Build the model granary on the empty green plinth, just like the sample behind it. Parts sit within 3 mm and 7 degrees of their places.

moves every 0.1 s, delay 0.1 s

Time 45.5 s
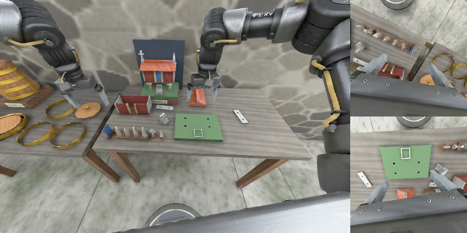C547 R529590366500600500401500486110e577507330 L408584350500600500401500486110e383501294

hold
R500497500 L500497500
R500490500e500490500 L500490500e500491500
R500481500e500481500 L500481500e500481500
R500475499e500476500 L500475499e500475500
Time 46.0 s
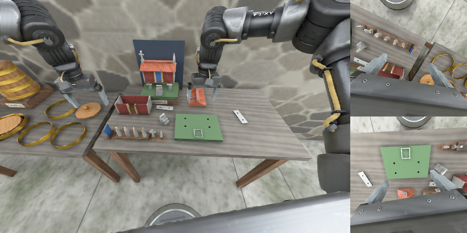C547 R529589366500600500401500486110e577507330 L408583350500600500401500486110e383501294

R500475499e500476500 L500475499e500476500
R500479500e500479501 L500479500e499479501
R500488500e500486501 L500488500e499487501
hold
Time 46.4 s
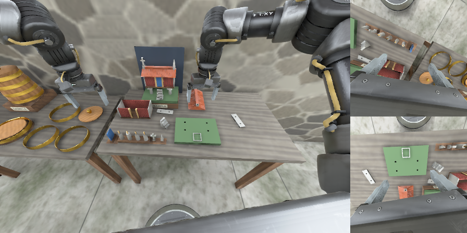C547 R528590366500600500401500486110e577507330 L408584350500600500401500486110e383501294

hold
hold
hold
hold
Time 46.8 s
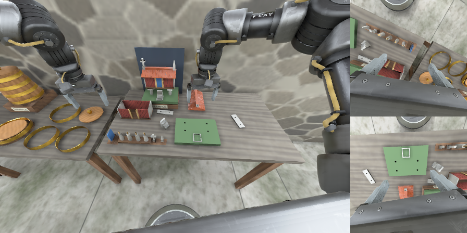C547 R528590366500600500401500486110e577507330 L408584350500600500401500486110e383501294

B500500498
B500500492
B500500483
B500500474
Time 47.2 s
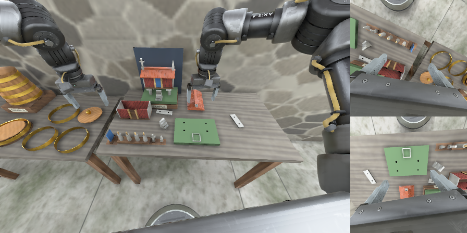C547 R529590366500600500401500486110e578507330 L408584350501600500401501486110e384501294

R503500500 L503499501 B500500466
B500500458
B500500451
R501500500 L501500500 B500500445
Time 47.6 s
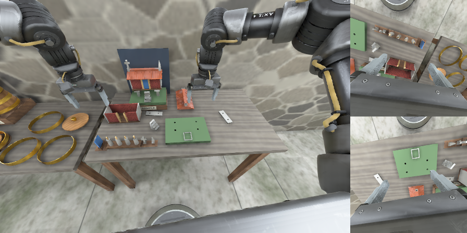C547 R529590366500600500401500486110e577507330 L408584350500600500401500486110e384501294

B500500439
B500500434
B500500429
R502500499 B500500425
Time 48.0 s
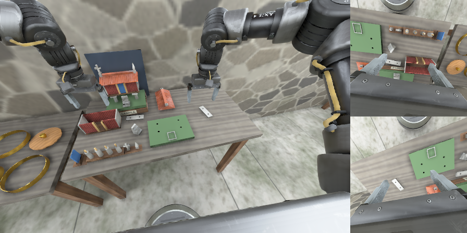C547 R529590366500600500401500486110e578507330 L409584350501600500401500486110e384501294

L501499500 B500500422
B500500419
B500500418
B500500416
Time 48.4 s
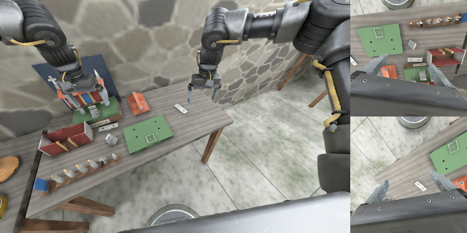C547 R529590366500600500401500486110e578507330 L409584350500600500401500486110e384501294

L501500499 B500500417
B500500418
B500500420
B500500424
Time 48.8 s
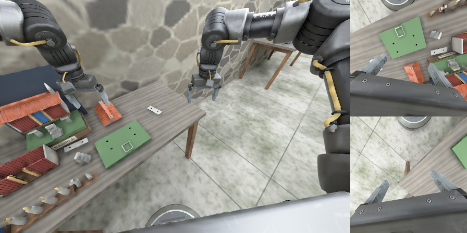C547 R529590366500600500401500486110e578507330 L409584350500600499401500486110e384501294

B500500427
B500500432
B500500438
R499499500 B500500443
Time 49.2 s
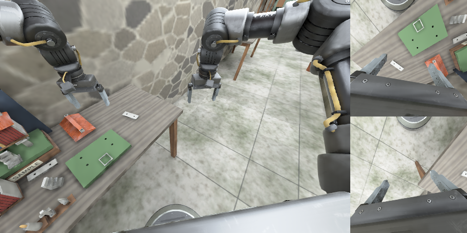C547 R529590366500600500401500486110e578507330 L409584350500600499401500486110e384501295

L499500499 B500500450
L498500499 B500500457
B500500464
R498500499 B500500472
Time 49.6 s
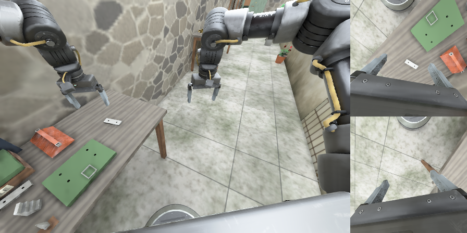C547 R529590366500600500401500486110e577507330 L408584350500600500401500486110e383501294

B500500480
L499500499 B500500489
R498499500 L498500499 B501500498
B507500508
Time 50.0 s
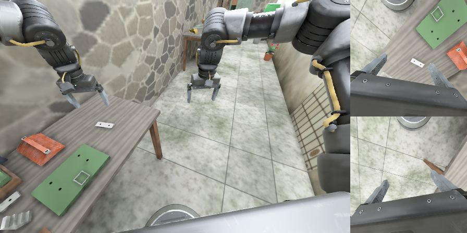C547 R529590366500600500401500486110e577507330 L408584350500600500401500486110e383501294

B517500519
B527501530
R498503505 L498503504 B536501539
L497502503 B545502548
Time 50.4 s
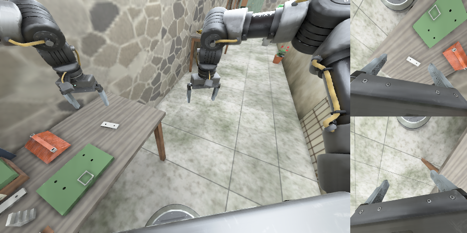C547 R528590366500600500401500486110e577507331 L408584350500600500401500486110e383501295

R498501502 B552502555
B557503561
L498501500 B561504565
L499500499 B565504570
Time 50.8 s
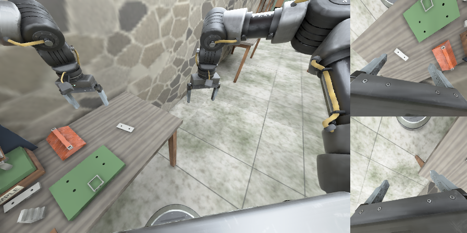C547 R528590366500600500401500486110e576507330 L408584350500600500401500486110e382501294

R498500501 B566504570
R498500501 B565504569
L499500499 B563504569
B560504564
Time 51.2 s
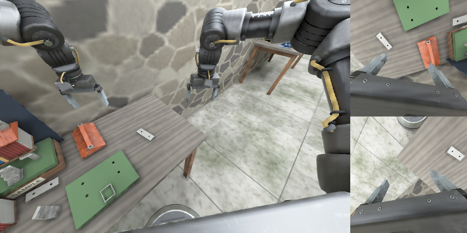C547 R528590366500600500401500486110e576507329 L408584349500600499401500486110e383501293

B555504558
B549503552
L501499499 B541502543
B533502534
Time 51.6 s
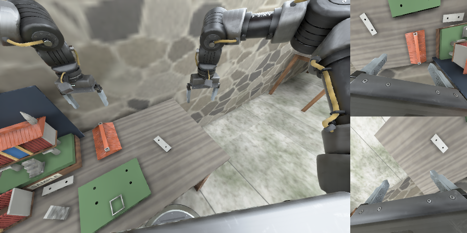C547 R528590366500600499401500486110e577507329 L408584349501600499401501486110e383501293

B525501526
R502499497 L502498498 B515501514
R503499497 B505501506
B500501510
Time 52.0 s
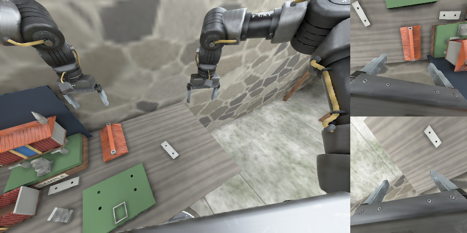C547 R529590366500600500401500486110e578507329 L408584349501600499401501486110e384501293

B499501521
R498498499 B499501535
L495502500 B499501546
R495500501 B499501557
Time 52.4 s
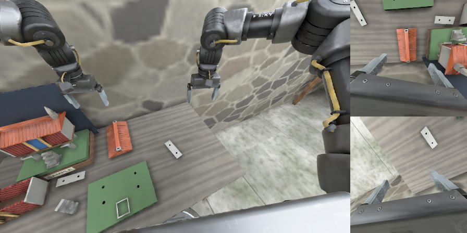C547 R528590366500600500401500486110e577507330 L408584350500600500401500486110e383501294

B499501565
B499501569
L501498498 B499501574
B498501576
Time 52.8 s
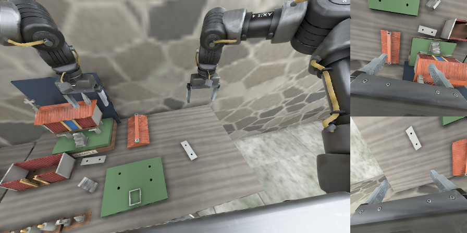C547 R528590366500600500401500486110e577507330 L408584350500600500401500486110e383501294

R499500500 B498501577
R499500500 B498501576
B499501571
B498501565
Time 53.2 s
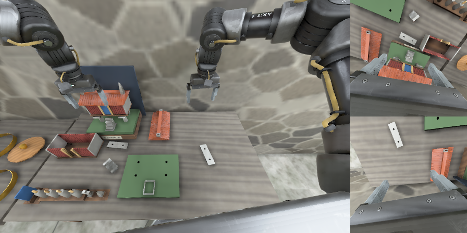C547 R528590366500600500401500486110e577507330 L408584349501600500401501486110e383501294

B498501557
B499501547
R502500500 B499501536
R502500500 L502500501 B499501522
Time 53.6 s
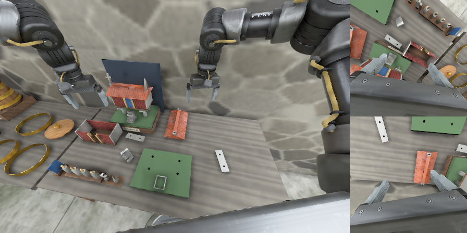C547 R528590366500600500401500486110e577507330 L408584349501600500401501486110e383501294

B499501510
R503500500 L503499501
R503500500
L501500500
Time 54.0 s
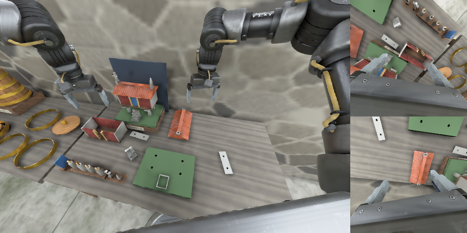C547 R529590366500600500401500486110e577507330 L408584350500600500401500486110e383501294

hold
hold
hold
hold
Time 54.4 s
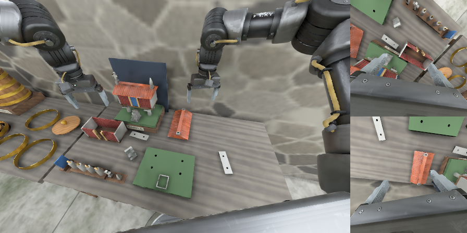C547 R529590366500600500401500486110e577507330 L408584350500600500401500486110e383501294

L500502496500504500460 B500500500
L500506492500509500460
L498512485500518500460
L498516479500526500460
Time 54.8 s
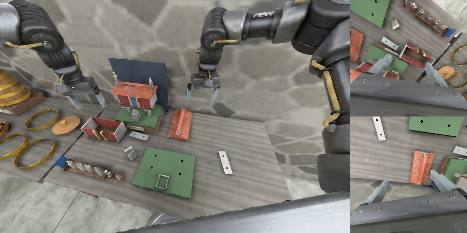C547 R529590366500600500401500486110e577507330 L408586347500600500400500498078e381502293

L497520473500531500466
L498522471500534500500e483504488
L498524470500535500500e481510489
L498525471500535500500e479517491
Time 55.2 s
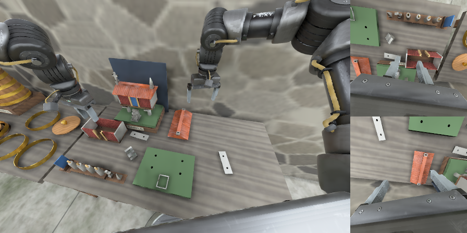C547 R529590366500600500401500486110e577508330 L407595336500600500410500543044e373504288

L498526471500534500500
L497526471499535500500
L497527470499535500500e483518493
L498528471500535500500e482524494
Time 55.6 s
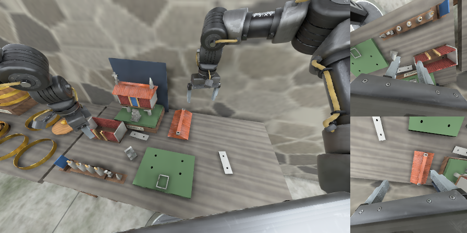C547 R529590366500600500401500486110e577507330 L406606324500600500440500580044e366511285

L498529471500535500500
L497531471500535500500
L497534470500535500500
L498537471500534500500e486533497
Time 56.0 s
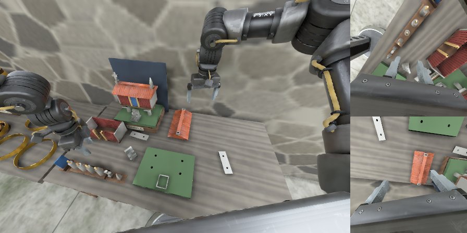C547 R529590366500600500401500486110e577507330 L405618313500600500484500599044e360521283

L499538475500530500500e489536500
L499537480500524500500
L499530488500515500500
L500521493500508500500
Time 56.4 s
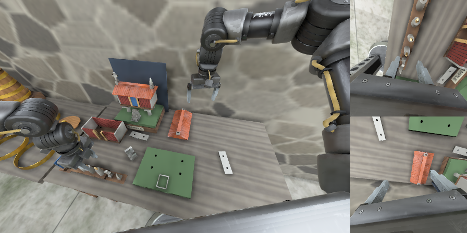C547 R529590366500600500401500486110e577508330 L405633304500600500518500598044e356534283

L500510498
hold
hold
L500500500
hold
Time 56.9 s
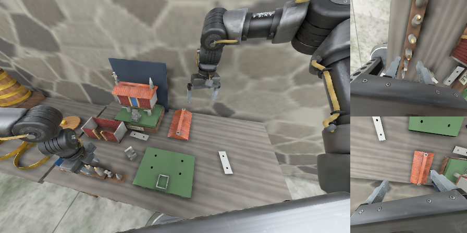C547 R529590366500600500401500486110e577508330 L404635304500600500521500598044e356536284

L500503500
L500507500
L500515500e498518501
L500525500e498525502
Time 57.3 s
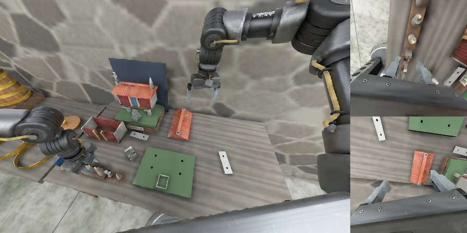C547 R529590366500600500401500486110e577508330 L404637304500600500521500598044e356537284

L499530500e501526504
L499528500
L500522500
L500516499
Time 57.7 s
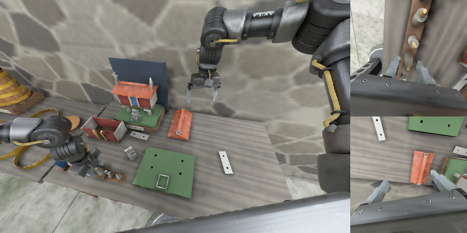C547 R529589366500600500401500486110e577507330 L404649304500600500521500598044e356547285

L501510499
L500504500
L500501500
hold
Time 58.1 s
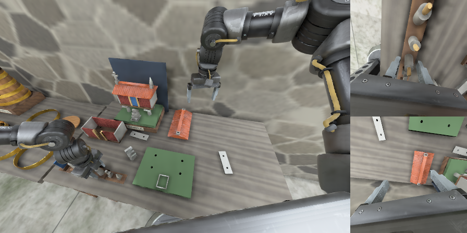C547 R529589366500600500401500486110e577507330 L404651304500600500521500598044e356549286

L500500500500500500460
L500500500500500500460
L500500500500500500460
L500500500500500500472
hold
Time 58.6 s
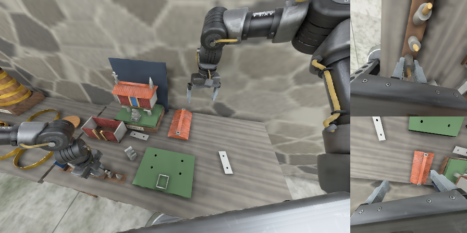C547 R529589366500600500401500486110e577507330 L404651304500600500521500598022e356549286

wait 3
L500493500
L500484500
L500470500
L502459500
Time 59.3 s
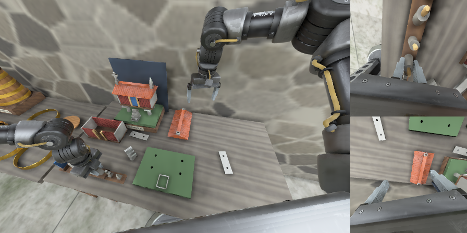C547 R529589366500600500401500486110e577507330 L404647304500600500521500598022e356546285

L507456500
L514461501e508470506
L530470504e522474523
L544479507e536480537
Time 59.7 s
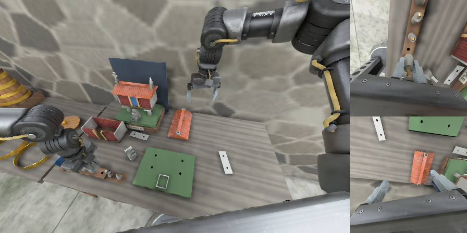C547 R529590366500600500401500486110e577507330 L408631304500600501521499598022e359534287

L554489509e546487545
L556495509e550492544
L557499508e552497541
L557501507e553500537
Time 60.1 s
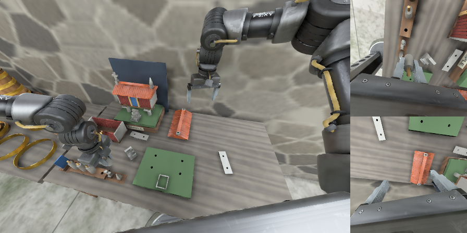C547 R529590366500600500401500486110e577508330 L429627307499600500521500598022e378531305

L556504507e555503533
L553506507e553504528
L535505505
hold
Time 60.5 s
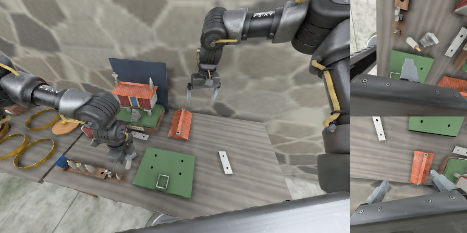C547 R529590366500600500401500486110e577507330 L450629310499600500521500598000e399532316

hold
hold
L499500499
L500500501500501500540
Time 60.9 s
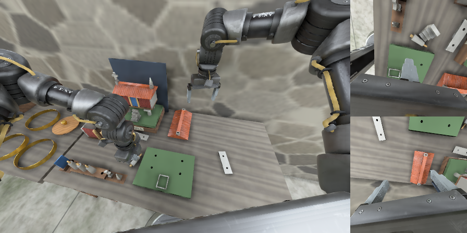C547 R529590366500600500401500486110e578508330 L452629311500600500521500598000e399532316

L498501504500503500540
L492503509500508500540
L484506516500514500540
L477510523500520500540
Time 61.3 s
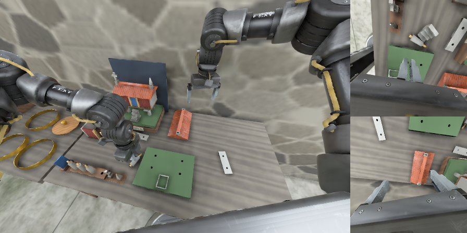C547 R529590366500600500401500486110e577508330 L449630313500600500528500596022e395533315

L471515530500526500535
L470519532500528500500
L473521529500526500500
L479521523501521500500e490510496
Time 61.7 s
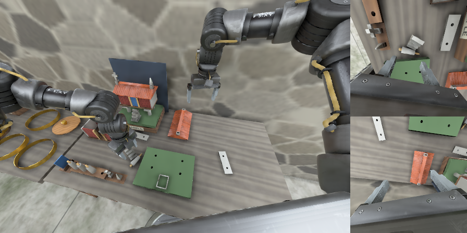C547 R529590366500600500401500486110e577508330 L439637325500600500559500581064e387538311

L487518514501513500500
L494513506
L498507502500502500500
hold
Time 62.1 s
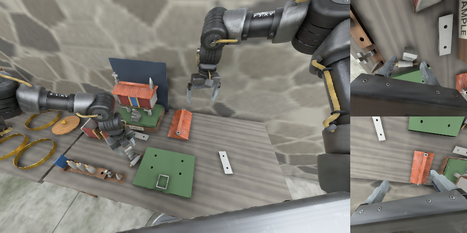C547 R529590366500600500401500486110e577507330 L434643330500600500571500571064e386541311

hold
hold
L501506500
L501514500
L501524500
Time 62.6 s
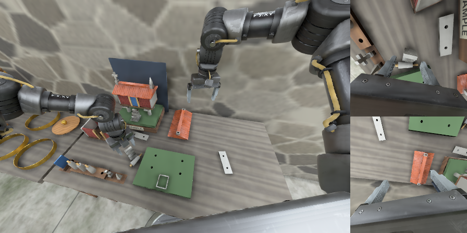C547 R529590366500600500401500486110e577507330 L434645330500600500571500570064e386543312

L501529500
L501526500
L500519500
L500509500
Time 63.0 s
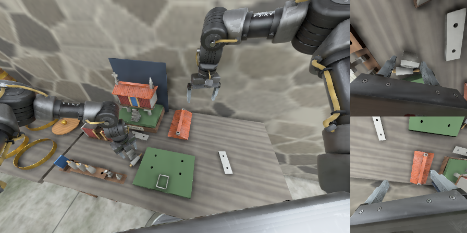C547 R529590366500600500401500486110e577507330 L434655330500600500571500570064e388551312

hold
L500500500
L500500500500500500460
L500500500500500500460
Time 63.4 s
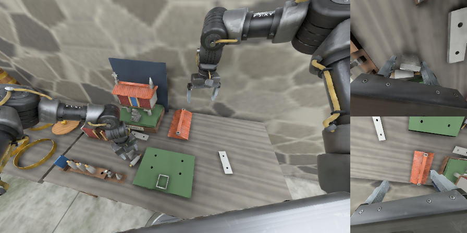C547 R529590366500600500401500486110e577507330 L434657330500600500571500570064e388552313

L500500500500500500460
L500500500500500500460
L500500499500500500460
hold
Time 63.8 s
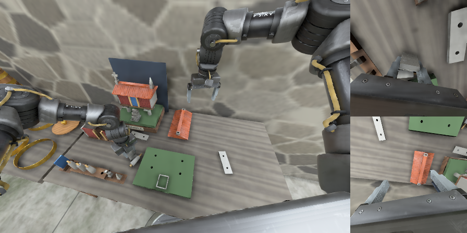C547 R529590366500600500401500486110e577507330 L434657330500600500571500570040e388552313

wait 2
L500493500
L500486500
L500476500
L502470498500501500500e500475499
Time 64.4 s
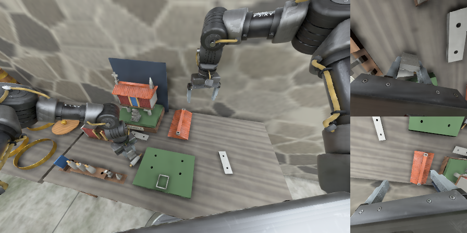C547 R529590366500600500401500486110e577507330 L434653330500600500571500570040e387548312

L509470494500505500500
L519476487500511499500
L531483478500518498500
L540488473499523497500
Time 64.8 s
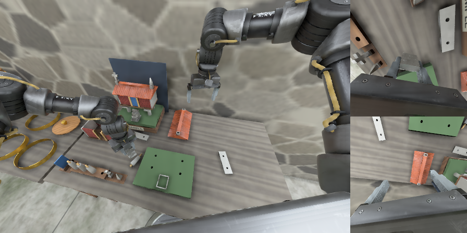C547 R529590366500600500401500486110e577508330 L439643326501600500578499563040e390541313

L545493469499525497500
L546496468499526497500
L546499466498527497500
L546502467498527497500e542504514
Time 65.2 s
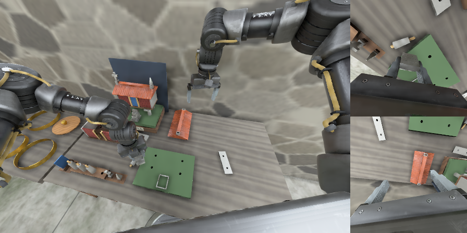C547 R529590366500600500401500486110e577507330 L457640314505600498595496532040e403541319

L545505467498526497500
L544507468498525497500
L540509470497523497500
L534510475498520498500
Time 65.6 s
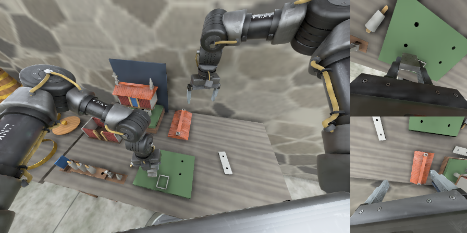C547 R529591366500600500401500486110e577508330 L474644301507600493600493497040e421546323

L523511483499514499500
L513511491499508499500
L505507496
hold
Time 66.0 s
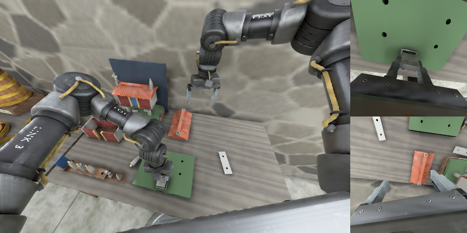C547 R529591366500600500401500486110e577508330 L483648295507599490598491480040e429551324

hold
hold
hold
L500500500
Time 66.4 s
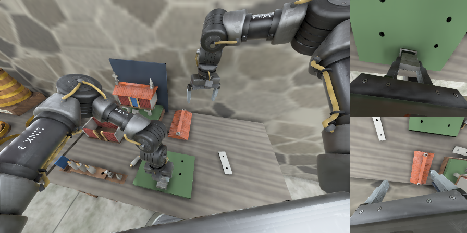C547 R529591366500600500401500486110e577508330 L483648295507599490597491480040e429551324

L499502501
L498503501
L499503501
L499502501
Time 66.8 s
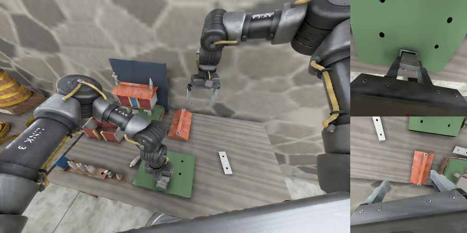C547 R529591366500600500401500486110e577508330 L483649295507599490597491480040e428552323

L499501501
L498501501502500501500
L499503500505500503500
L500503499507500505500
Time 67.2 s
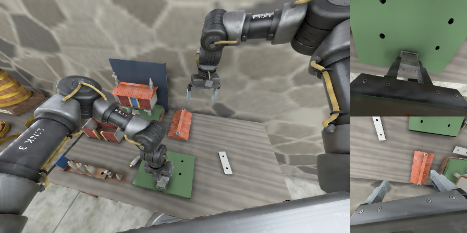C547 R529591366500600500401500486110e577508330 L482650296506599491598492480040e430552323

L501504498507500505500
L501503499506500504500
hold
hold
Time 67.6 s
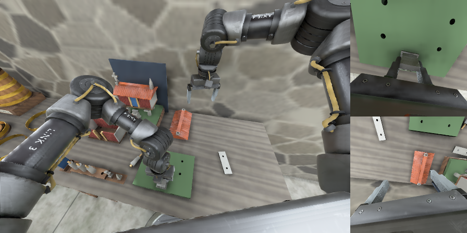C547 R529591366500600500401500486110e577508330 L482652296500600500598500479040e438552323

hold
L500501499500500500518
hold
hold
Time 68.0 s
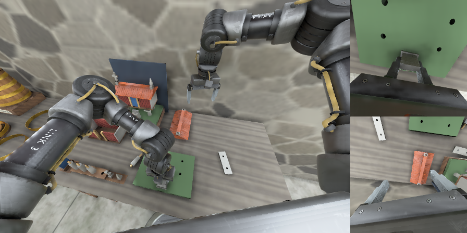C547 R529591366500600500401500486110e577508330 L483652295500600500598500480040e438552323

hold
hold
hold
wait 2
L500492500
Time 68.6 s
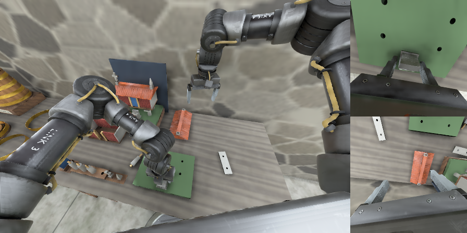C547 R529591366500600500401500486110e577508330 L483652295500600500598500479058e438552323

Re500500499 L500483500e502481500
L500470500
L499462500
L494465504498501501500
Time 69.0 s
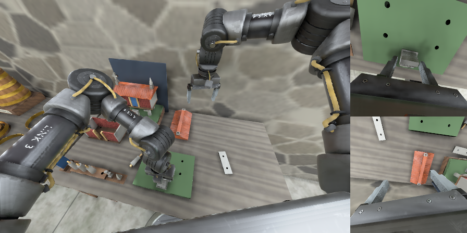C547 R529590366500600500401500486110e577507330 L483643295500600500598500479058e438541323

L488476509495504502500
L475489519490507503500
L465500527485510504485
L457509533482511506500
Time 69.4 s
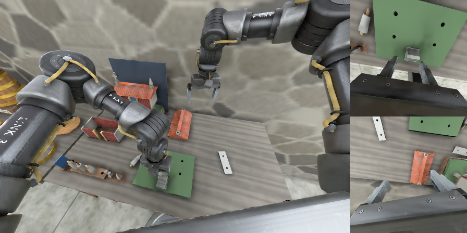C547 R529590366500600500401500486110e577507330 L476635301497600491596501473058e425536323

L455514534481512507500
L455517534482513508500
L457519533483513508500
L460522531485512508500
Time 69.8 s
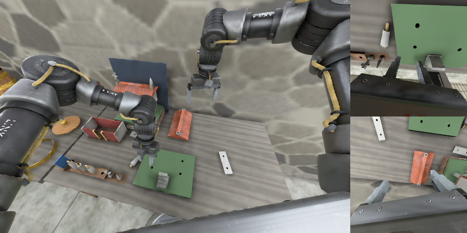C547 R529590366500600500401500486110e577507330 L458640314484593467590500457043e422540323

L464523528487510508500e534519503
L474521520491508506500e531518502
L486516512495505504500
L494510504
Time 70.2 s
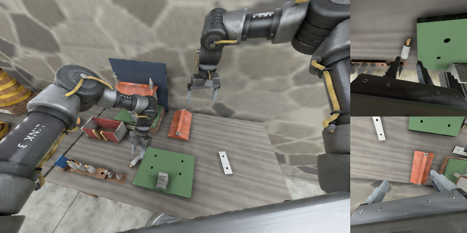C547 R529590366500600500401500486110e577507330 L446649324472585455585499447043e433547323

hold
hold
hold
hold
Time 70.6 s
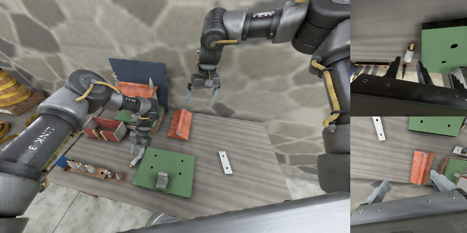C547 R529590366500600500401500486110e577507330 L445650324471584455584500446043e434548324

L499504498
L497510495
L495517491
L493521489
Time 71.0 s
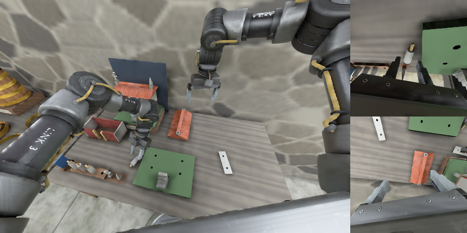C547 R529590366500600500401500486110e577507330 L444654323470584455584500446043e432551324

L494519490
L495514493
L498506496
L499502498
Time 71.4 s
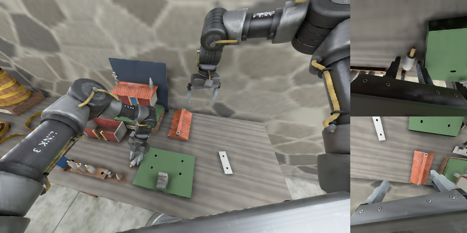C547 R529590366500600500401500486110e577507330 L442660320470584455584500446043e431555323

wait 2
L500500500500500500460
L500500501500500500460
L500500500500500500460
L500500500500500500460
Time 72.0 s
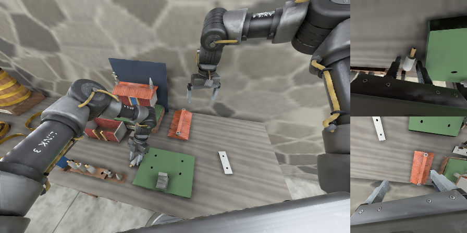C547 R529590366500600500401500486110e577507330 L442660320471584455584500446026e431555323

hold
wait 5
L500492500
L501484500501500499500
L505474501507501495500
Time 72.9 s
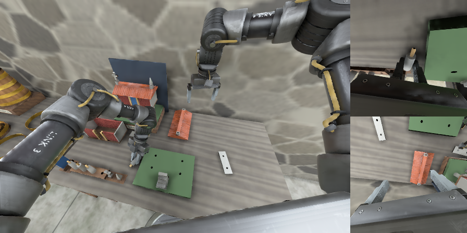C547 R529590366500600500401500486110e577507330 L442658320471584455584500446023e429553323

L509469503514502491500
L515470505521502485500
L519476506526503482500
L522482506528503479500
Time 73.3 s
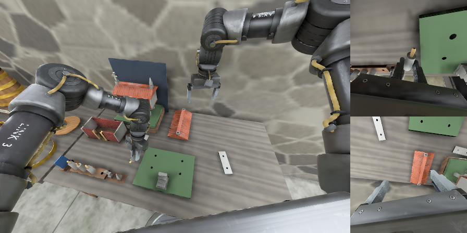C547 R529590366500600500401500486110e577507330 L446647321483595475582500443023e413539321

L523486506529503479500e457489487
L523490506528503478500e457501486
L523492507528504478500
L523494506528504477500
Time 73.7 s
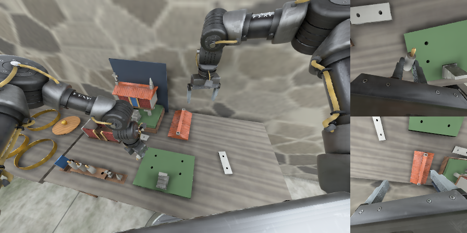C547 R529590366500600500401500486110e577508330 L455642324511598515580500440023e395539316

L522495505527504478500
L519497504525503480500
L516500503521502482500
L515502503519502483500
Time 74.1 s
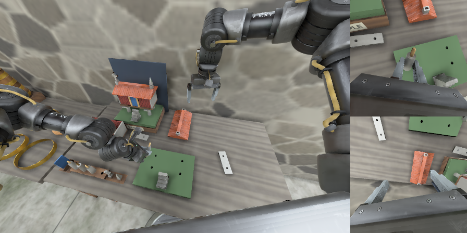C547 R529590366500600500401500486110e577507330 L464640326539580546577499436023e376561304

L513506503519502484500
L511510503519502485500e477584435
L507513503516502488500
L505515502512501492500
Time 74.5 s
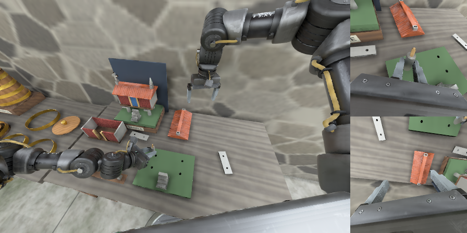C547 R529590366500600500401500486110e578507330 L470642327555557561575498434023e366591282

L503515501
L502510500
hold
hold
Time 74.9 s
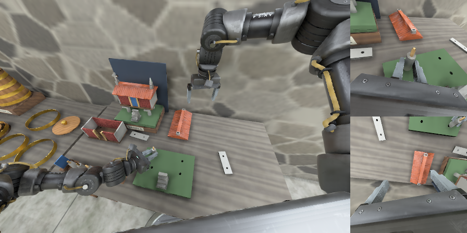C547 R529590366500600500401500486110e577507330 L470646327558550565575500433023e366597278

hold
hold
hold
L501501500500500499500
L501503500
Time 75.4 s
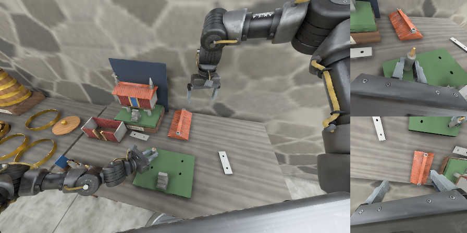C547 R529590366500600500401500486110e577507330 L470647327558550565574500433023e366597278

L501504500
L501505500
L500506500
L500506500
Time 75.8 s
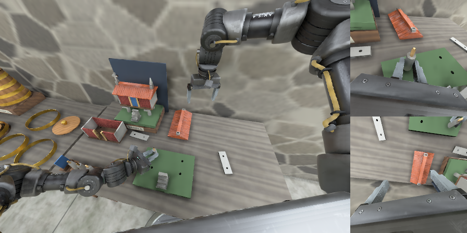C547 R529590366500600500401500486110e577507330 L471649327558549565574500433023e367599277

L500506500
L500505499
L500503499
L500501500
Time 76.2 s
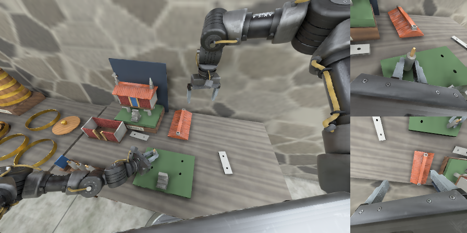C547 R529590366500600500401500486110e577507330 L471651327558549565574499433023e368600277

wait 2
L500501500500501500518
hold
L500501500500500500500
hold
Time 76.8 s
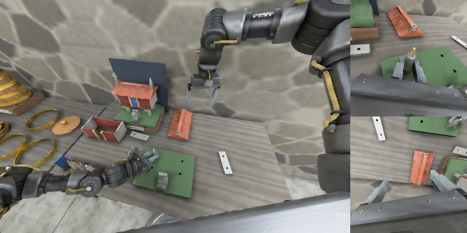C547 R529590366500600500401500486110e577508330 L471651327559549564574500433031e367600277

hold
hold
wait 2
L500493500
L500484500
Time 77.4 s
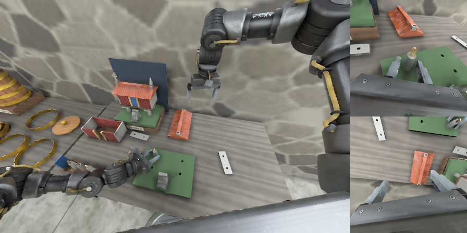C547 R529590366500600500401500486110e577507330 L471651327559549564574499433041e367599277

L500473500
L499466499499500501503
L494467497493501506500e491455526
L488473495488501510500e496430542
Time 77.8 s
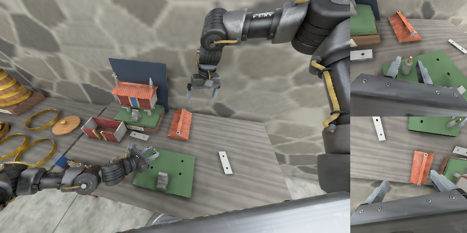C547 R529590366500600500401500486110e577508330 L470640327558551564574499433044e364590281

L481481494485500514500e506412551
L476488493483500516500e517410548
L472492493481500518500e527412543
L466495491479499520500
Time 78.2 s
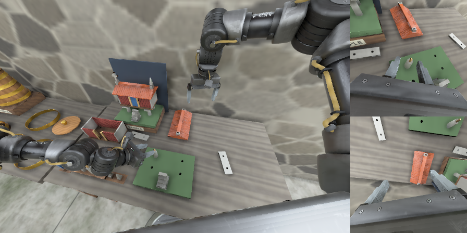C547 R529590366500600500401500486110e577507330 L463632324548572551573499432044e369557299

L459495489476498523500
L453496487474493523500
L450496486474487522500
L451497486476480518500e518462503
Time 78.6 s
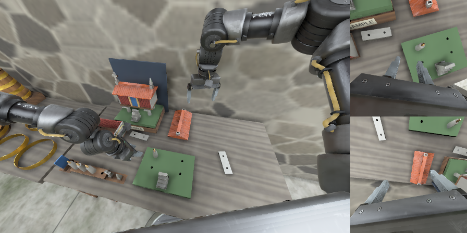C547 R529590366500600500401500486110e577507330 L447631320522594526577499437044e379531306

L453498487479474513500e504479497
L458500488484470508500e490498492
L461500488489467505500e479505487
L464501490493466502500e477505483
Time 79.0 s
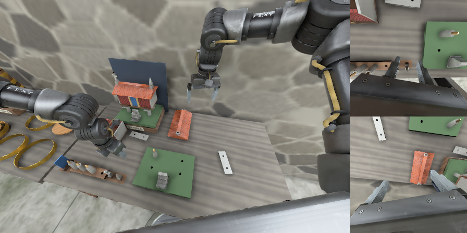C547 R529590366500600500401500486110e577507330 L429630315502600504595499469044e376527302

L466501492497465501500
L469502493499464500500e469512476
L470502493500465500500e470515475
L471503493500465500500
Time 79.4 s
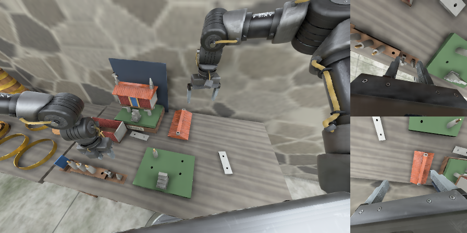C547 R529590366500600500401500486110e577507330 L416630312501600500599499517044e365531293

L472503494500465500500
L474503494500465500500
L475503495500465500500
L476504495500465500500
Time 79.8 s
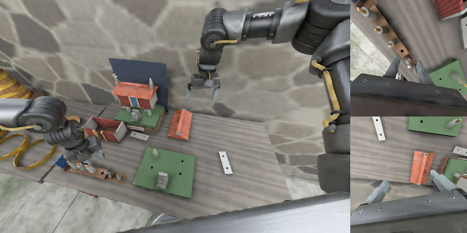C547 R529590366500600500401500486110e577507330 L405631309501600500579499561044e356534284

L476505495500465500500e487504481
L477506494500466500500
L478506495500467500500
L483506496500474500500
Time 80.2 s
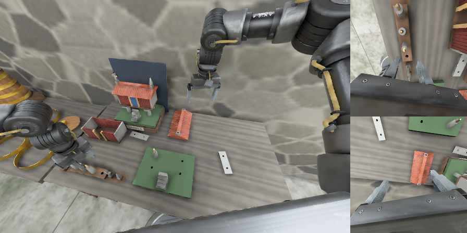C547 R529590366500600500401500486110e577507330 L396633307501600501542499591044e351536276

L489506498500483500500
L495504499500491500500
hold
hold
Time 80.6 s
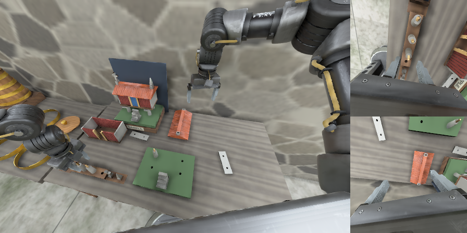C547 R529590366500600500401500486110e577507330 L392636306501600501520499598044e349538273

hold
L500505500
L500511500
L500521500e502519505
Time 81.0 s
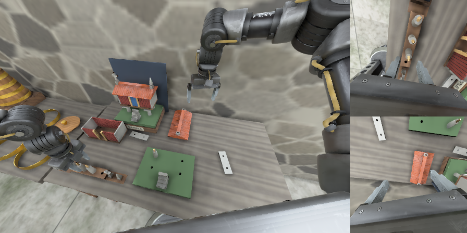C547 R529590366500600500401500486110e577507330 L392637306501600501520499598044e349539274

L501528500
L500529500
L500525500500500500500
L500519500
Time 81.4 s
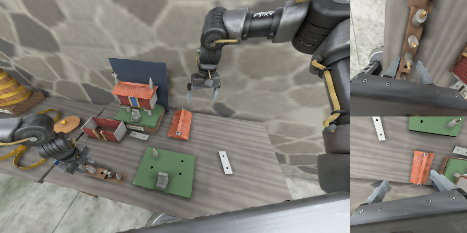C547 R529590366500600500401500486110e577507330 L392648307500600500520500598044e350547276

L501514499
L500507500
hold
hold
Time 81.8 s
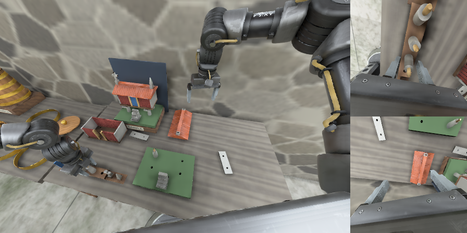C547 R529590366500600500401500486110e577507330 L392652307500600500520500598044e350549277

L501500499500500500460
L501500499500500500460
L500500500500500500460
L500500500500500500470
hold
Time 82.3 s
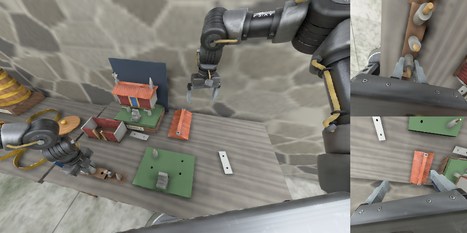C547 R529590366500600500401500486110e577507330 L392652306500600500520500598022e350549277

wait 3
L500492500
L501484500
L503473501
L509467501
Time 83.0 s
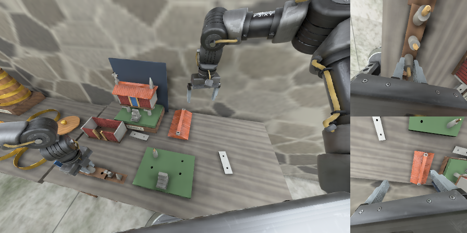C547 R529590366500600500401500486110e577507330 L392648306500600500520500598022e350546276

L525466503
L541471504e523478532
L552477506
L556483506
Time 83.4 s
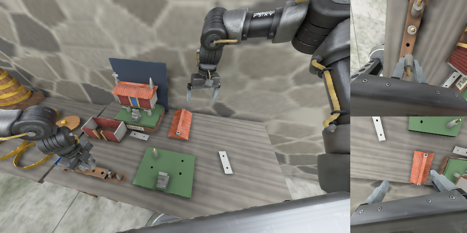C547 R529590366500600500401500486110e577507330 L404636308500600501520499598022e357538286

L558488506
L559491506
L558494505e552491542
L559496505
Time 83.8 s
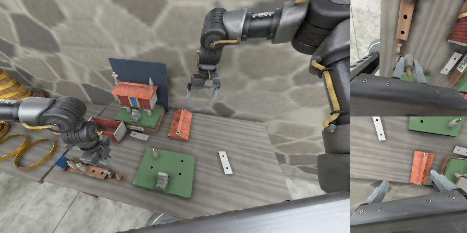C547 R529590366500600500401500486110e577507330 L427631310500600500520500598022e376535304

L559497506
L559498506
L558500507
L558502506
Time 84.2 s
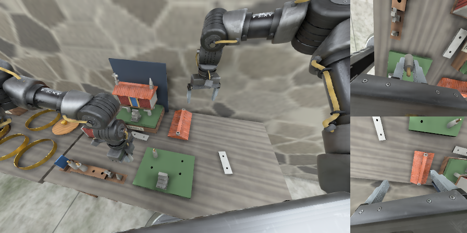C547 R529590366500600500401500486110e577507330 L450630313500600500520500598022e399534316

L559503506e559502517
L559504506
L559506506
L559508506
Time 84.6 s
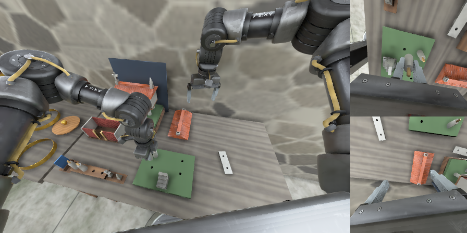C547 R529590366500600500401500486110e577507330 L473631315500600500520500598022e423536322

L557512506
L555515506
L551521505501501499500e551516497
L545525504
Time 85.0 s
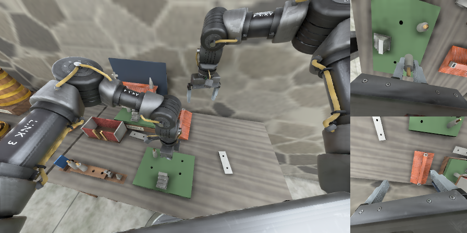C547 R529590366500600500401500486110e577507330 L496636318500600500520500598022e445542323

L529524503
L514520502
L502511502
hold
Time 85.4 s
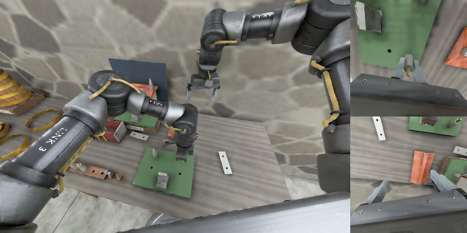C547 R529591366500600500401500486110e577508330 L507646319500600501521499598022e453549321

hold
L500500499
hold
hold
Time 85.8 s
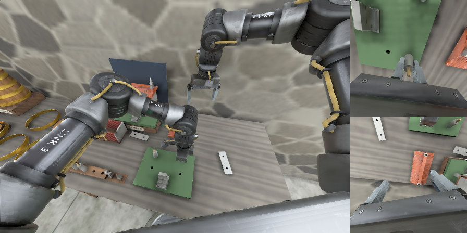C547 R529590366500600500401500486110e577508330 L507646319500600501521499598022e453549321

hold
L500501500
L501502500499499500500
L501504500
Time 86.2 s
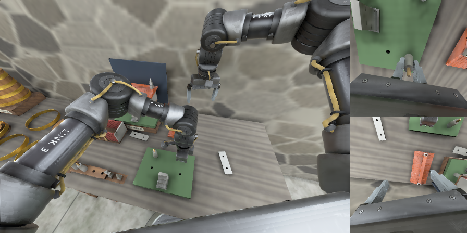C547 R529590366500600500401500486110e577508330 L507647319500600501521499598022e453549321

L500505500
L500506500
L500506500
L500506500
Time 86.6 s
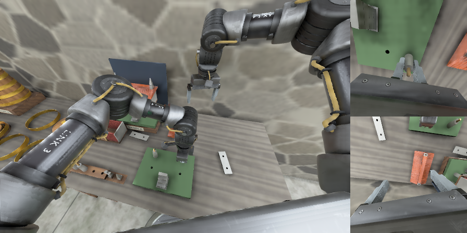C547 R529590366500600500401500486110e577508330 L507649319500600500520500598022e453551321

L500505500
L500503500
hold
hold
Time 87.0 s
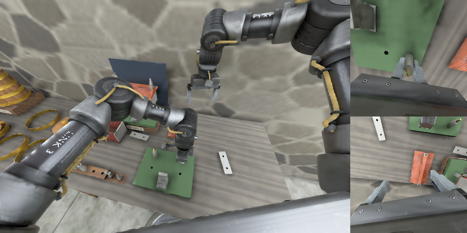C547 R529590366500600500401500486110e577508330 L507651319500600500520500598022e454552321

L500501500501500500518
hold
L500501500500500500500
hold
hold
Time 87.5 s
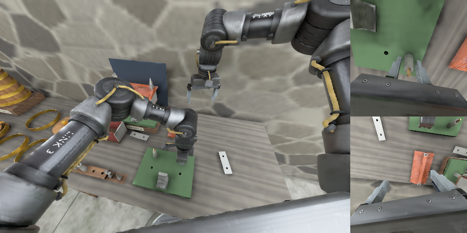C547 R529590366500600500401500486110e577508330 L507651319500600500520500598040e454552321

hold
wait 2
R502502497500495500460e502497497 L500493500
R505505494500489500460e504494495 L499485500
R509510489500480500460e510495495 L497476499
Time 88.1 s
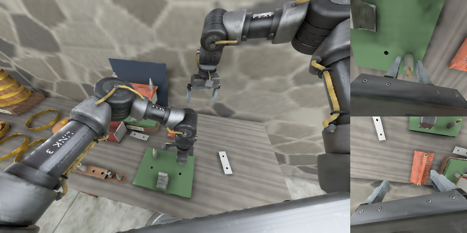C547 R529591365500600500402500482108e578506329 L507649319500600500520500598040e453550321

R512513485500473500463e515498496 L493471498500500500504
R514516482500467500500e518502497 L480473498
R515518481500465500500e519503496 L464478498
R515519481500464500500e518503496 L451484497
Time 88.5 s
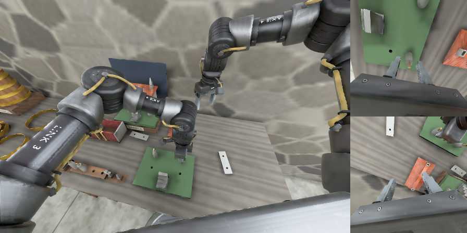C547 R534596359500600500416500446064e584506328 L501638319500600500520500598044e444542323

R514518481500464500500 L445488496
R515518480500464500500 L442490495
R515519480500464500500 L443493495e445491496
R516520480500464500500e518512500 L443495495e446490491
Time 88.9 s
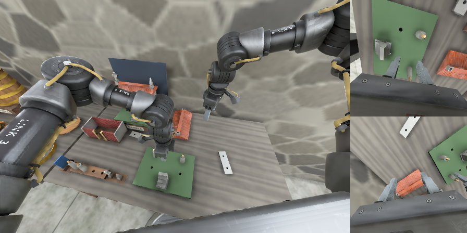C547 R540604351500600500452500412064e592508326 L480633317501600500520500598044e423538322

R516520481500465500500e520517500 L443496496
R516521481500464500500 L442497495
R515521481500464500500 L442498495
R515521480500464499500 L441498495
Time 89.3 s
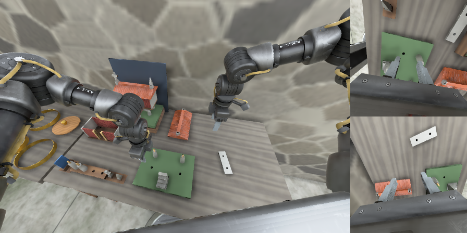C547 R546612344500600500500500400064e599515326 L457632315501600500520500598044e399536317

R515521480500464499500e517521500 L442498496
R516522480500464500500e519524499 L442499495
R516523480499464500500 L443500495
R516524481500464500500 L443500496
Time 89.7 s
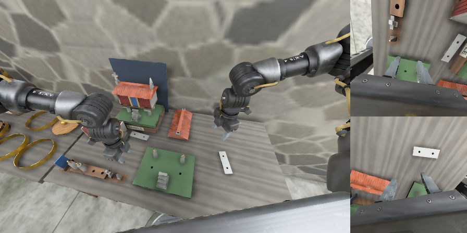C547 R553621336500600500548500412064e606523326 L434631313501600500520500598044e377535305

R515524481500464500500e517528498 L442501496e455499459
R515525480500464500500e517530497 L441502496
R516527480500463500500 L442502495500500501500
R516530481500463500500 L442502495
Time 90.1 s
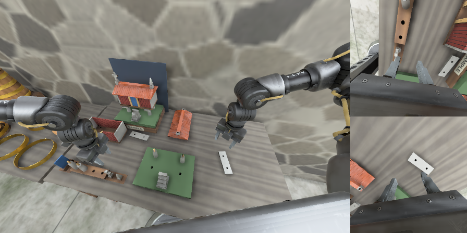C547 R559631328500600500584500446064e613533325 L411632311501600500520500598044e359536287

R515532481500465500500 L443503495
R514535482500468500500e514534494 L445505495
R512535485500472500500e513538494 L450506496
R508530490500481500500 L462507497
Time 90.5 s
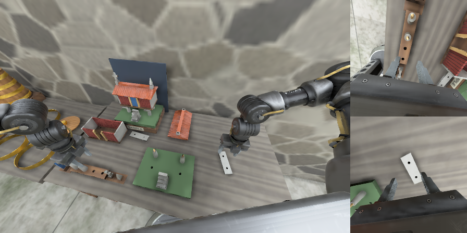C547 R564643322500600500599500485064e617542323 L391633310501600500520500598044e350538274

R505521496500491500500 L477506499
R502511499501497500500 L489504500
hold
hold
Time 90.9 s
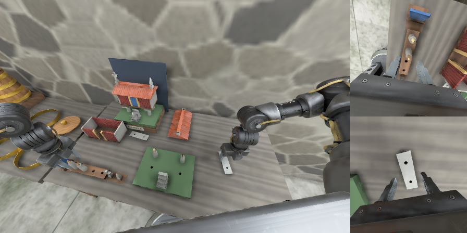C547 R566652319500600500600500503064e619551322 L380635309500600500520500598044e345540266

hold
R500500500
hold
L501502500
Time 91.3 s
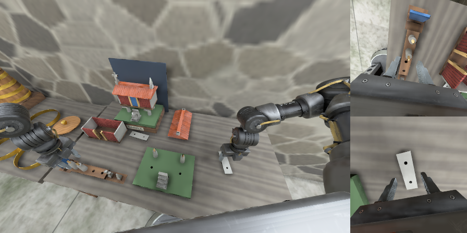C547 R566652319500600501600500503064e619551322 L380635309500600500520500598044e345540266

L501507500
L500516500
L500526500
L500530500
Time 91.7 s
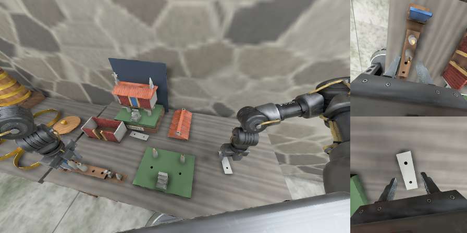C547 R566652319500600501600500503064e619551322 L380641309500600500520500598044e346543268

L500527500e501519504
L500521500e500516503
L501516500e501510502
L501510500
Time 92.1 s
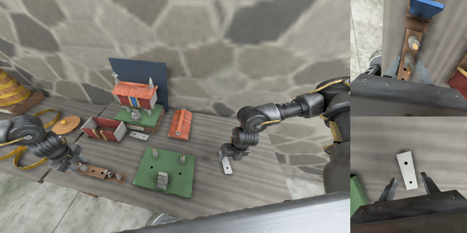C547 R566652319500600501600500503064e619551322 L380651309500600500520500598044e347550270

hold
hold
L500500499
L500500499500500500460
L500500499500500500460
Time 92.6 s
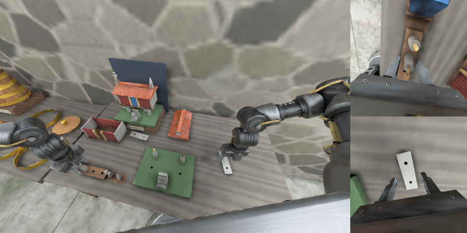C547 R566652319500600500600500503064e619551322 L380652309500600500520500598044e347550270

L500500500500500500460
L500500500500500500460
hold
hold
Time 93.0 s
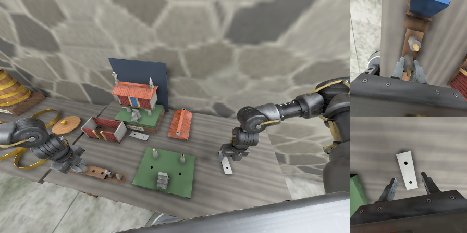C547 R566652319500600500600500503064e619551322 L380652309500600500520500598022e347550270

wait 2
L500492500
L500483500
L504472500
L511466500
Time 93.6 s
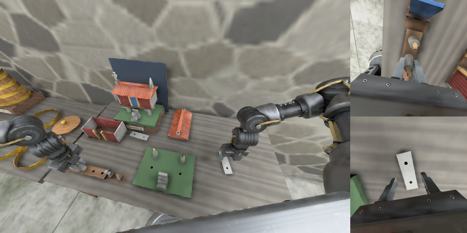C547 R566652319500600500600500503064e619551322 L380646309500600500520500598022e346547268

L527465499
L542469498
L553474497e520482534
L557479497e526482540
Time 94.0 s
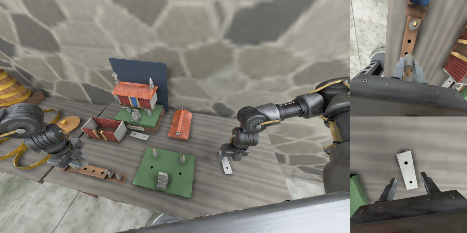C547 R566652319500600500600500503064e619551322 L395634308500600500520500598022e350541276

L558483497e530484543
L559486497e536487545
L560488497e543488547
L560490496e549487546
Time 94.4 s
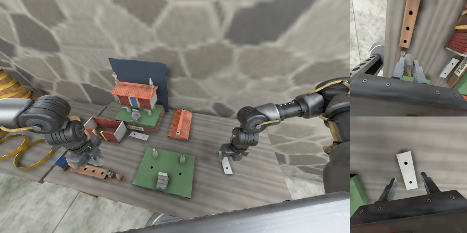C547 R566652319500600500600500503064e619551322 L418628307499600500521500598022e365535294

L561491496500500499500e556479543
L561493496e563479540
L560494497e563486535
L560496497e563493530
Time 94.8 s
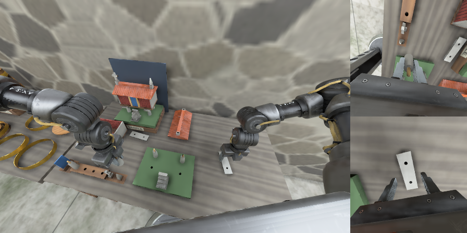C547 R566652319500600500600500503064e618552322 L442625306500600500521500598022e389528311

L560498497
L560500497
L560501496
L560504496
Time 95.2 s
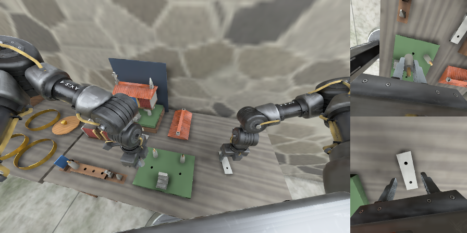C547 R566652319500600500600500503064e618551322 L466624305500600500520500598022e415528319

L560507496e563507508
L559511497e561510504
L557517497e559516501
L553524497e552526500
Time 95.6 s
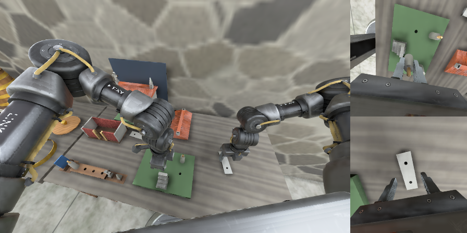C547 R566652319500600500600500503064e618551322 L490629303500600500520500598022e440532322

L542533498e542536499
L529539499
L514535500
L504525500
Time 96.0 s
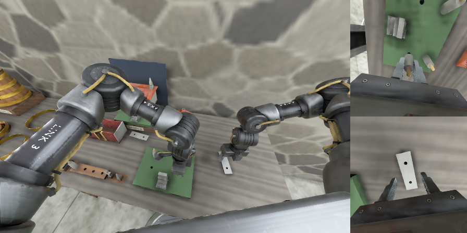C547 R566652319500600500600500503064e618552322 L503643303500600500521500598022e453546321

L500513500
hold
hold
hold
L499500500
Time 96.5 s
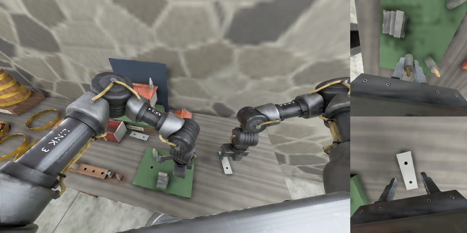C547 R566652319500600500600500503064e618552322 L503646303500600500521500598022e454548321

L499502500
L500503500
L500505500
L500505500
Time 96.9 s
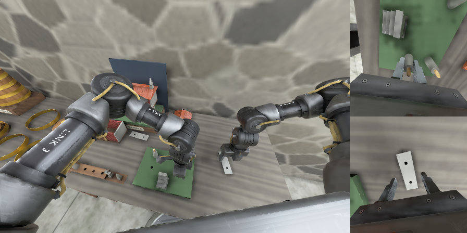C547 R566652319500600500600500503064e619552322 L503647303500600500521500598022e454549321

L500506500
L500506500
L500506500
L500504500
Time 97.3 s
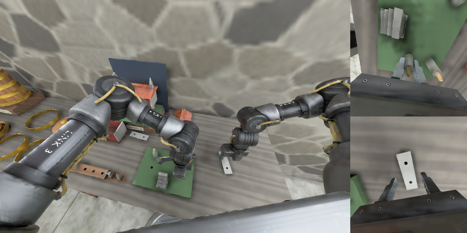C547 R566652319500600500600500503064e618552322 L503650303500600500521500598022e454552321

hold
hold
L500501499500500500518
hold
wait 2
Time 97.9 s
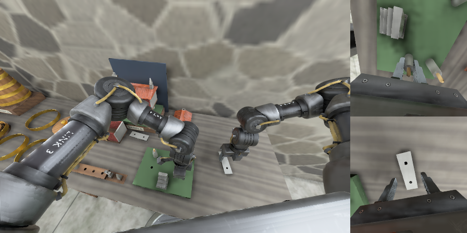C547 R566652319500600500600500503064e618552322 L503650303500600500521500598033e454552321

hold
hold
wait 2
L499492500
L498484500
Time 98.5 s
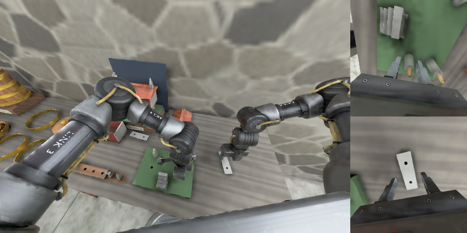C547 R566652319500600500600500503064e618552322 L503650303500600500521500598040e454551321

L493473501
L485467501500500500504
L469467502
L455473503e454474504
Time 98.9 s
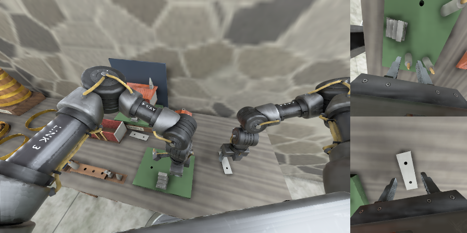C547 R566652319500600500600500503064e618552322 L497638303500600500521500598044e446542322

L444480504e446478502
L442486504e443483499
L441490504
L441493503
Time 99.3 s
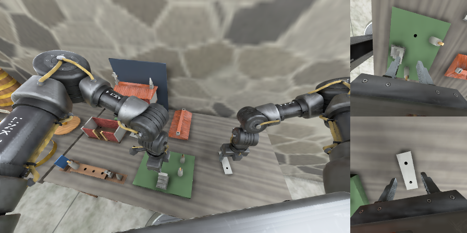C547 R566652319500600500600500503064e619551322 L475631305501600500520499598044e424535322

L440494503
L440496504
L440498504e436496478
L440499504e438496473
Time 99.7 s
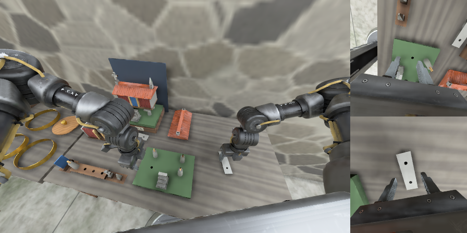C547 R566652319500600500600500503064e619551322 L451629306501600500521500598044e397533316

L440499504
L440499504
L440501503
L440501504
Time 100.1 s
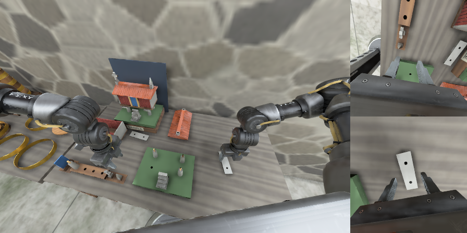C547 R566652319500600500600500503064e619551322 L427629308501600500521500598044e372534301

L440502504e455503455
L440502504500500501500e460502455
L440503504e464505455
L440504504e469507456
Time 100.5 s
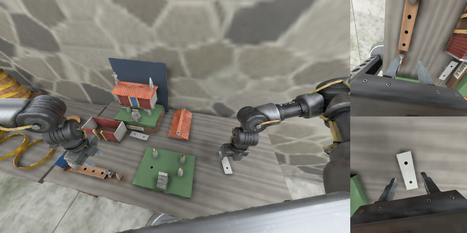C547 R566652319500600500600500503064e619551322 L403630309501600500521500598044e355535282

L440505504e474507459
L441506504
L443507503
L448509502
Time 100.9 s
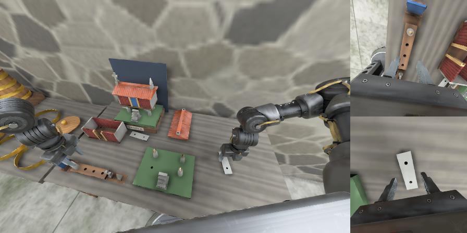C547 R566652319500600500600500503064e619552322 L379633311501600500521500598044e346539267

L460508502
L475507502
L489504502
hold
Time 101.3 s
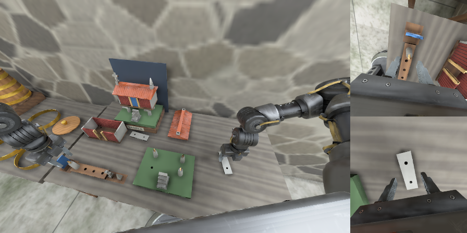C547 R566652319500600500600500503064e619552322 L367636311501600500521500598044e344541262

hold
hold
L500500500
L500503500
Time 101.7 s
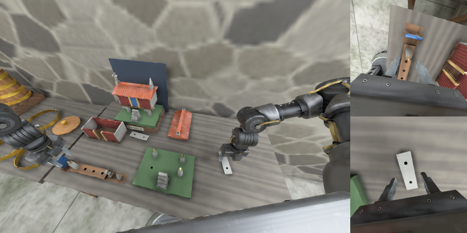C547 R566652319500600500600500503064e619552322 L367636312500600500521500598044e344541262

L500507500
L501515500
L501525500
L500530500
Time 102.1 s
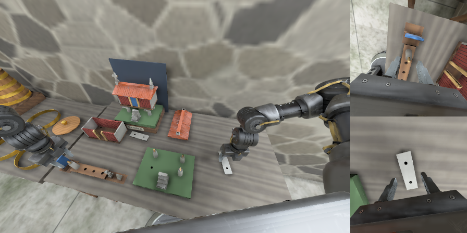C547 R566652319500600501600500503064e618552322 L368642312500600500521500598044e344544264

L500528500
L500522500
L500517500
L500510500
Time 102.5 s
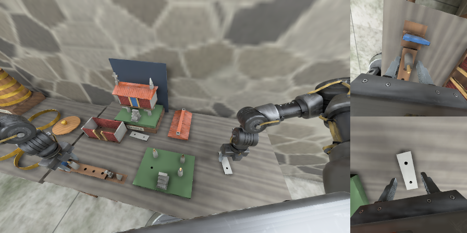C547 R566652319500600500600500503064e619552322 L368651312500600500521500598044e345549266

hold
L500501500
hold
L500500499500500500460
L500499500500500500460
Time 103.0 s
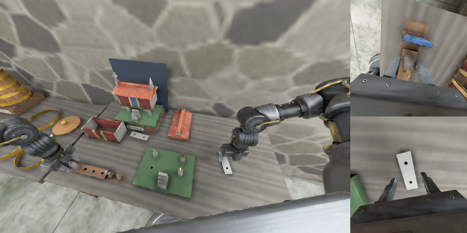C547 R566652319500600500600500503064e619552322 L367653312500600500521500598044e345549266

L500499500500500500460
L500500500500500500465
L500500500
hold
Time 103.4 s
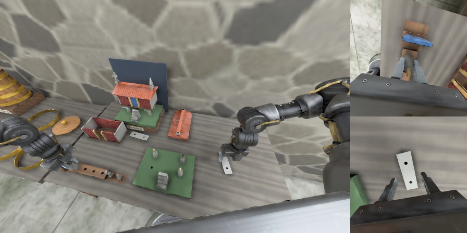C547 R566652319500600500600500503064e619552322 L367652312500600500521500598022e345549266

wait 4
R500504500 L500493500
R500510500 L501486500
R500518500 L502478500
R500522500 L506475499
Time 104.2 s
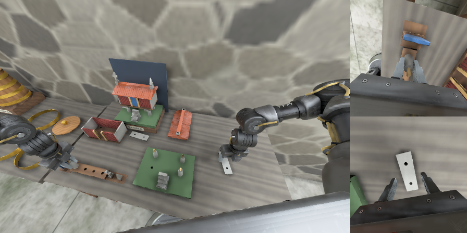C547 R566656319500600500600500503064e618555322 L368648312500600500521500598022e345547265

R500519500 L519476499
R500513500 L534481499
R500507500 L547486500
R500503500500500500460 L553489500
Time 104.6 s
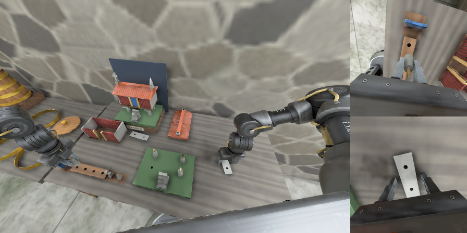C547 R566662319500600500600500503064e618559322 L380640311500600500520500598022e346544269

R500501501500500500460 L556492500
R500500500500500500460 L556495499e524495539
R500500500500500501460 L557497499e527496541
R500500500500500501460 L557498499e530497542
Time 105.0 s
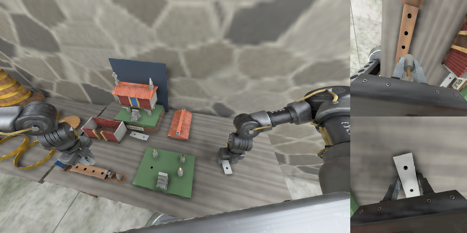C547 R566661319500600500600500503040e618559322 L402637311500600500521500598022e355542284

R500500500500500500490 L557498500e535498543
R500500500500500500490 L556500499e540498543
R500500500500500500490 L556501499
L556502499
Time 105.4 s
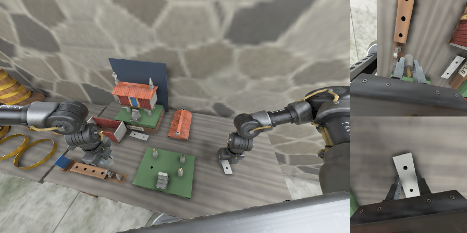C547 R566662319500600500600500503040e618559322 L424637311500600500521500598022e371542301

L557503499
L556504499
L556506500
L554508499e555507525
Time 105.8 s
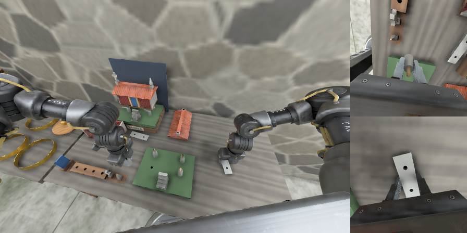C547 R566662319500600500600500503040e618559322 L447639311500600500520500598022e393545315

L552511499e552509521
L545514499e547513515
L531515499e533514509
L517513500
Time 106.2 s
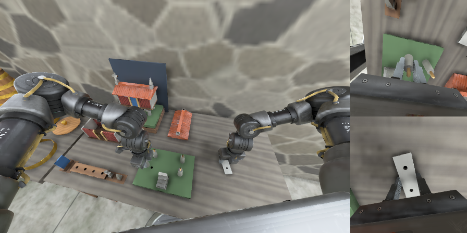C547 R566662319500600500600500503040e617559322 L465644310499600500521500598022e411549321

L506507500
L502503500
L500500500
hold
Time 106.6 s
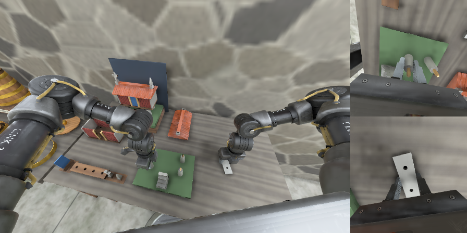C547 R566662319500600500600500503040e618559322 L467646311500600500521500598022e414551322

hold
L500500500
L499502500500500499500
L499504500
L499505500
L500505499
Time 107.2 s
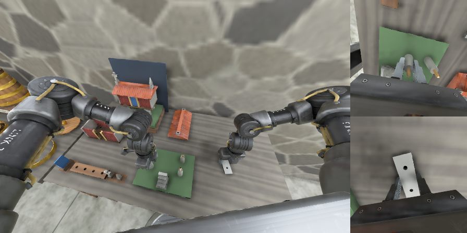C547 R566662319500600500600500503040e618559322 L466647311501600500521500598022e413552322

L500505499
L500506500
L500506500
L500505500
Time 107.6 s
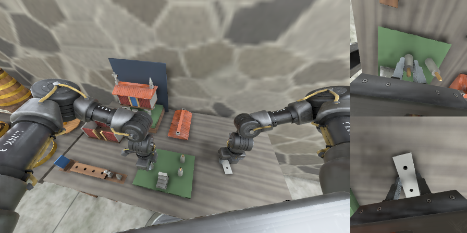C547 R566662319500600500600500503040e618559322 L466649311501600500520500598022e413554322

hold
hold
L499501500501500500518
hold
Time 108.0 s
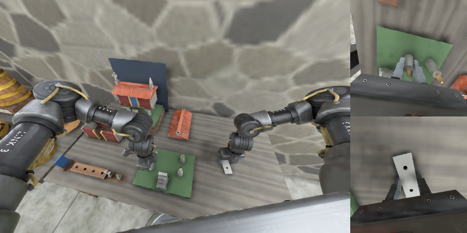C547 R566662319500600500600500503040e618559322 L466650311501600500521500598022e413555322

hold
hold
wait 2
R500492500 L500493500
R498482499 L500484500
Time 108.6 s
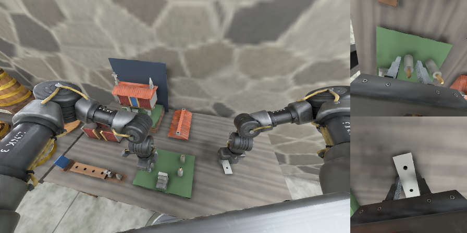C547 R566661319500600500600500503040e618558322 L466650311501600501521499598040e413554322

R489468498500502500500e490476508 L500469500
R478459496500503500500 L500459500500500500512e500461499
R465457495499504499500 L499460501e499457498
R455461494499505499500 L497468505
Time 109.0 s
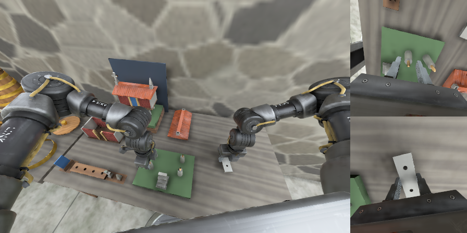C547 R560649318499600501600501500040e610548327 L466638311500600501521499598044e412541321

R449468493500505500500 L493481517499501500500
R446473493500506500500 L487493531499502500500
R444477492500506500500 L483505543500503500500
R442480492499507500500e433479515 L481513549500503500500
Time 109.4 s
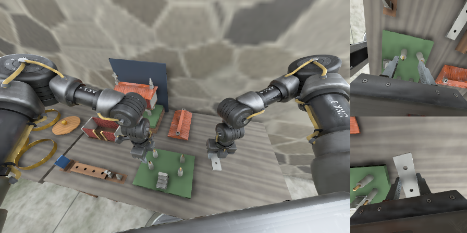C547 R540636316500600500600500493040e586539337 L463631319501600500522500597052e407537319

R441485491499507500500e433483510 L480518551500503501500
R441489492500507500500e436488506 L481520550501503501500
R445497492500506501500e439497501 L481523549501503500500
R451504493500505501500 L482524548501503500500
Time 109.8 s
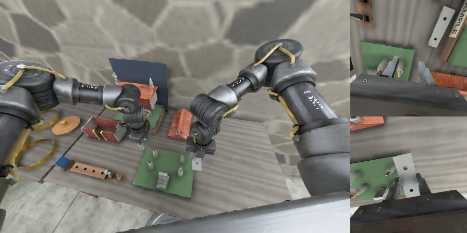C547 R517631313501600500599499483040e560533340 L456638339500600500527500596052e405542319

R467510495500504501500 L483526546501503500500
R484513498 L486527540
R496510500 L491522529
L495516517501501501500
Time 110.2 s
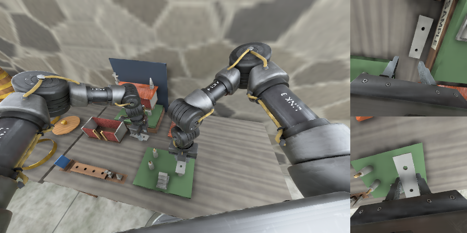C547 R505635311500600500598500479040e551538340 L449648356501600500529500596052e410550321

L498509507
hold
hold
hold
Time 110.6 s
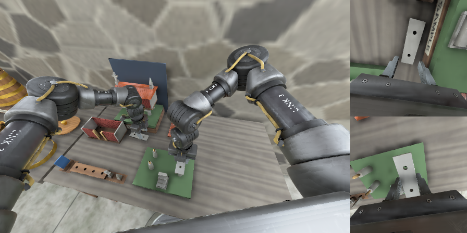C547 R505635311500600500598500479040e550538340 L448652359500600500530500595052e411551321

hold
R501500500
R501500500
R501501500500500499500
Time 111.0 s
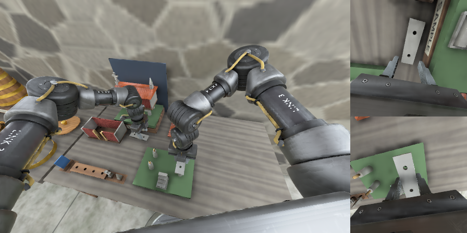C547 R505635311500600500598500479040e550538340 L448652359500600500530500595052e411551321

R501503500
R501505500
R500505500
R500505500
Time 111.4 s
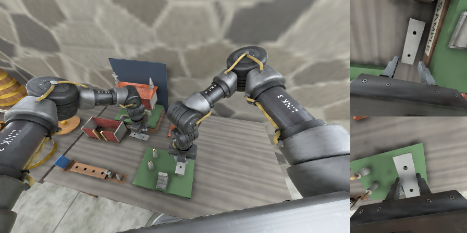C547 R506637311500600500598500479040e550540340 L448652359500600500530500595052e411551321

R500505500
R500505500
R500505500
R500505500
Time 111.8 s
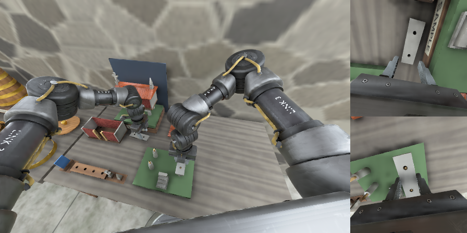C547 R505639311500600500598500479040e550542340 L448652359500600500530500595052e411551321

R500505500
R500505500
R500505499
R500504499
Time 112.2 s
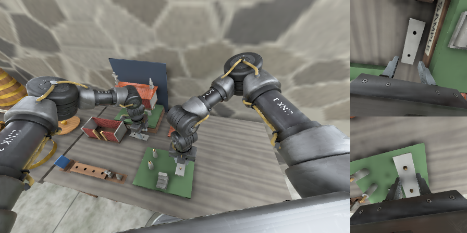C547 R505641311500600500598500479040e550544340 L448652359500600500530500595052e411551321

hold
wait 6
R500499500500500500518 L500500500
R500500500 L500504500
L499510500
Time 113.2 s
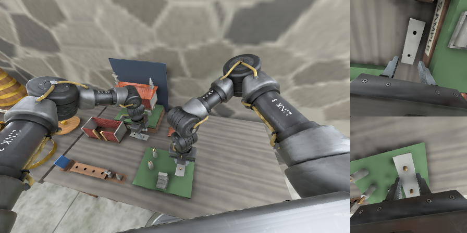C547 R505642311500600500598500479043e550544341 L448652359500600500530500595052e411552321

L499518500
L499522501
L500520501
L500514500
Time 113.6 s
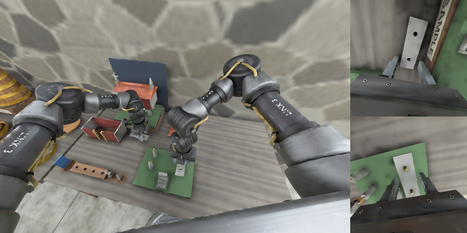C547 R505642311500600500598500479058e550544340 L448660360500600500530500595052e413557321

L500507500
hold
hold
L500500500500500500460
L500500500500500500460
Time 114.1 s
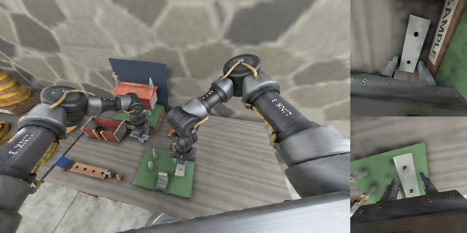C547 R505642311500600500598500479058e550544341 L447662360500600500530500595052e413559321

L500500499500500500460
L500500499500500500460
L500499500500500500490
L500499500500500500490
L500499500500500500490
hold
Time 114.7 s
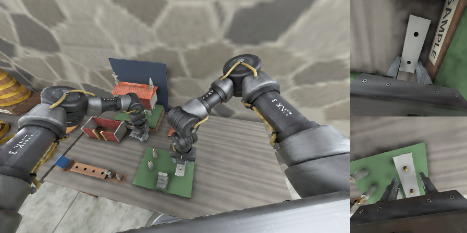C547 R505642311500600500598500479058e550544340 L447662360500600500530500595040e413559321

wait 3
R500493500 L500493500
R501485501 L500485499500501500500
R506478509 L502472493500506500500
R512476519 L505462486500512500500
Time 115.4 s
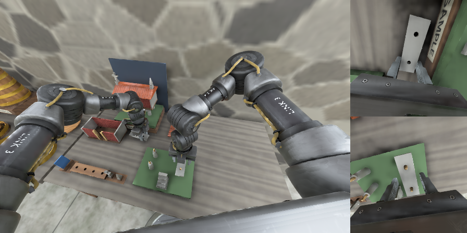C547 R506637312500600500598500479058e552540340 L448656358500600500533500594040e411555321

R520480532 L510457477500520500500
R526486542 L513460468500527501500e492462497
R530493549 L515466462500532501500e493464496
R531497550 L516472460499534501500e496469496
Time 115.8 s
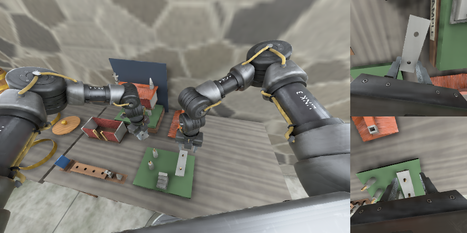C547 R515631328500600500598500479058e568535340 L452641347500600501563499578040e407541320

R530501550 L515477459499534500500e501477497
R530502550 L515480459499535500500e502478497
R529504549 L516484459499535500500e507483499
R530506549 L517488458499535500500e510487500
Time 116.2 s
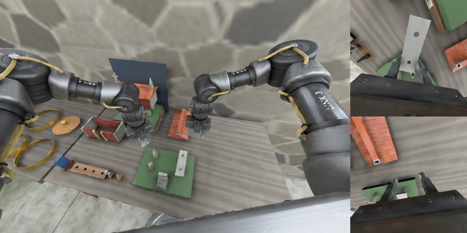C547 R528632348500600499598500479058e581534338 L458632331500600501592500540040e408532319

R528506547 L516491460500534500500e513489501
R527507543 L515497460500534500500e515494502
R519505533 L514502463500531500500e518498503
R513504521 L512508468499526500500
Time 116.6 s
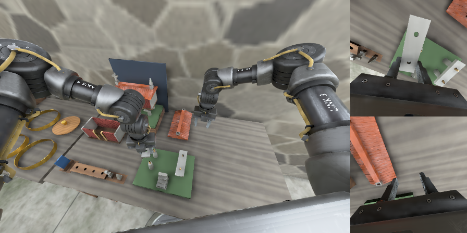C547 R538634365500600499598500479058e584536337 L464631315500600501600500495040e413529319

R505501510 L507511480500516500500
L503512490500508500500
L501508497
hold
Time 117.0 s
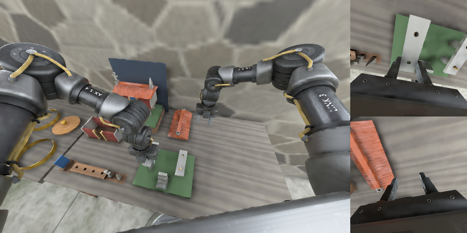C547 R539634367500600500598500479058e584537338 L466635310500600500598500479040e417532321

L500500500500500500500
hold
hold
L500500500
L500502500
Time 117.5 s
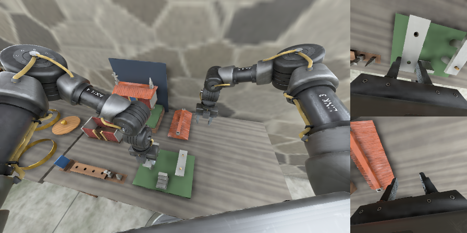C547 R539634367500600500598500479058e584537338 L466635310500600500598500479040e417532321

L500504500
L500504500
L500504500
L500504499
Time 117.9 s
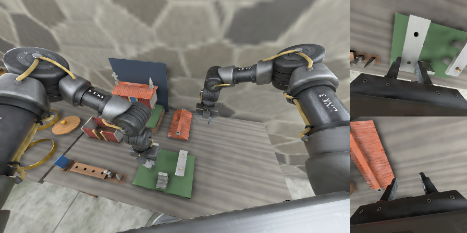C547 R539634367500600500598500479058e584537338 L466637310500600500598500479040e417534321

L500505499
L500505500
L500505500
L500504500
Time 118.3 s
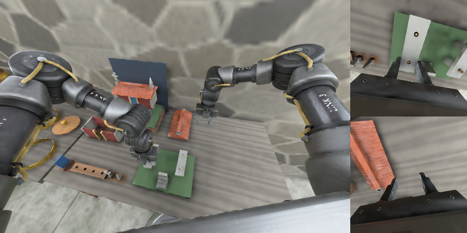C547 R539634367500600500598500479058e584537338 L466639310500600500598500479040e417536321

L500504500
L500504500
L500505500
L500505500
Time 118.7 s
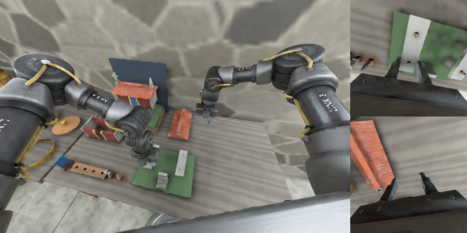C547 R539634367500600500598500479058e584537338 L466641310500600500598500479040e417538322

L500504500
hold
L500499500
hold
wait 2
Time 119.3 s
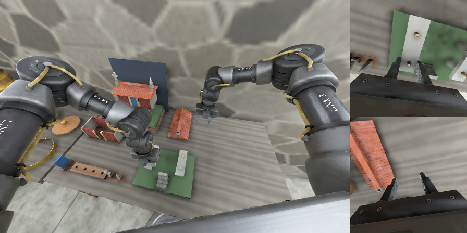C547 R539634367500600500598500479058e584537338 L466642310500600500598500479040e417539322

hold
hold
L500500500500500500518
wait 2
L500500499
hold
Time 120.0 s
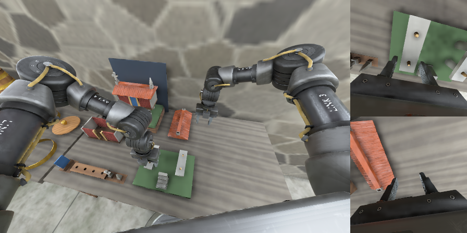C547 R539634367500600500598500479058e584537338 L466642310500600500598500479058e417539322

hold
hold
L500493500
L499486501
L495478505500497500500
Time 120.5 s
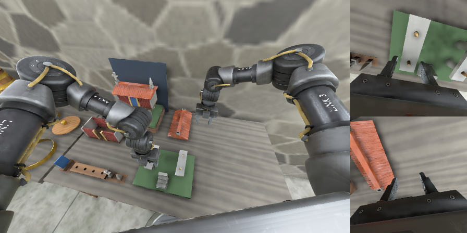C547 R539635367500600500598500479058e584536337 L467640310500600500598500479058e417536321

L488474509500493500500
L477475519500487500500
L467480528500481500500
L460486535500477500500
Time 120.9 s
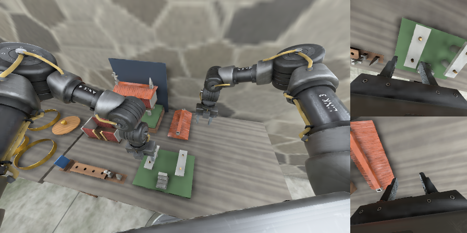C547 R539634367500600500598500479058e584537338 L460631315500600501600500491058e406529318

L458490537500475500477
L458494537500475500500e468496486
L458496536500476500500e473497487
L458498537500476500500
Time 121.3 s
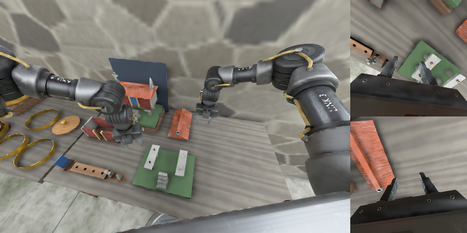C547 R539634367500600500598500479058e584537338 L444627330500600500597500525045e393527312

L458500537500475500500
L457501537500474501500
L457502537500475501500
L458503536501476500500
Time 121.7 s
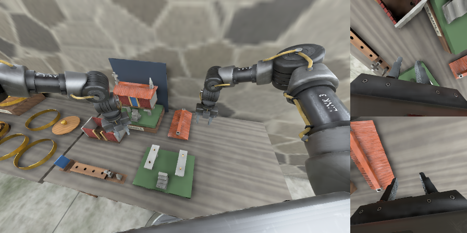C547 R539634367500600500598500479058e584537338 L427627345500600499582500557035e386529309

L458504537501475500500
L458505537501475500500
L458506537500475501500
L459507537500476501500
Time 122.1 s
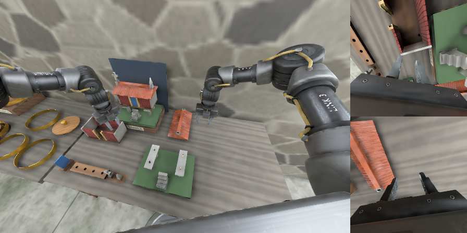C547 R539634367500600500598500479058e584537338 L410629359501600500558500581035e385535310

L459508536500476501500
L463509533501478500500
L467510529501480500500
L477509521500486500500
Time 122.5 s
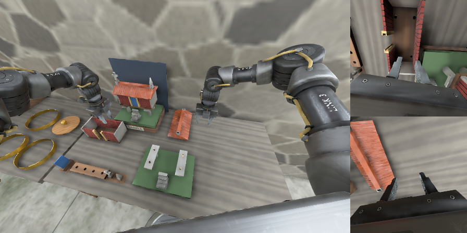C547 R539634367500600500598500479058e584537337 L394632373501600500529500596035e393543315

L487508514500492501500
L495504507
L499502502501499501500
L500500500
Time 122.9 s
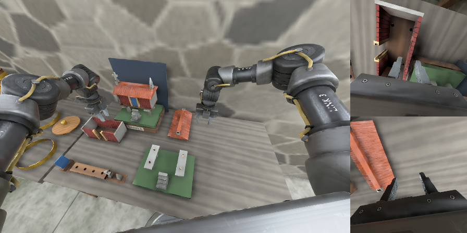C547 R539635367500600500598500479058e584536337 L389634378500600500519500598035e400548318

hold
hold
L501506501
L500514501
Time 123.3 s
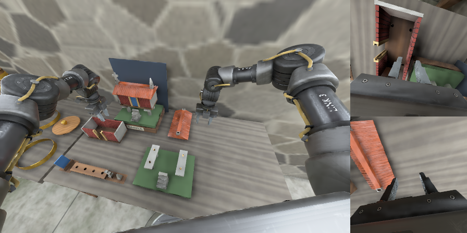C547 R539634367500600500598500479058e584537338 L389634378500600500519500598035e400549318

L500523500
L499528500e506520502
L500526500e506518501
L500519500
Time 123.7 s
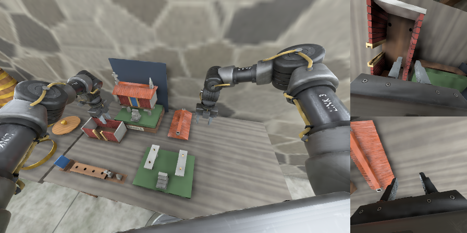C547 R539634367500600500598500479058e584536338 L389644378500600500519500598035e403556319

L500508500
hold
L500500500
L500500500500500500466
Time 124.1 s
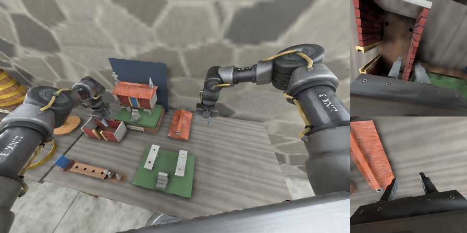C547 R539635367500600500598500479058e584537338 L389647378500600500519500598035e403558319

hold
hold
hold
hold
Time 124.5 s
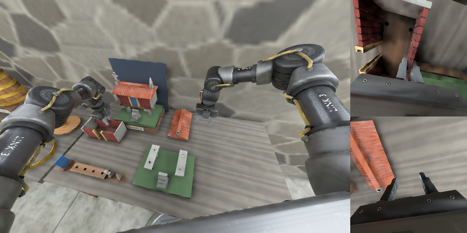C547 R539635367500600500598500479058e584537337 L389647378500600500519500598007e403558319

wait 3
L500493500
L502485499
L509472495
L519462488
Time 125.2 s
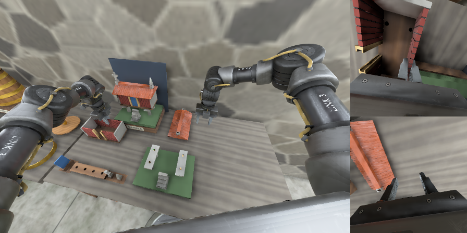C547 R539635367500600500598500479058e584537337 L389644378500600501519499598007e400553318

L531459482
L539463478
L544470476
L546474476e493477494
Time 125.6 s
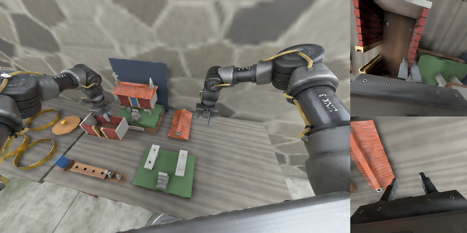C547 R539634367500600500598500479058e584537338 L402630372500600501519499598007e390540313

L548478475e498481496
L548481474499501500500e505480499
L549483473e510480501
L550484473e512482502
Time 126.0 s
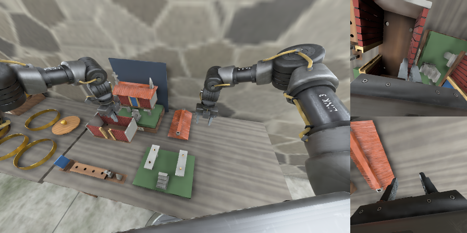C547 R539634367500600500598500479058e584536337 L420622362499600501519499598007e391531312

L550486472e516485504
L550487473e522481505
L551489473e524484506
L551490473e526488507
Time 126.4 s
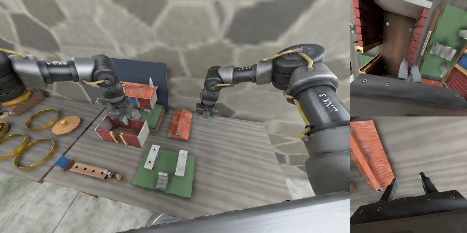C547 R539634367500600500598500479058e584536337 L440617351499600501519499598007e398525314

L552492472498501499500e529493508
L550493473e531494508
L550495473499501500500e534497509
L551496473e538499509
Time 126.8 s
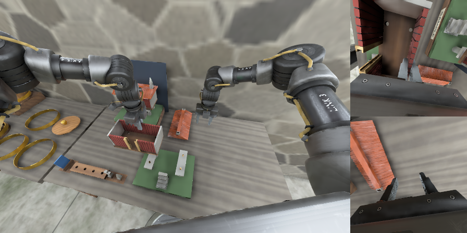C547 R539634367500600500598500479058e584536337 L460614341500600500520500598007e410523317

L551499472e540500508
L550502473e544496505
L546507475e544495503
L539512478e540501502
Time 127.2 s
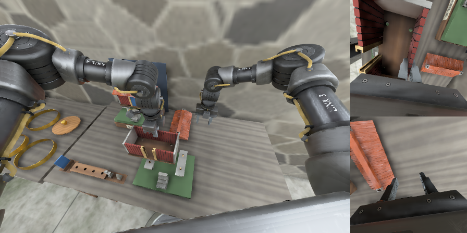C547 R539635367500600500598500479058e584537337 L480615330500600501520499598007e427522319

L525515485e526509503
L512514492e513511503
L502508498e504507502
Le502501500
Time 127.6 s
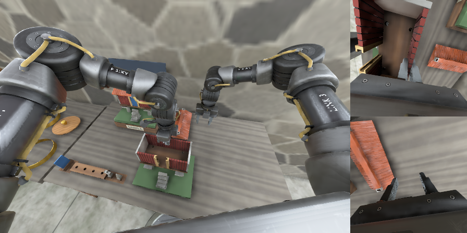C547 R539634367500600500598500479058e584536337 L489621325500600501520499598007e434526321

hold
hold
hold
hold
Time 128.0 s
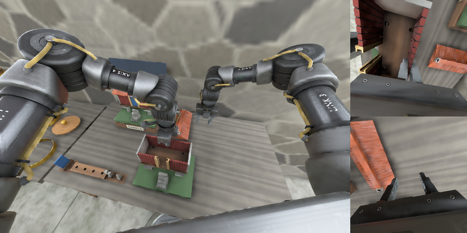C547 R539634367500600500598500479058e584536338 L489621325500600501520500598007e434525321

hold
L500500500499500500500
L500501499
L500503499
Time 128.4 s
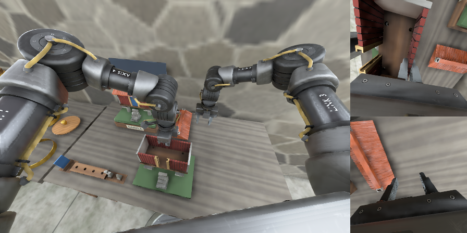C547 R539634367500600500598500479058e584536337 L489621326500600500520500598007e434526321

L500504499499500500500
L500505500
L500504499
L500504499
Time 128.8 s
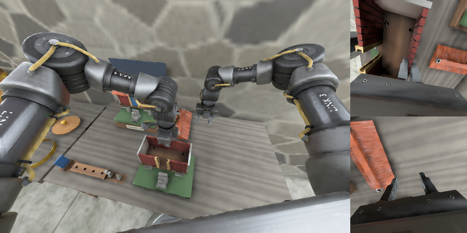C547 R539634367500600500598500479058e584536337 L489624326500600500520500598007e434528321

L500504499
L499503499
hold
hold
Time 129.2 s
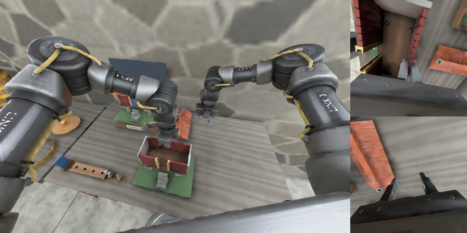C547 R539634367500600500598500479058e584536338 L489625325500600500520500598007e435529321

L500501499500500500518
hold
hold
L500500500
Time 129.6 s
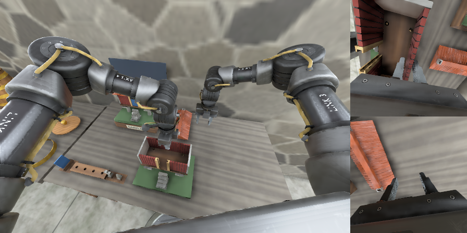C547 R539634367500600500598500479058e584536338 L489625325500600500520500598025e435529321

hold
hold
R494500505500500500489 L500492500
R487500512 L500483500
R475501522 L499470500
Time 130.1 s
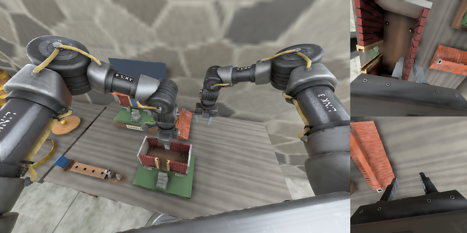C547 R537634370500600500598500479057e581537338 L489622325500600500520500598025e434527321

R465501531 L498462500500500500505
R458503537 L495464500500499500500
R456505539 L491474499500497500500
R457509538 L478486498500493500500e478488495
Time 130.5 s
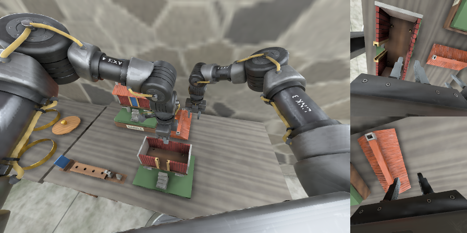C547 R522636383500600499598500479047e559542341 L487609325500600500519500598030e431518318

R461511535e421527491 L464495497500488500500e464493495
R470512526e436527487 L451501497500484500500
R481510516 L444505496500482500500
R492507507 L442506495500481500500
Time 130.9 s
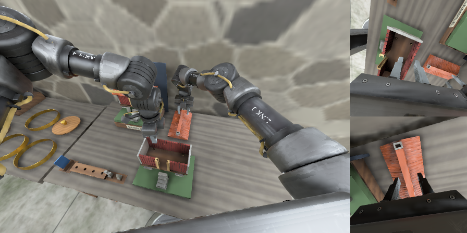C547 R510640394500600499598499479047e534552337 L470609324500600500499500600030e415517316

L443507495500481500500
L444507495499481500500
L443508495499481500500e448506479
L442509495500481500500
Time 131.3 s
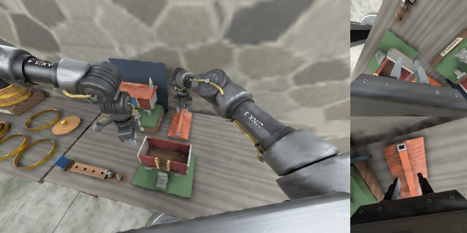C547 R509641394500600500598500479047e532554337 L447612322500600500472501596030e391520309

L442509495500481501500
L443509495500481501500
L443509495500481501500
L443510495500481500500e457511465
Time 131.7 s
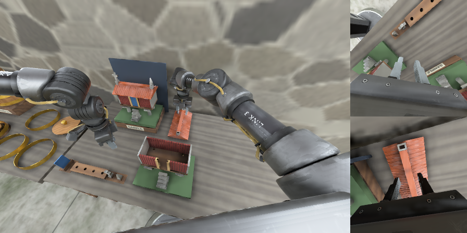C547 R509641394500600500598500479047e532553337 L424616320500600500448500585030e372525298

R500500500 L443511495500482500500e461510464
L442511496500481500500
L443511496500481501500
L444512495500481501500
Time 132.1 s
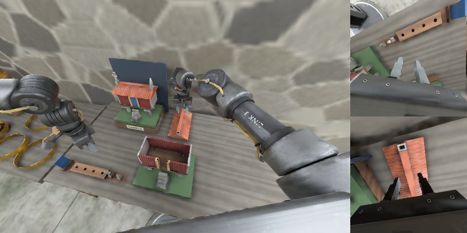C547 R509641395500600500598500479047e532554337 L401620319501600500427501569030e357530283

L444513495500482501500
L443513496500481500500e478512466
L444514496500481500500e481511468
L444515496501482501500e485511472
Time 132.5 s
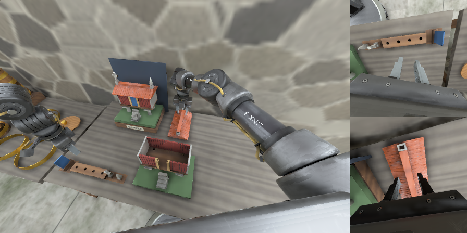C547 R509641395500600500598500479047e532554337 L378626317501600500412501548030e348535269

L445517495500482501500
L449517496500483501500
L456518496500485500500
L469518497501490501500
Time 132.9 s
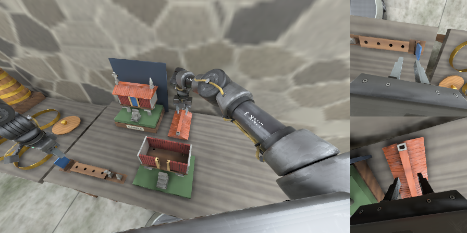C547 R509641395500600500598500479047e532554337 L357633315501600499403501526030e344540261

L482514499501494501500
L493508500
hold
L501500500
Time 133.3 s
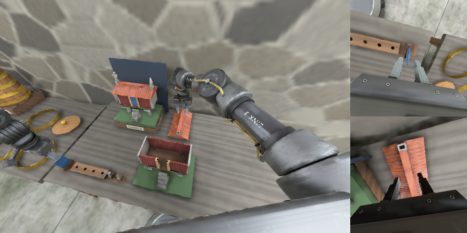C547 R509641395500600500598500479047e532554337 L353637315500600500402500521030e343542260

hold
hold
L500505500
L501511500
L501520500
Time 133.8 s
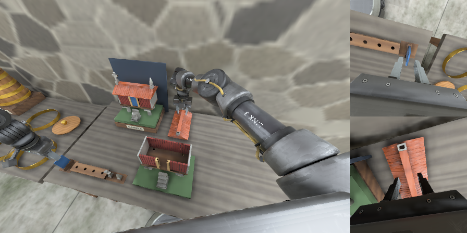C547 R509641395500600500598500479047e532554337 L353638315500600500402500521030e343543261

L501524500
L500522500
L500516500
L501508500
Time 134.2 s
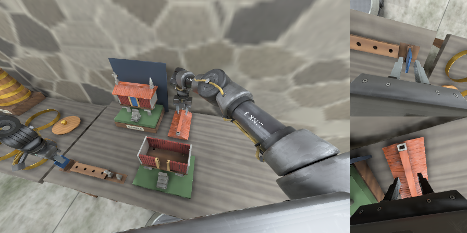C547 R509641394500600500598500479047e532554337 L353647315500600500402500521030e344547263

hold
hold
L500500500500500500470
hold
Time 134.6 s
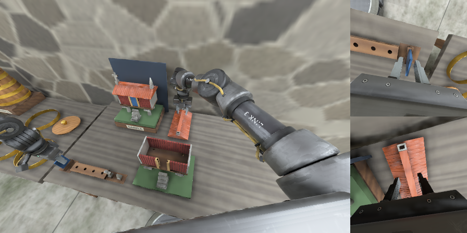C547 R509641395500600500598500479047e532554337 L353648315500600500402500521030e344547263

hold
hold
hold
hold
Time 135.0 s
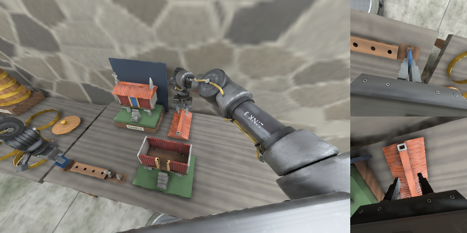C547 R509641395500600500598500479047e532554337 L353648315500600500402500521005e344547263

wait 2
R499505496 L500492500
R499511492 L501482500
R498519486 L502467500500501500500
R498522484 L506455499500502500500
R497519484 L516450498499505500500
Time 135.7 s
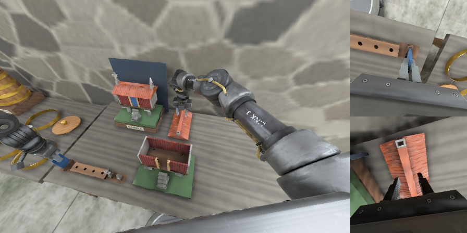C547 R509646391500600500598500479047e536555338 L353639315500600501402500522005e343543260

R498513489 L527451498499509500500e502476499
R498506494 L538457497499513500500e505474505
R500503498500500500460 L546461496500516500500e507471507
R501501500500500500460 L551467495500517500500e511470513
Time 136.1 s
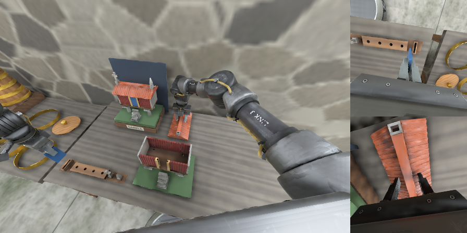C547 R508651387500600500598500479047e538556338 L365621314500600500406500535005e344533260

R501501500500500500460 L552471495499518500500e514470518
R500500500500500500460 L555475495499519499500e516472521
R500500500500500500470 L556478495499519499500e519474524
L558480495499519499500
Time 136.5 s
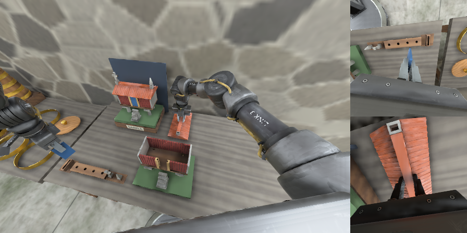C547 R508652387501600500598499479022e538556338 L386609312500600500418499557005e350522268

L558482495499520500500
L558484495500520499500
L559485494500520499500
L559487494500520499500e537476532
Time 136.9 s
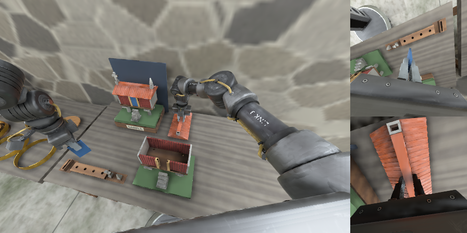C547 R508651387500600500598500479022e538556338 L408602310500600501436499576005e361513280

L560488495499521499500
L561489495499521499500
L561490495499520499500
L559492494500520500500
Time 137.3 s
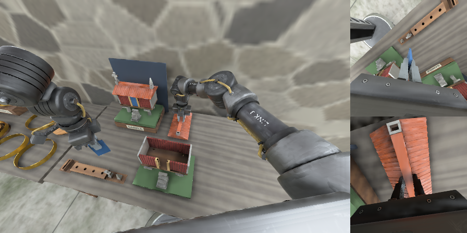C547 R508651387500600500598500479022e538556338 L432597308500600500460500591005e379505294

L560493494500520500500e555484527
L560495494500520499500e557488524
L560497495500520499500e557491521
L560500495500521499500e558496520
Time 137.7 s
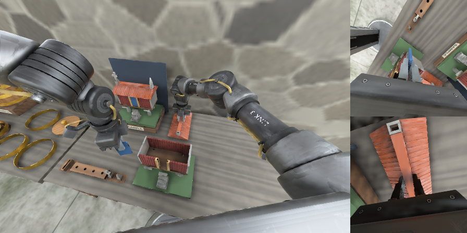C547 R508651387500600500598500479022e538556338 L455595306500600500486500599005e402500304

L559503495500521500500e559499517
L555507495500519499500e556504514
L548512495500516499500
L531515497500510499500
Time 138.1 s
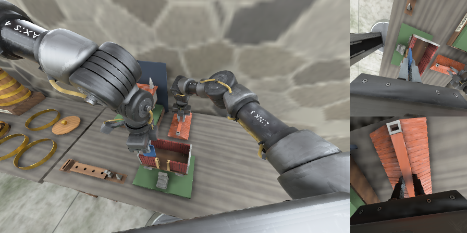C547 R508651387500600500598500479022e538556338 L478596304500600500514500599005e424501310

L515515499500505500500
L504510500500502500500
hold
hold
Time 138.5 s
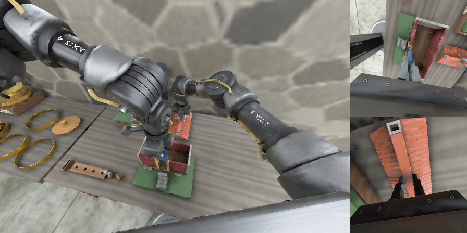C547 R508651387500600500598500479022e538556338 L484601303500600500521500598005e430504312

hold
L499501499
L499502499
L499503499
L500504499
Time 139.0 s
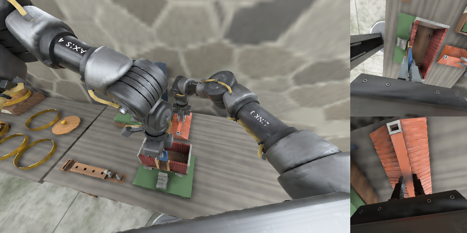C547 R508651387500600500598500479022e538556338 L484602303500600500521500598005e430504312

L500504500
L500504500
L500505500
L500505500
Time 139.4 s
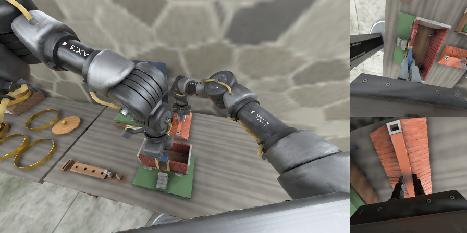C547 R508651387500600500598500479022e538556338 L484604303500600500521500598005e430506313

L500504500
hold
hold
hold
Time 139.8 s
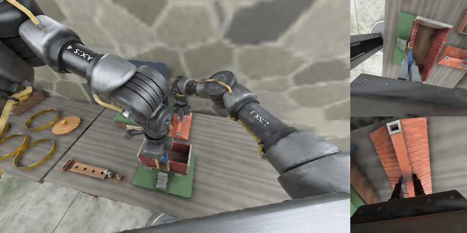C547 R508651387500600500598500479022e538556338 L484605303500600500521500598005e431507314

L500504500
L500509500
L500516500
L500520499
L500524499
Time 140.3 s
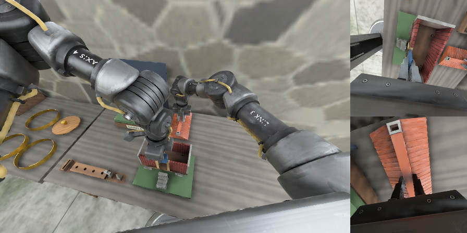C547 R508651387500600500598500479022e538556338 L484609303500600500521500598005e432511316

L500524500
L500523500
L499520500e505514505
L499516499
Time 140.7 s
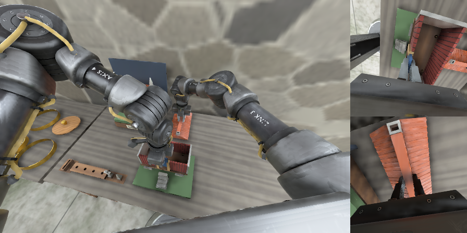C547 R508651387500600500598500479022e538556338 L484619303500600500521500598005e434519319

R500500500 L500511500
L500508500
L500506500
hold
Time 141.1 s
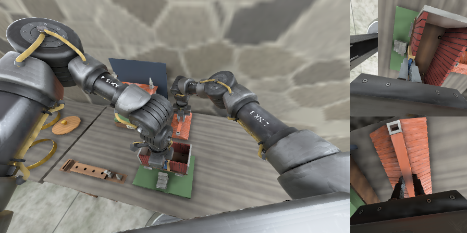C547 R508652387500600500598500479022e538556338 L484623303500600500521500598005e435522320

hold
hold
L500501500500500500518
hold
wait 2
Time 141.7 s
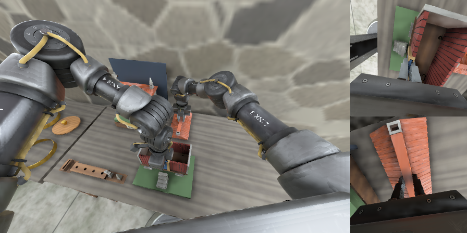C547 R508652387500600500598500479022e538556338 L484624303500600500521500598018e435522320

hold
hold
hold
hold
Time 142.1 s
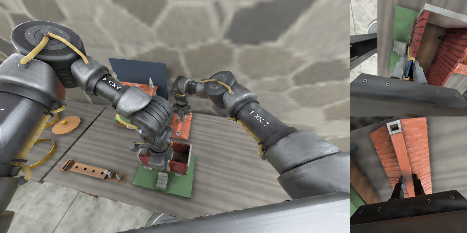C547 R508652387500600500598500479022e538556338 L484624303500600500521500598023e435522320

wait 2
R500493500 L500493500
R500484500 L500485500
R499467498500499500500 L500472499
R498453495500497500500 L498463499500500500511
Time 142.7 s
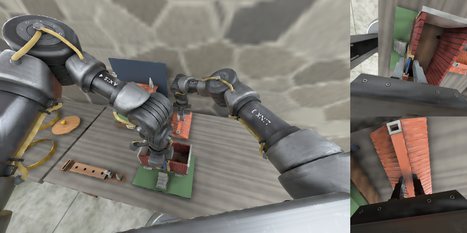C547 R508646386501600500598499479022e540552338 L484619303500600500521500598023e434518318

R497444490500494501500 L492462503
R496443486500492501500 L484470509
R494445481500488500500 L470482517e464484490
R492448476500485500500 L458492522
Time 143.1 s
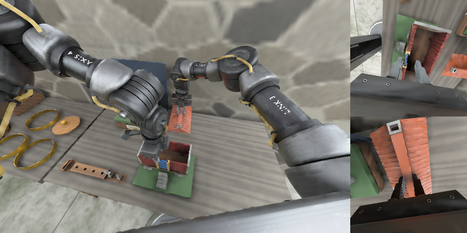C547 R506625382500600500600500490022e546535339 L478606307500600500521500598034e424508314

R491450470500482500500 L449501522
R489453465500479500500 L447508517
R488457461499476500500 L447514510
R488461457499474500500 L448517505
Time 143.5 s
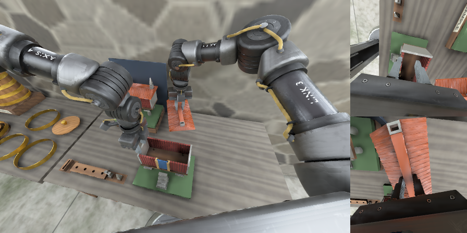C547 R502606369500600501598500519022e552519336 L457609314501600499521500598034e403511310

R487466454499472500500 L449520499e455515487
R486470451500470500500 L449523495
R485475448500468500500e498472486 L451525489
R484480446499468500500e494476487 L453527484
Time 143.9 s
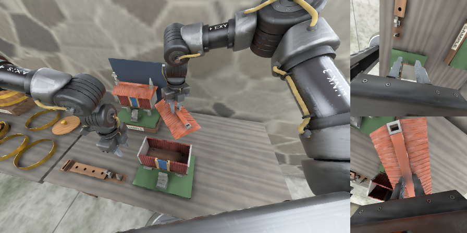C547 R497594350500600501583500556022e554507331 L437618312501600499521500598034e384519304

R483486444499466499500e490480488 L456529481
R483492444499466500500e487485490 L460531479
R484502444499465500500e483491492 L466535479
R485511447499467500500e479498495 L473535482
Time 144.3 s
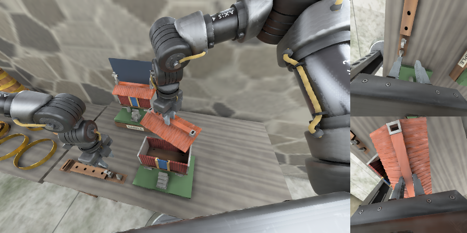C547 R491591329500600500549499587022e549501327 L421630305501600500521500598034e369530297

R487521456500473500500 L483529488
R491528469500481500500 L492520494e492521496
R496527483499490500500 L498510498e497513499
R499521493499496500500 Le499506500
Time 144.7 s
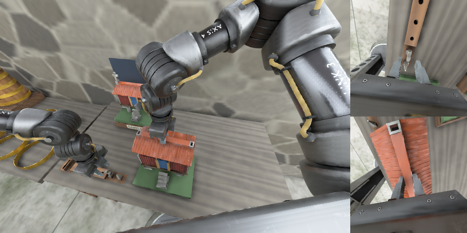C547 R487601315501600501522499598022e541505328 L416639301501600500521500598034e365539295

R500510499
hold
L500500499
hold
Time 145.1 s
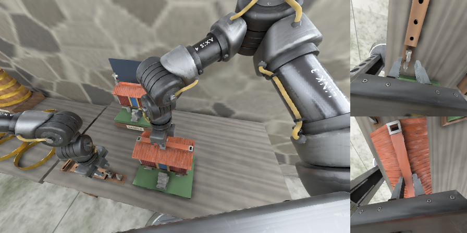C547 R486605315500600500521500598022e539507329 L416640301500600500521500598034e365539294

hold
R501499500
R501500500
R501502499
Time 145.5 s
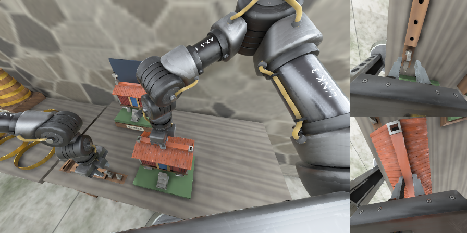C547 R486605315500600500521500598022e540507329 L416640301500600500521500598034e365539294

R501504499
R501505499
R500504500
R500503500
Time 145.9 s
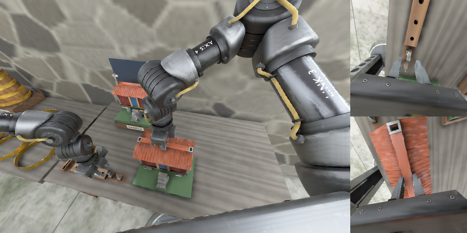C547 R487607315500600500521500598022e539509330 L416640301500600500521500598034e364539294

R499502500
hold
hold
R500499500500500500500
hold
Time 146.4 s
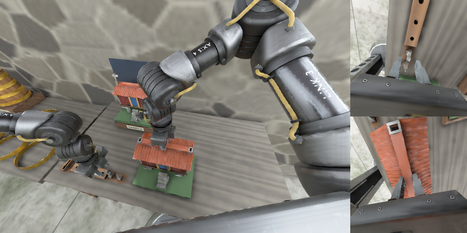C547 R487608315501600500521500598022e539509330 L416640301500600500521500598034e365539295

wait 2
R500499500500500500518 L500506500
R500500500 L500513500
L500522500
L500527500
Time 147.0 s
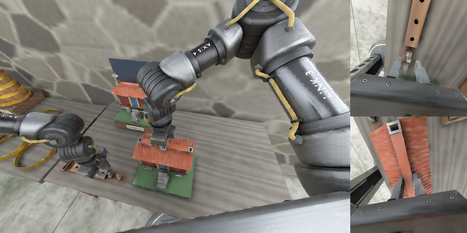C547 R487608315501600500521500598039e539509330 L416644301500600500521500598034e365543295

Re500500500 L500525500e499527500
L500517500e497523497
L500509500
hold
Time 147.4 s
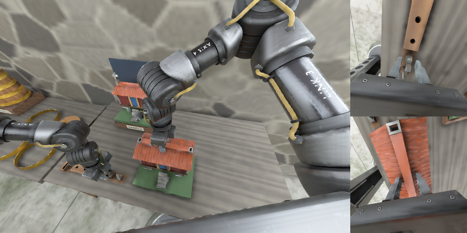C547 R487607315501600500521500598040e539509329 L416652301500600499521500598034e364552295

hold
L500499500501500500466
hold
hold
hold
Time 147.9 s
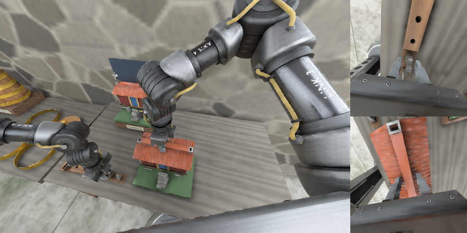C547 R487607315501600500521500598040e539509330 L416652301500600500521500598024e364552295

hold
hold
hold
hold
R500493499 L500492500
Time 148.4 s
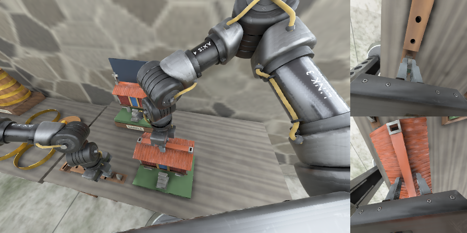C547 R487607315501600500521500598040e539509330 L416652301500600500521500598009e364552295

R501487500500500501500 L501483500
R506483505 L503467501
R513485511 L507454502
R523489523 L512445505
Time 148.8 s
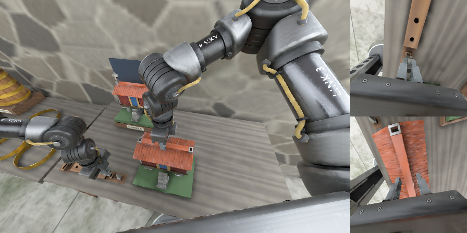C547 R489602317500600500521500598040e544506329 L417640302501600501521499598009e364543294

R533494532 L518444507e517452507
R539498539 L524446510e522451509
R541500540 L528448513
R542502541 L532451514499500500500
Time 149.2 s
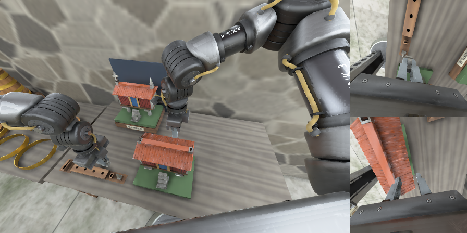C547 R503601331500600500521500598040e559506331 L426619305500600501521499598009e371525297

R541503541 L535454515
R541504540 L539458516
R541504540e531504498 L542461518
R541505540e527503497 L545466519
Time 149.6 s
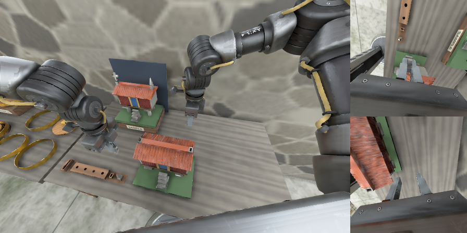C547 R519602347500600499521501598040e574508331 L441602312500600500521500598009e385510301

R541505541 L546470520
R539505538 L542479518e541483511
R536505535 L536489515e535489510
R526504527 L522501509
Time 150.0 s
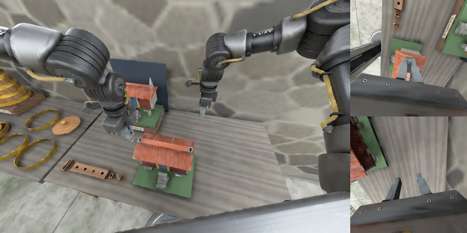C547 R535604362500600499521501598040e582511330 L457593319500600500521500598009e401503306

R516503518 L510509504
R506501508 L501508501
hold
R500499499
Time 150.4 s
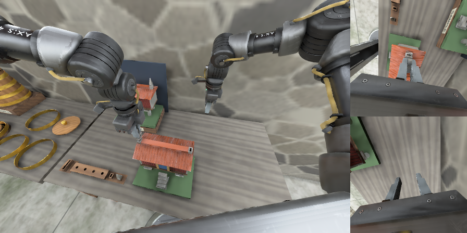C547 R539605367500600500521500598040e584512330 L460595320500600500521500598009e404505307

hold
L501500500
hold
hold
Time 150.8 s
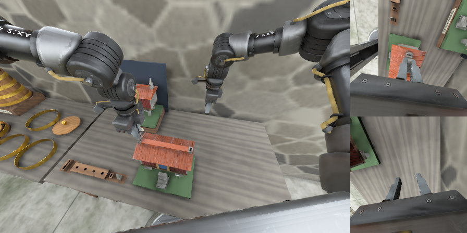C547 R539605367500600500521500598040e584512331 L460595320500600500521500598009e403505308

L499501500
L500503500
L500505500
L501506500
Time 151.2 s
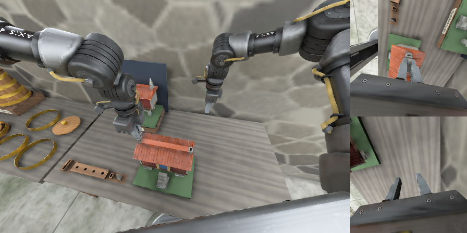C547 R539605367500600500521500598040e584512331 L460596320500600500521500598009e404506308

L500506500
L500506500
L500506499
L500505499
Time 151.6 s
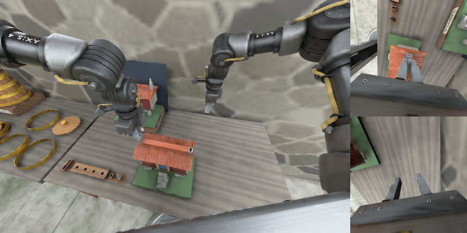C547 R539605367500600500521500598040e584512331 L460599320500600500521500598009e404508309

hold
hold
L500502500500500500518
hold
hold
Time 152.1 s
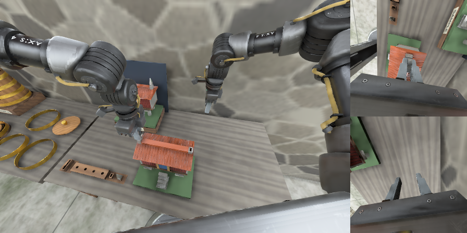C547 R539605367500600500521500598040e584512331 L460600320500600500521500598020e404508310

hold
hold
hold
L500492500
L499484500
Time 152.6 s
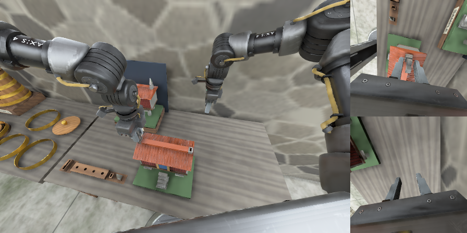C547 R539605367500600500521500598040e584512331 L460600320500600500521500598027e404508309

L495477501
L489476503500500500514
L474487505
L459502505
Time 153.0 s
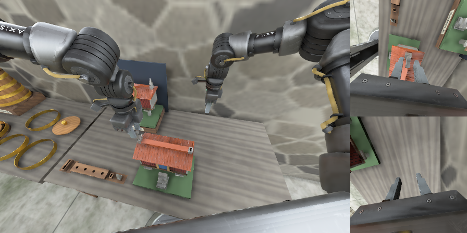C547 R539605367500600500521500598040e584512331 L457591321500600500521500598028e399503305

L451519501e460513487
L452530494
L460538484
L469542476
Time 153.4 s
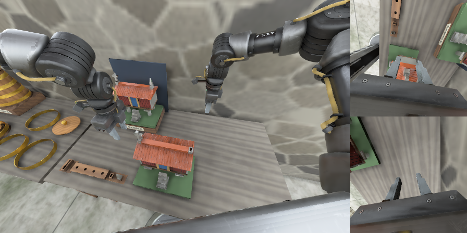C547 R539605367500600500521500598040e584512330 L439599320501600500521500598041e383511300

L478545470
L484547468
L489548468e491535506
L492550470e497537509
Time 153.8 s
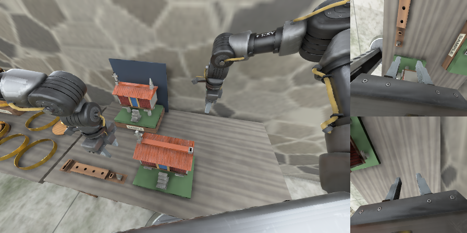C547 R539605367500600500521500598040e584512331 L430618309500600500521500598041e376525301

L496549475
L498547480
L499537488
L500525494
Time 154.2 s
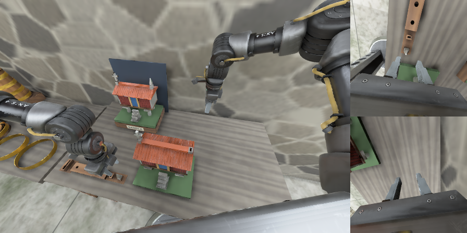C547 R539605367500600500521500598040e584512331 L429637299500600500521500598041e375541304

L500512498
hold
L500500500
hold
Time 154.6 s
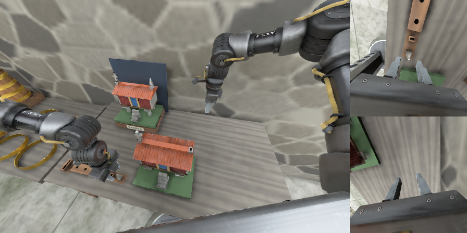C547 R539605367500600500521500598040e584512331 L429642299500600500521500598041e376544305

hold
L500504500
L500510500
L500520500
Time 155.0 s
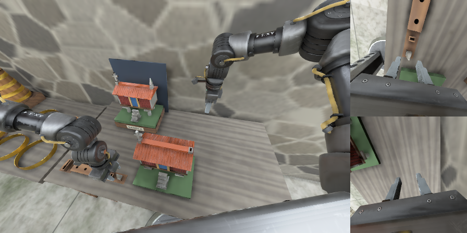C547 R539605367500600500521500598040e584512331 L428644299500600500521500598041e375546305

L500528501
L500529500
L499525500
L500518500
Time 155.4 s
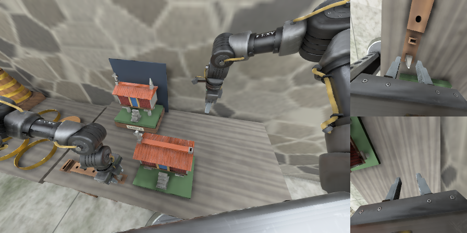C547 R539605367500600500521500598040e584512330 L428654299500600500521500598041e376556305

L500513499
L500507500
hold
hold
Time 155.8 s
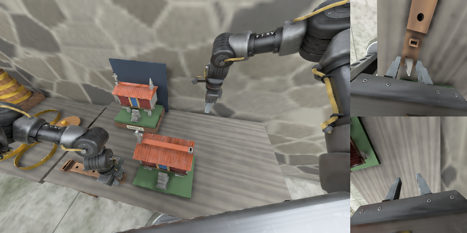C547 R539605367500600500521500598040e584512331 L428658299500600500521500598041e376559304

L500499500500500500460
hold
hold
hold
hold
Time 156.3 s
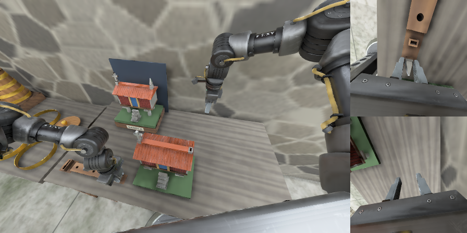C547 R539605367500600500521500598040e584512331 L428658299500600500521500598019e375559304

hold
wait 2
L500493500e502491502
L500484500
L501469500
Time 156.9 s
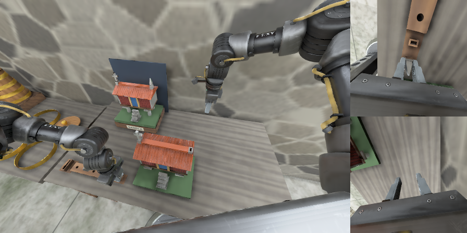C547 R539605367500600500521500598040e584512331 L428656299500600500521500598019e376556305

L502456502
L503447504
L505443507e505446498
L507443510
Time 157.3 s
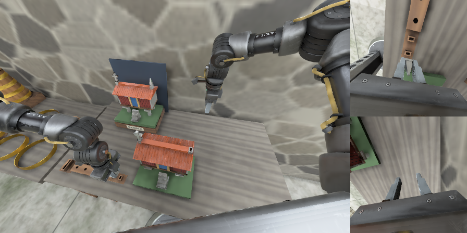C547 R539605367500600500521500598040e584512331 L429638300500600500521500598019e376538304

L510444513
L512446516
L515447519
L517449522e515457491
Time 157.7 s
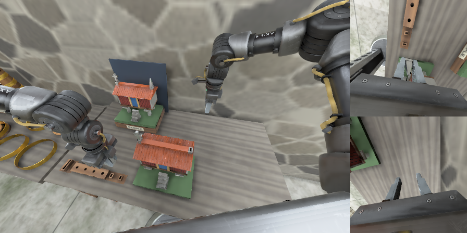C547 R539605367500600500521500598040e584512331 L433616306500600500521500598019e379519301

L520450524
L524453525
L528455526
L531458526
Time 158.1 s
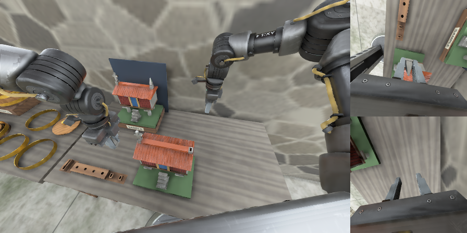C547 R539605367500600500521500598040e584512331 L442596315500600500521500598019e388504300

L534461526
L539465524e541475503
L543468521e548471499
L549473516e552474499
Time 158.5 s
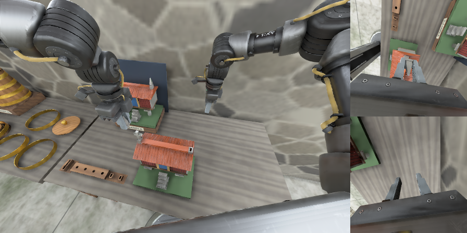C547 R539605367500600500521500598040e584512330 L456581325500600499521500598019e404494300

L553478510e552483502
L555486502e550491505
L556493495
L555501487
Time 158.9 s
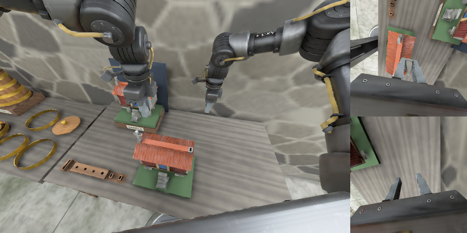C547 R539605367500600500521500598040e584512331 L477573328500600500521500598019e424489302

L554507480
L550515475
L546522472
L540530472
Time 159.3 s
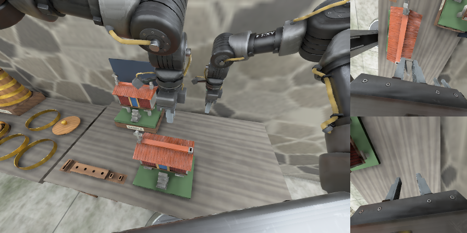C547 R539605367500600500521500598040e584512331 L498577320500600500521500598019e441492304

L535536473
L526542478
L518543484
L509536491
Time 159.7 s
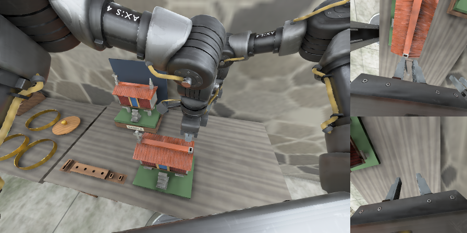C547 R539605367500600500521500598040e584512331 L511592311500600500521500598019e453503309

L503525496
L500512499
hold
L500500500
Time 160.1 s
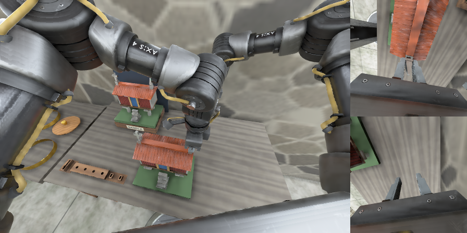C547 R539605367500600500521500598040e584512330 L513601309500600500521500598019e455507310

hold
hold
hold
L499501500
L499503500500499500500
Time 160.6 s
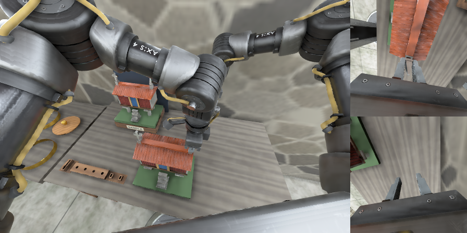C547 R539605367500600500521500598040e584512330 L513601309500600500521500598019e455507311

L500505500
L500506500
L500506500
L500506500
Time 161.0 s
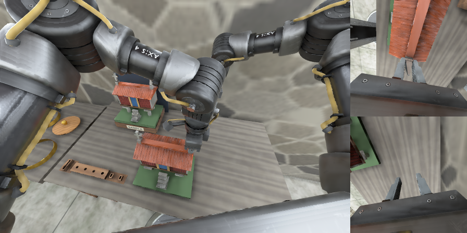C547 R539605367500600500521500598040e584512331 L513603309500600500520500598019e456509311

L500506500
L500505500
hold
L500500500
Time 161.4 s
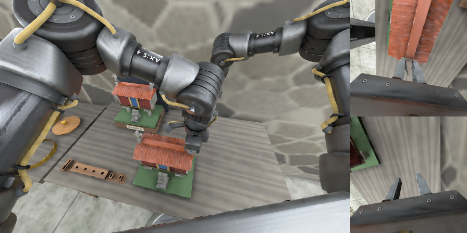C547 R539605367500600500521500598040e584512331 L513605309500600500520500598019e456510312

hold
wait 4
L500500500500500500518
hold
hold
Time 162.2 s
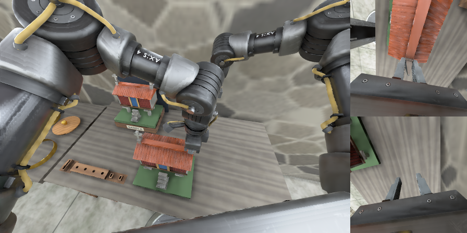C547 R539605367500600500521500598040e584512331 L513604309500600500520500598027e456510312

hold
hold
hold
L500493499
L498484500
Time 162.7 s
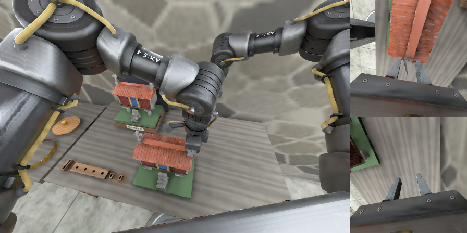C547 R539605367500600500521500598040e584512330 L513604309500600500520500598037e456510312

L488473502
L476467503
L462467505
L452471506
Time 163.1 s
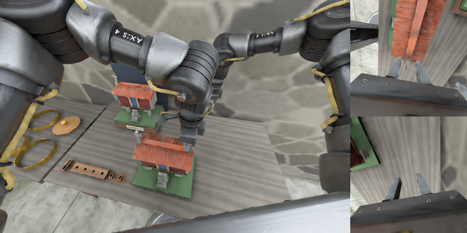C547 R539605367500600500521500598040e584512331 L504592310500600500520500598037e445502310

L447478507e447483494
L445484507e446486492
L444488508
L444491507
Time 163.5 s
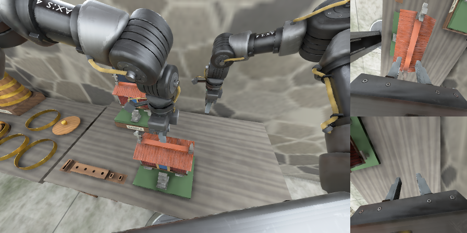C547 R539605367500600500521500598040e584512331 L483585313501600500520500598037e423496307

L443494507
L442498508
L443501508e450503484
L444504508e452505482
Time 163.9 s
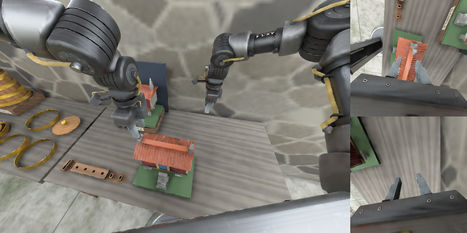C547 R539605367500600500521500598040e584512331 L460584316501600500520500598037e402497302

L444508507e454507481
L444513507e459505479
L447520507e464508482
L451526507e467516487
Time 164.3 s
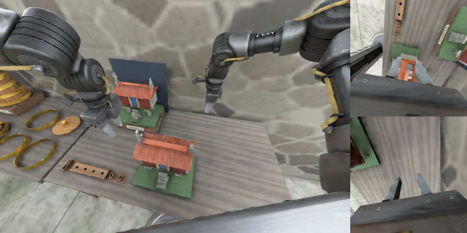C547 R539605367500600500521500598040e584512331 L438588319501600500520500598037e384500294

L461534505
L471538504
L484532503
L493523501
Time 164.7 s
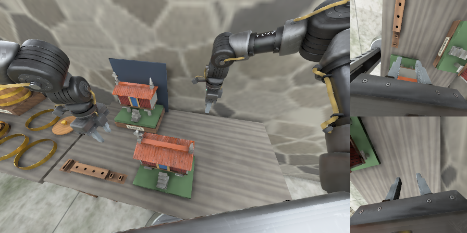C547 R539605367500600500521500598040e584512330 L425602321501600500520500598037e375510293

L499511500
hold
hold
hold
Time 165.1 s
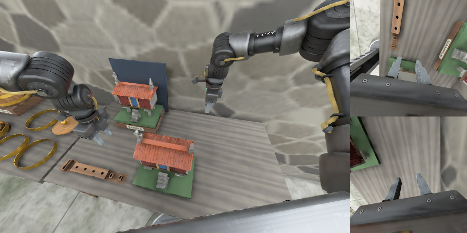C547 R539605367500600500521500598040e584512331 L425605321500600500520500598037e375512295

hold
hold
hold
hold
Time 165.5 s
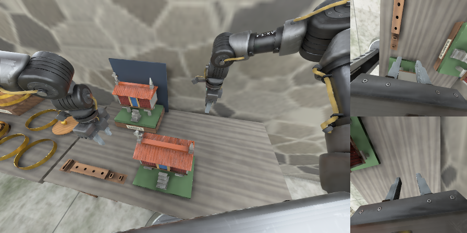C547 R539605367500600500521500598040e584512330 L425605321500600500520500598037e375512294

hold
hold
hold
hold
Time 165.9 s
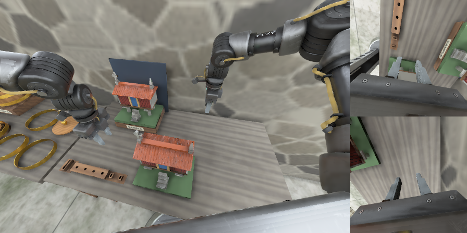C547 R539605367500600500521500598040e584512331 L425605321500600500520500598037e375512294

done
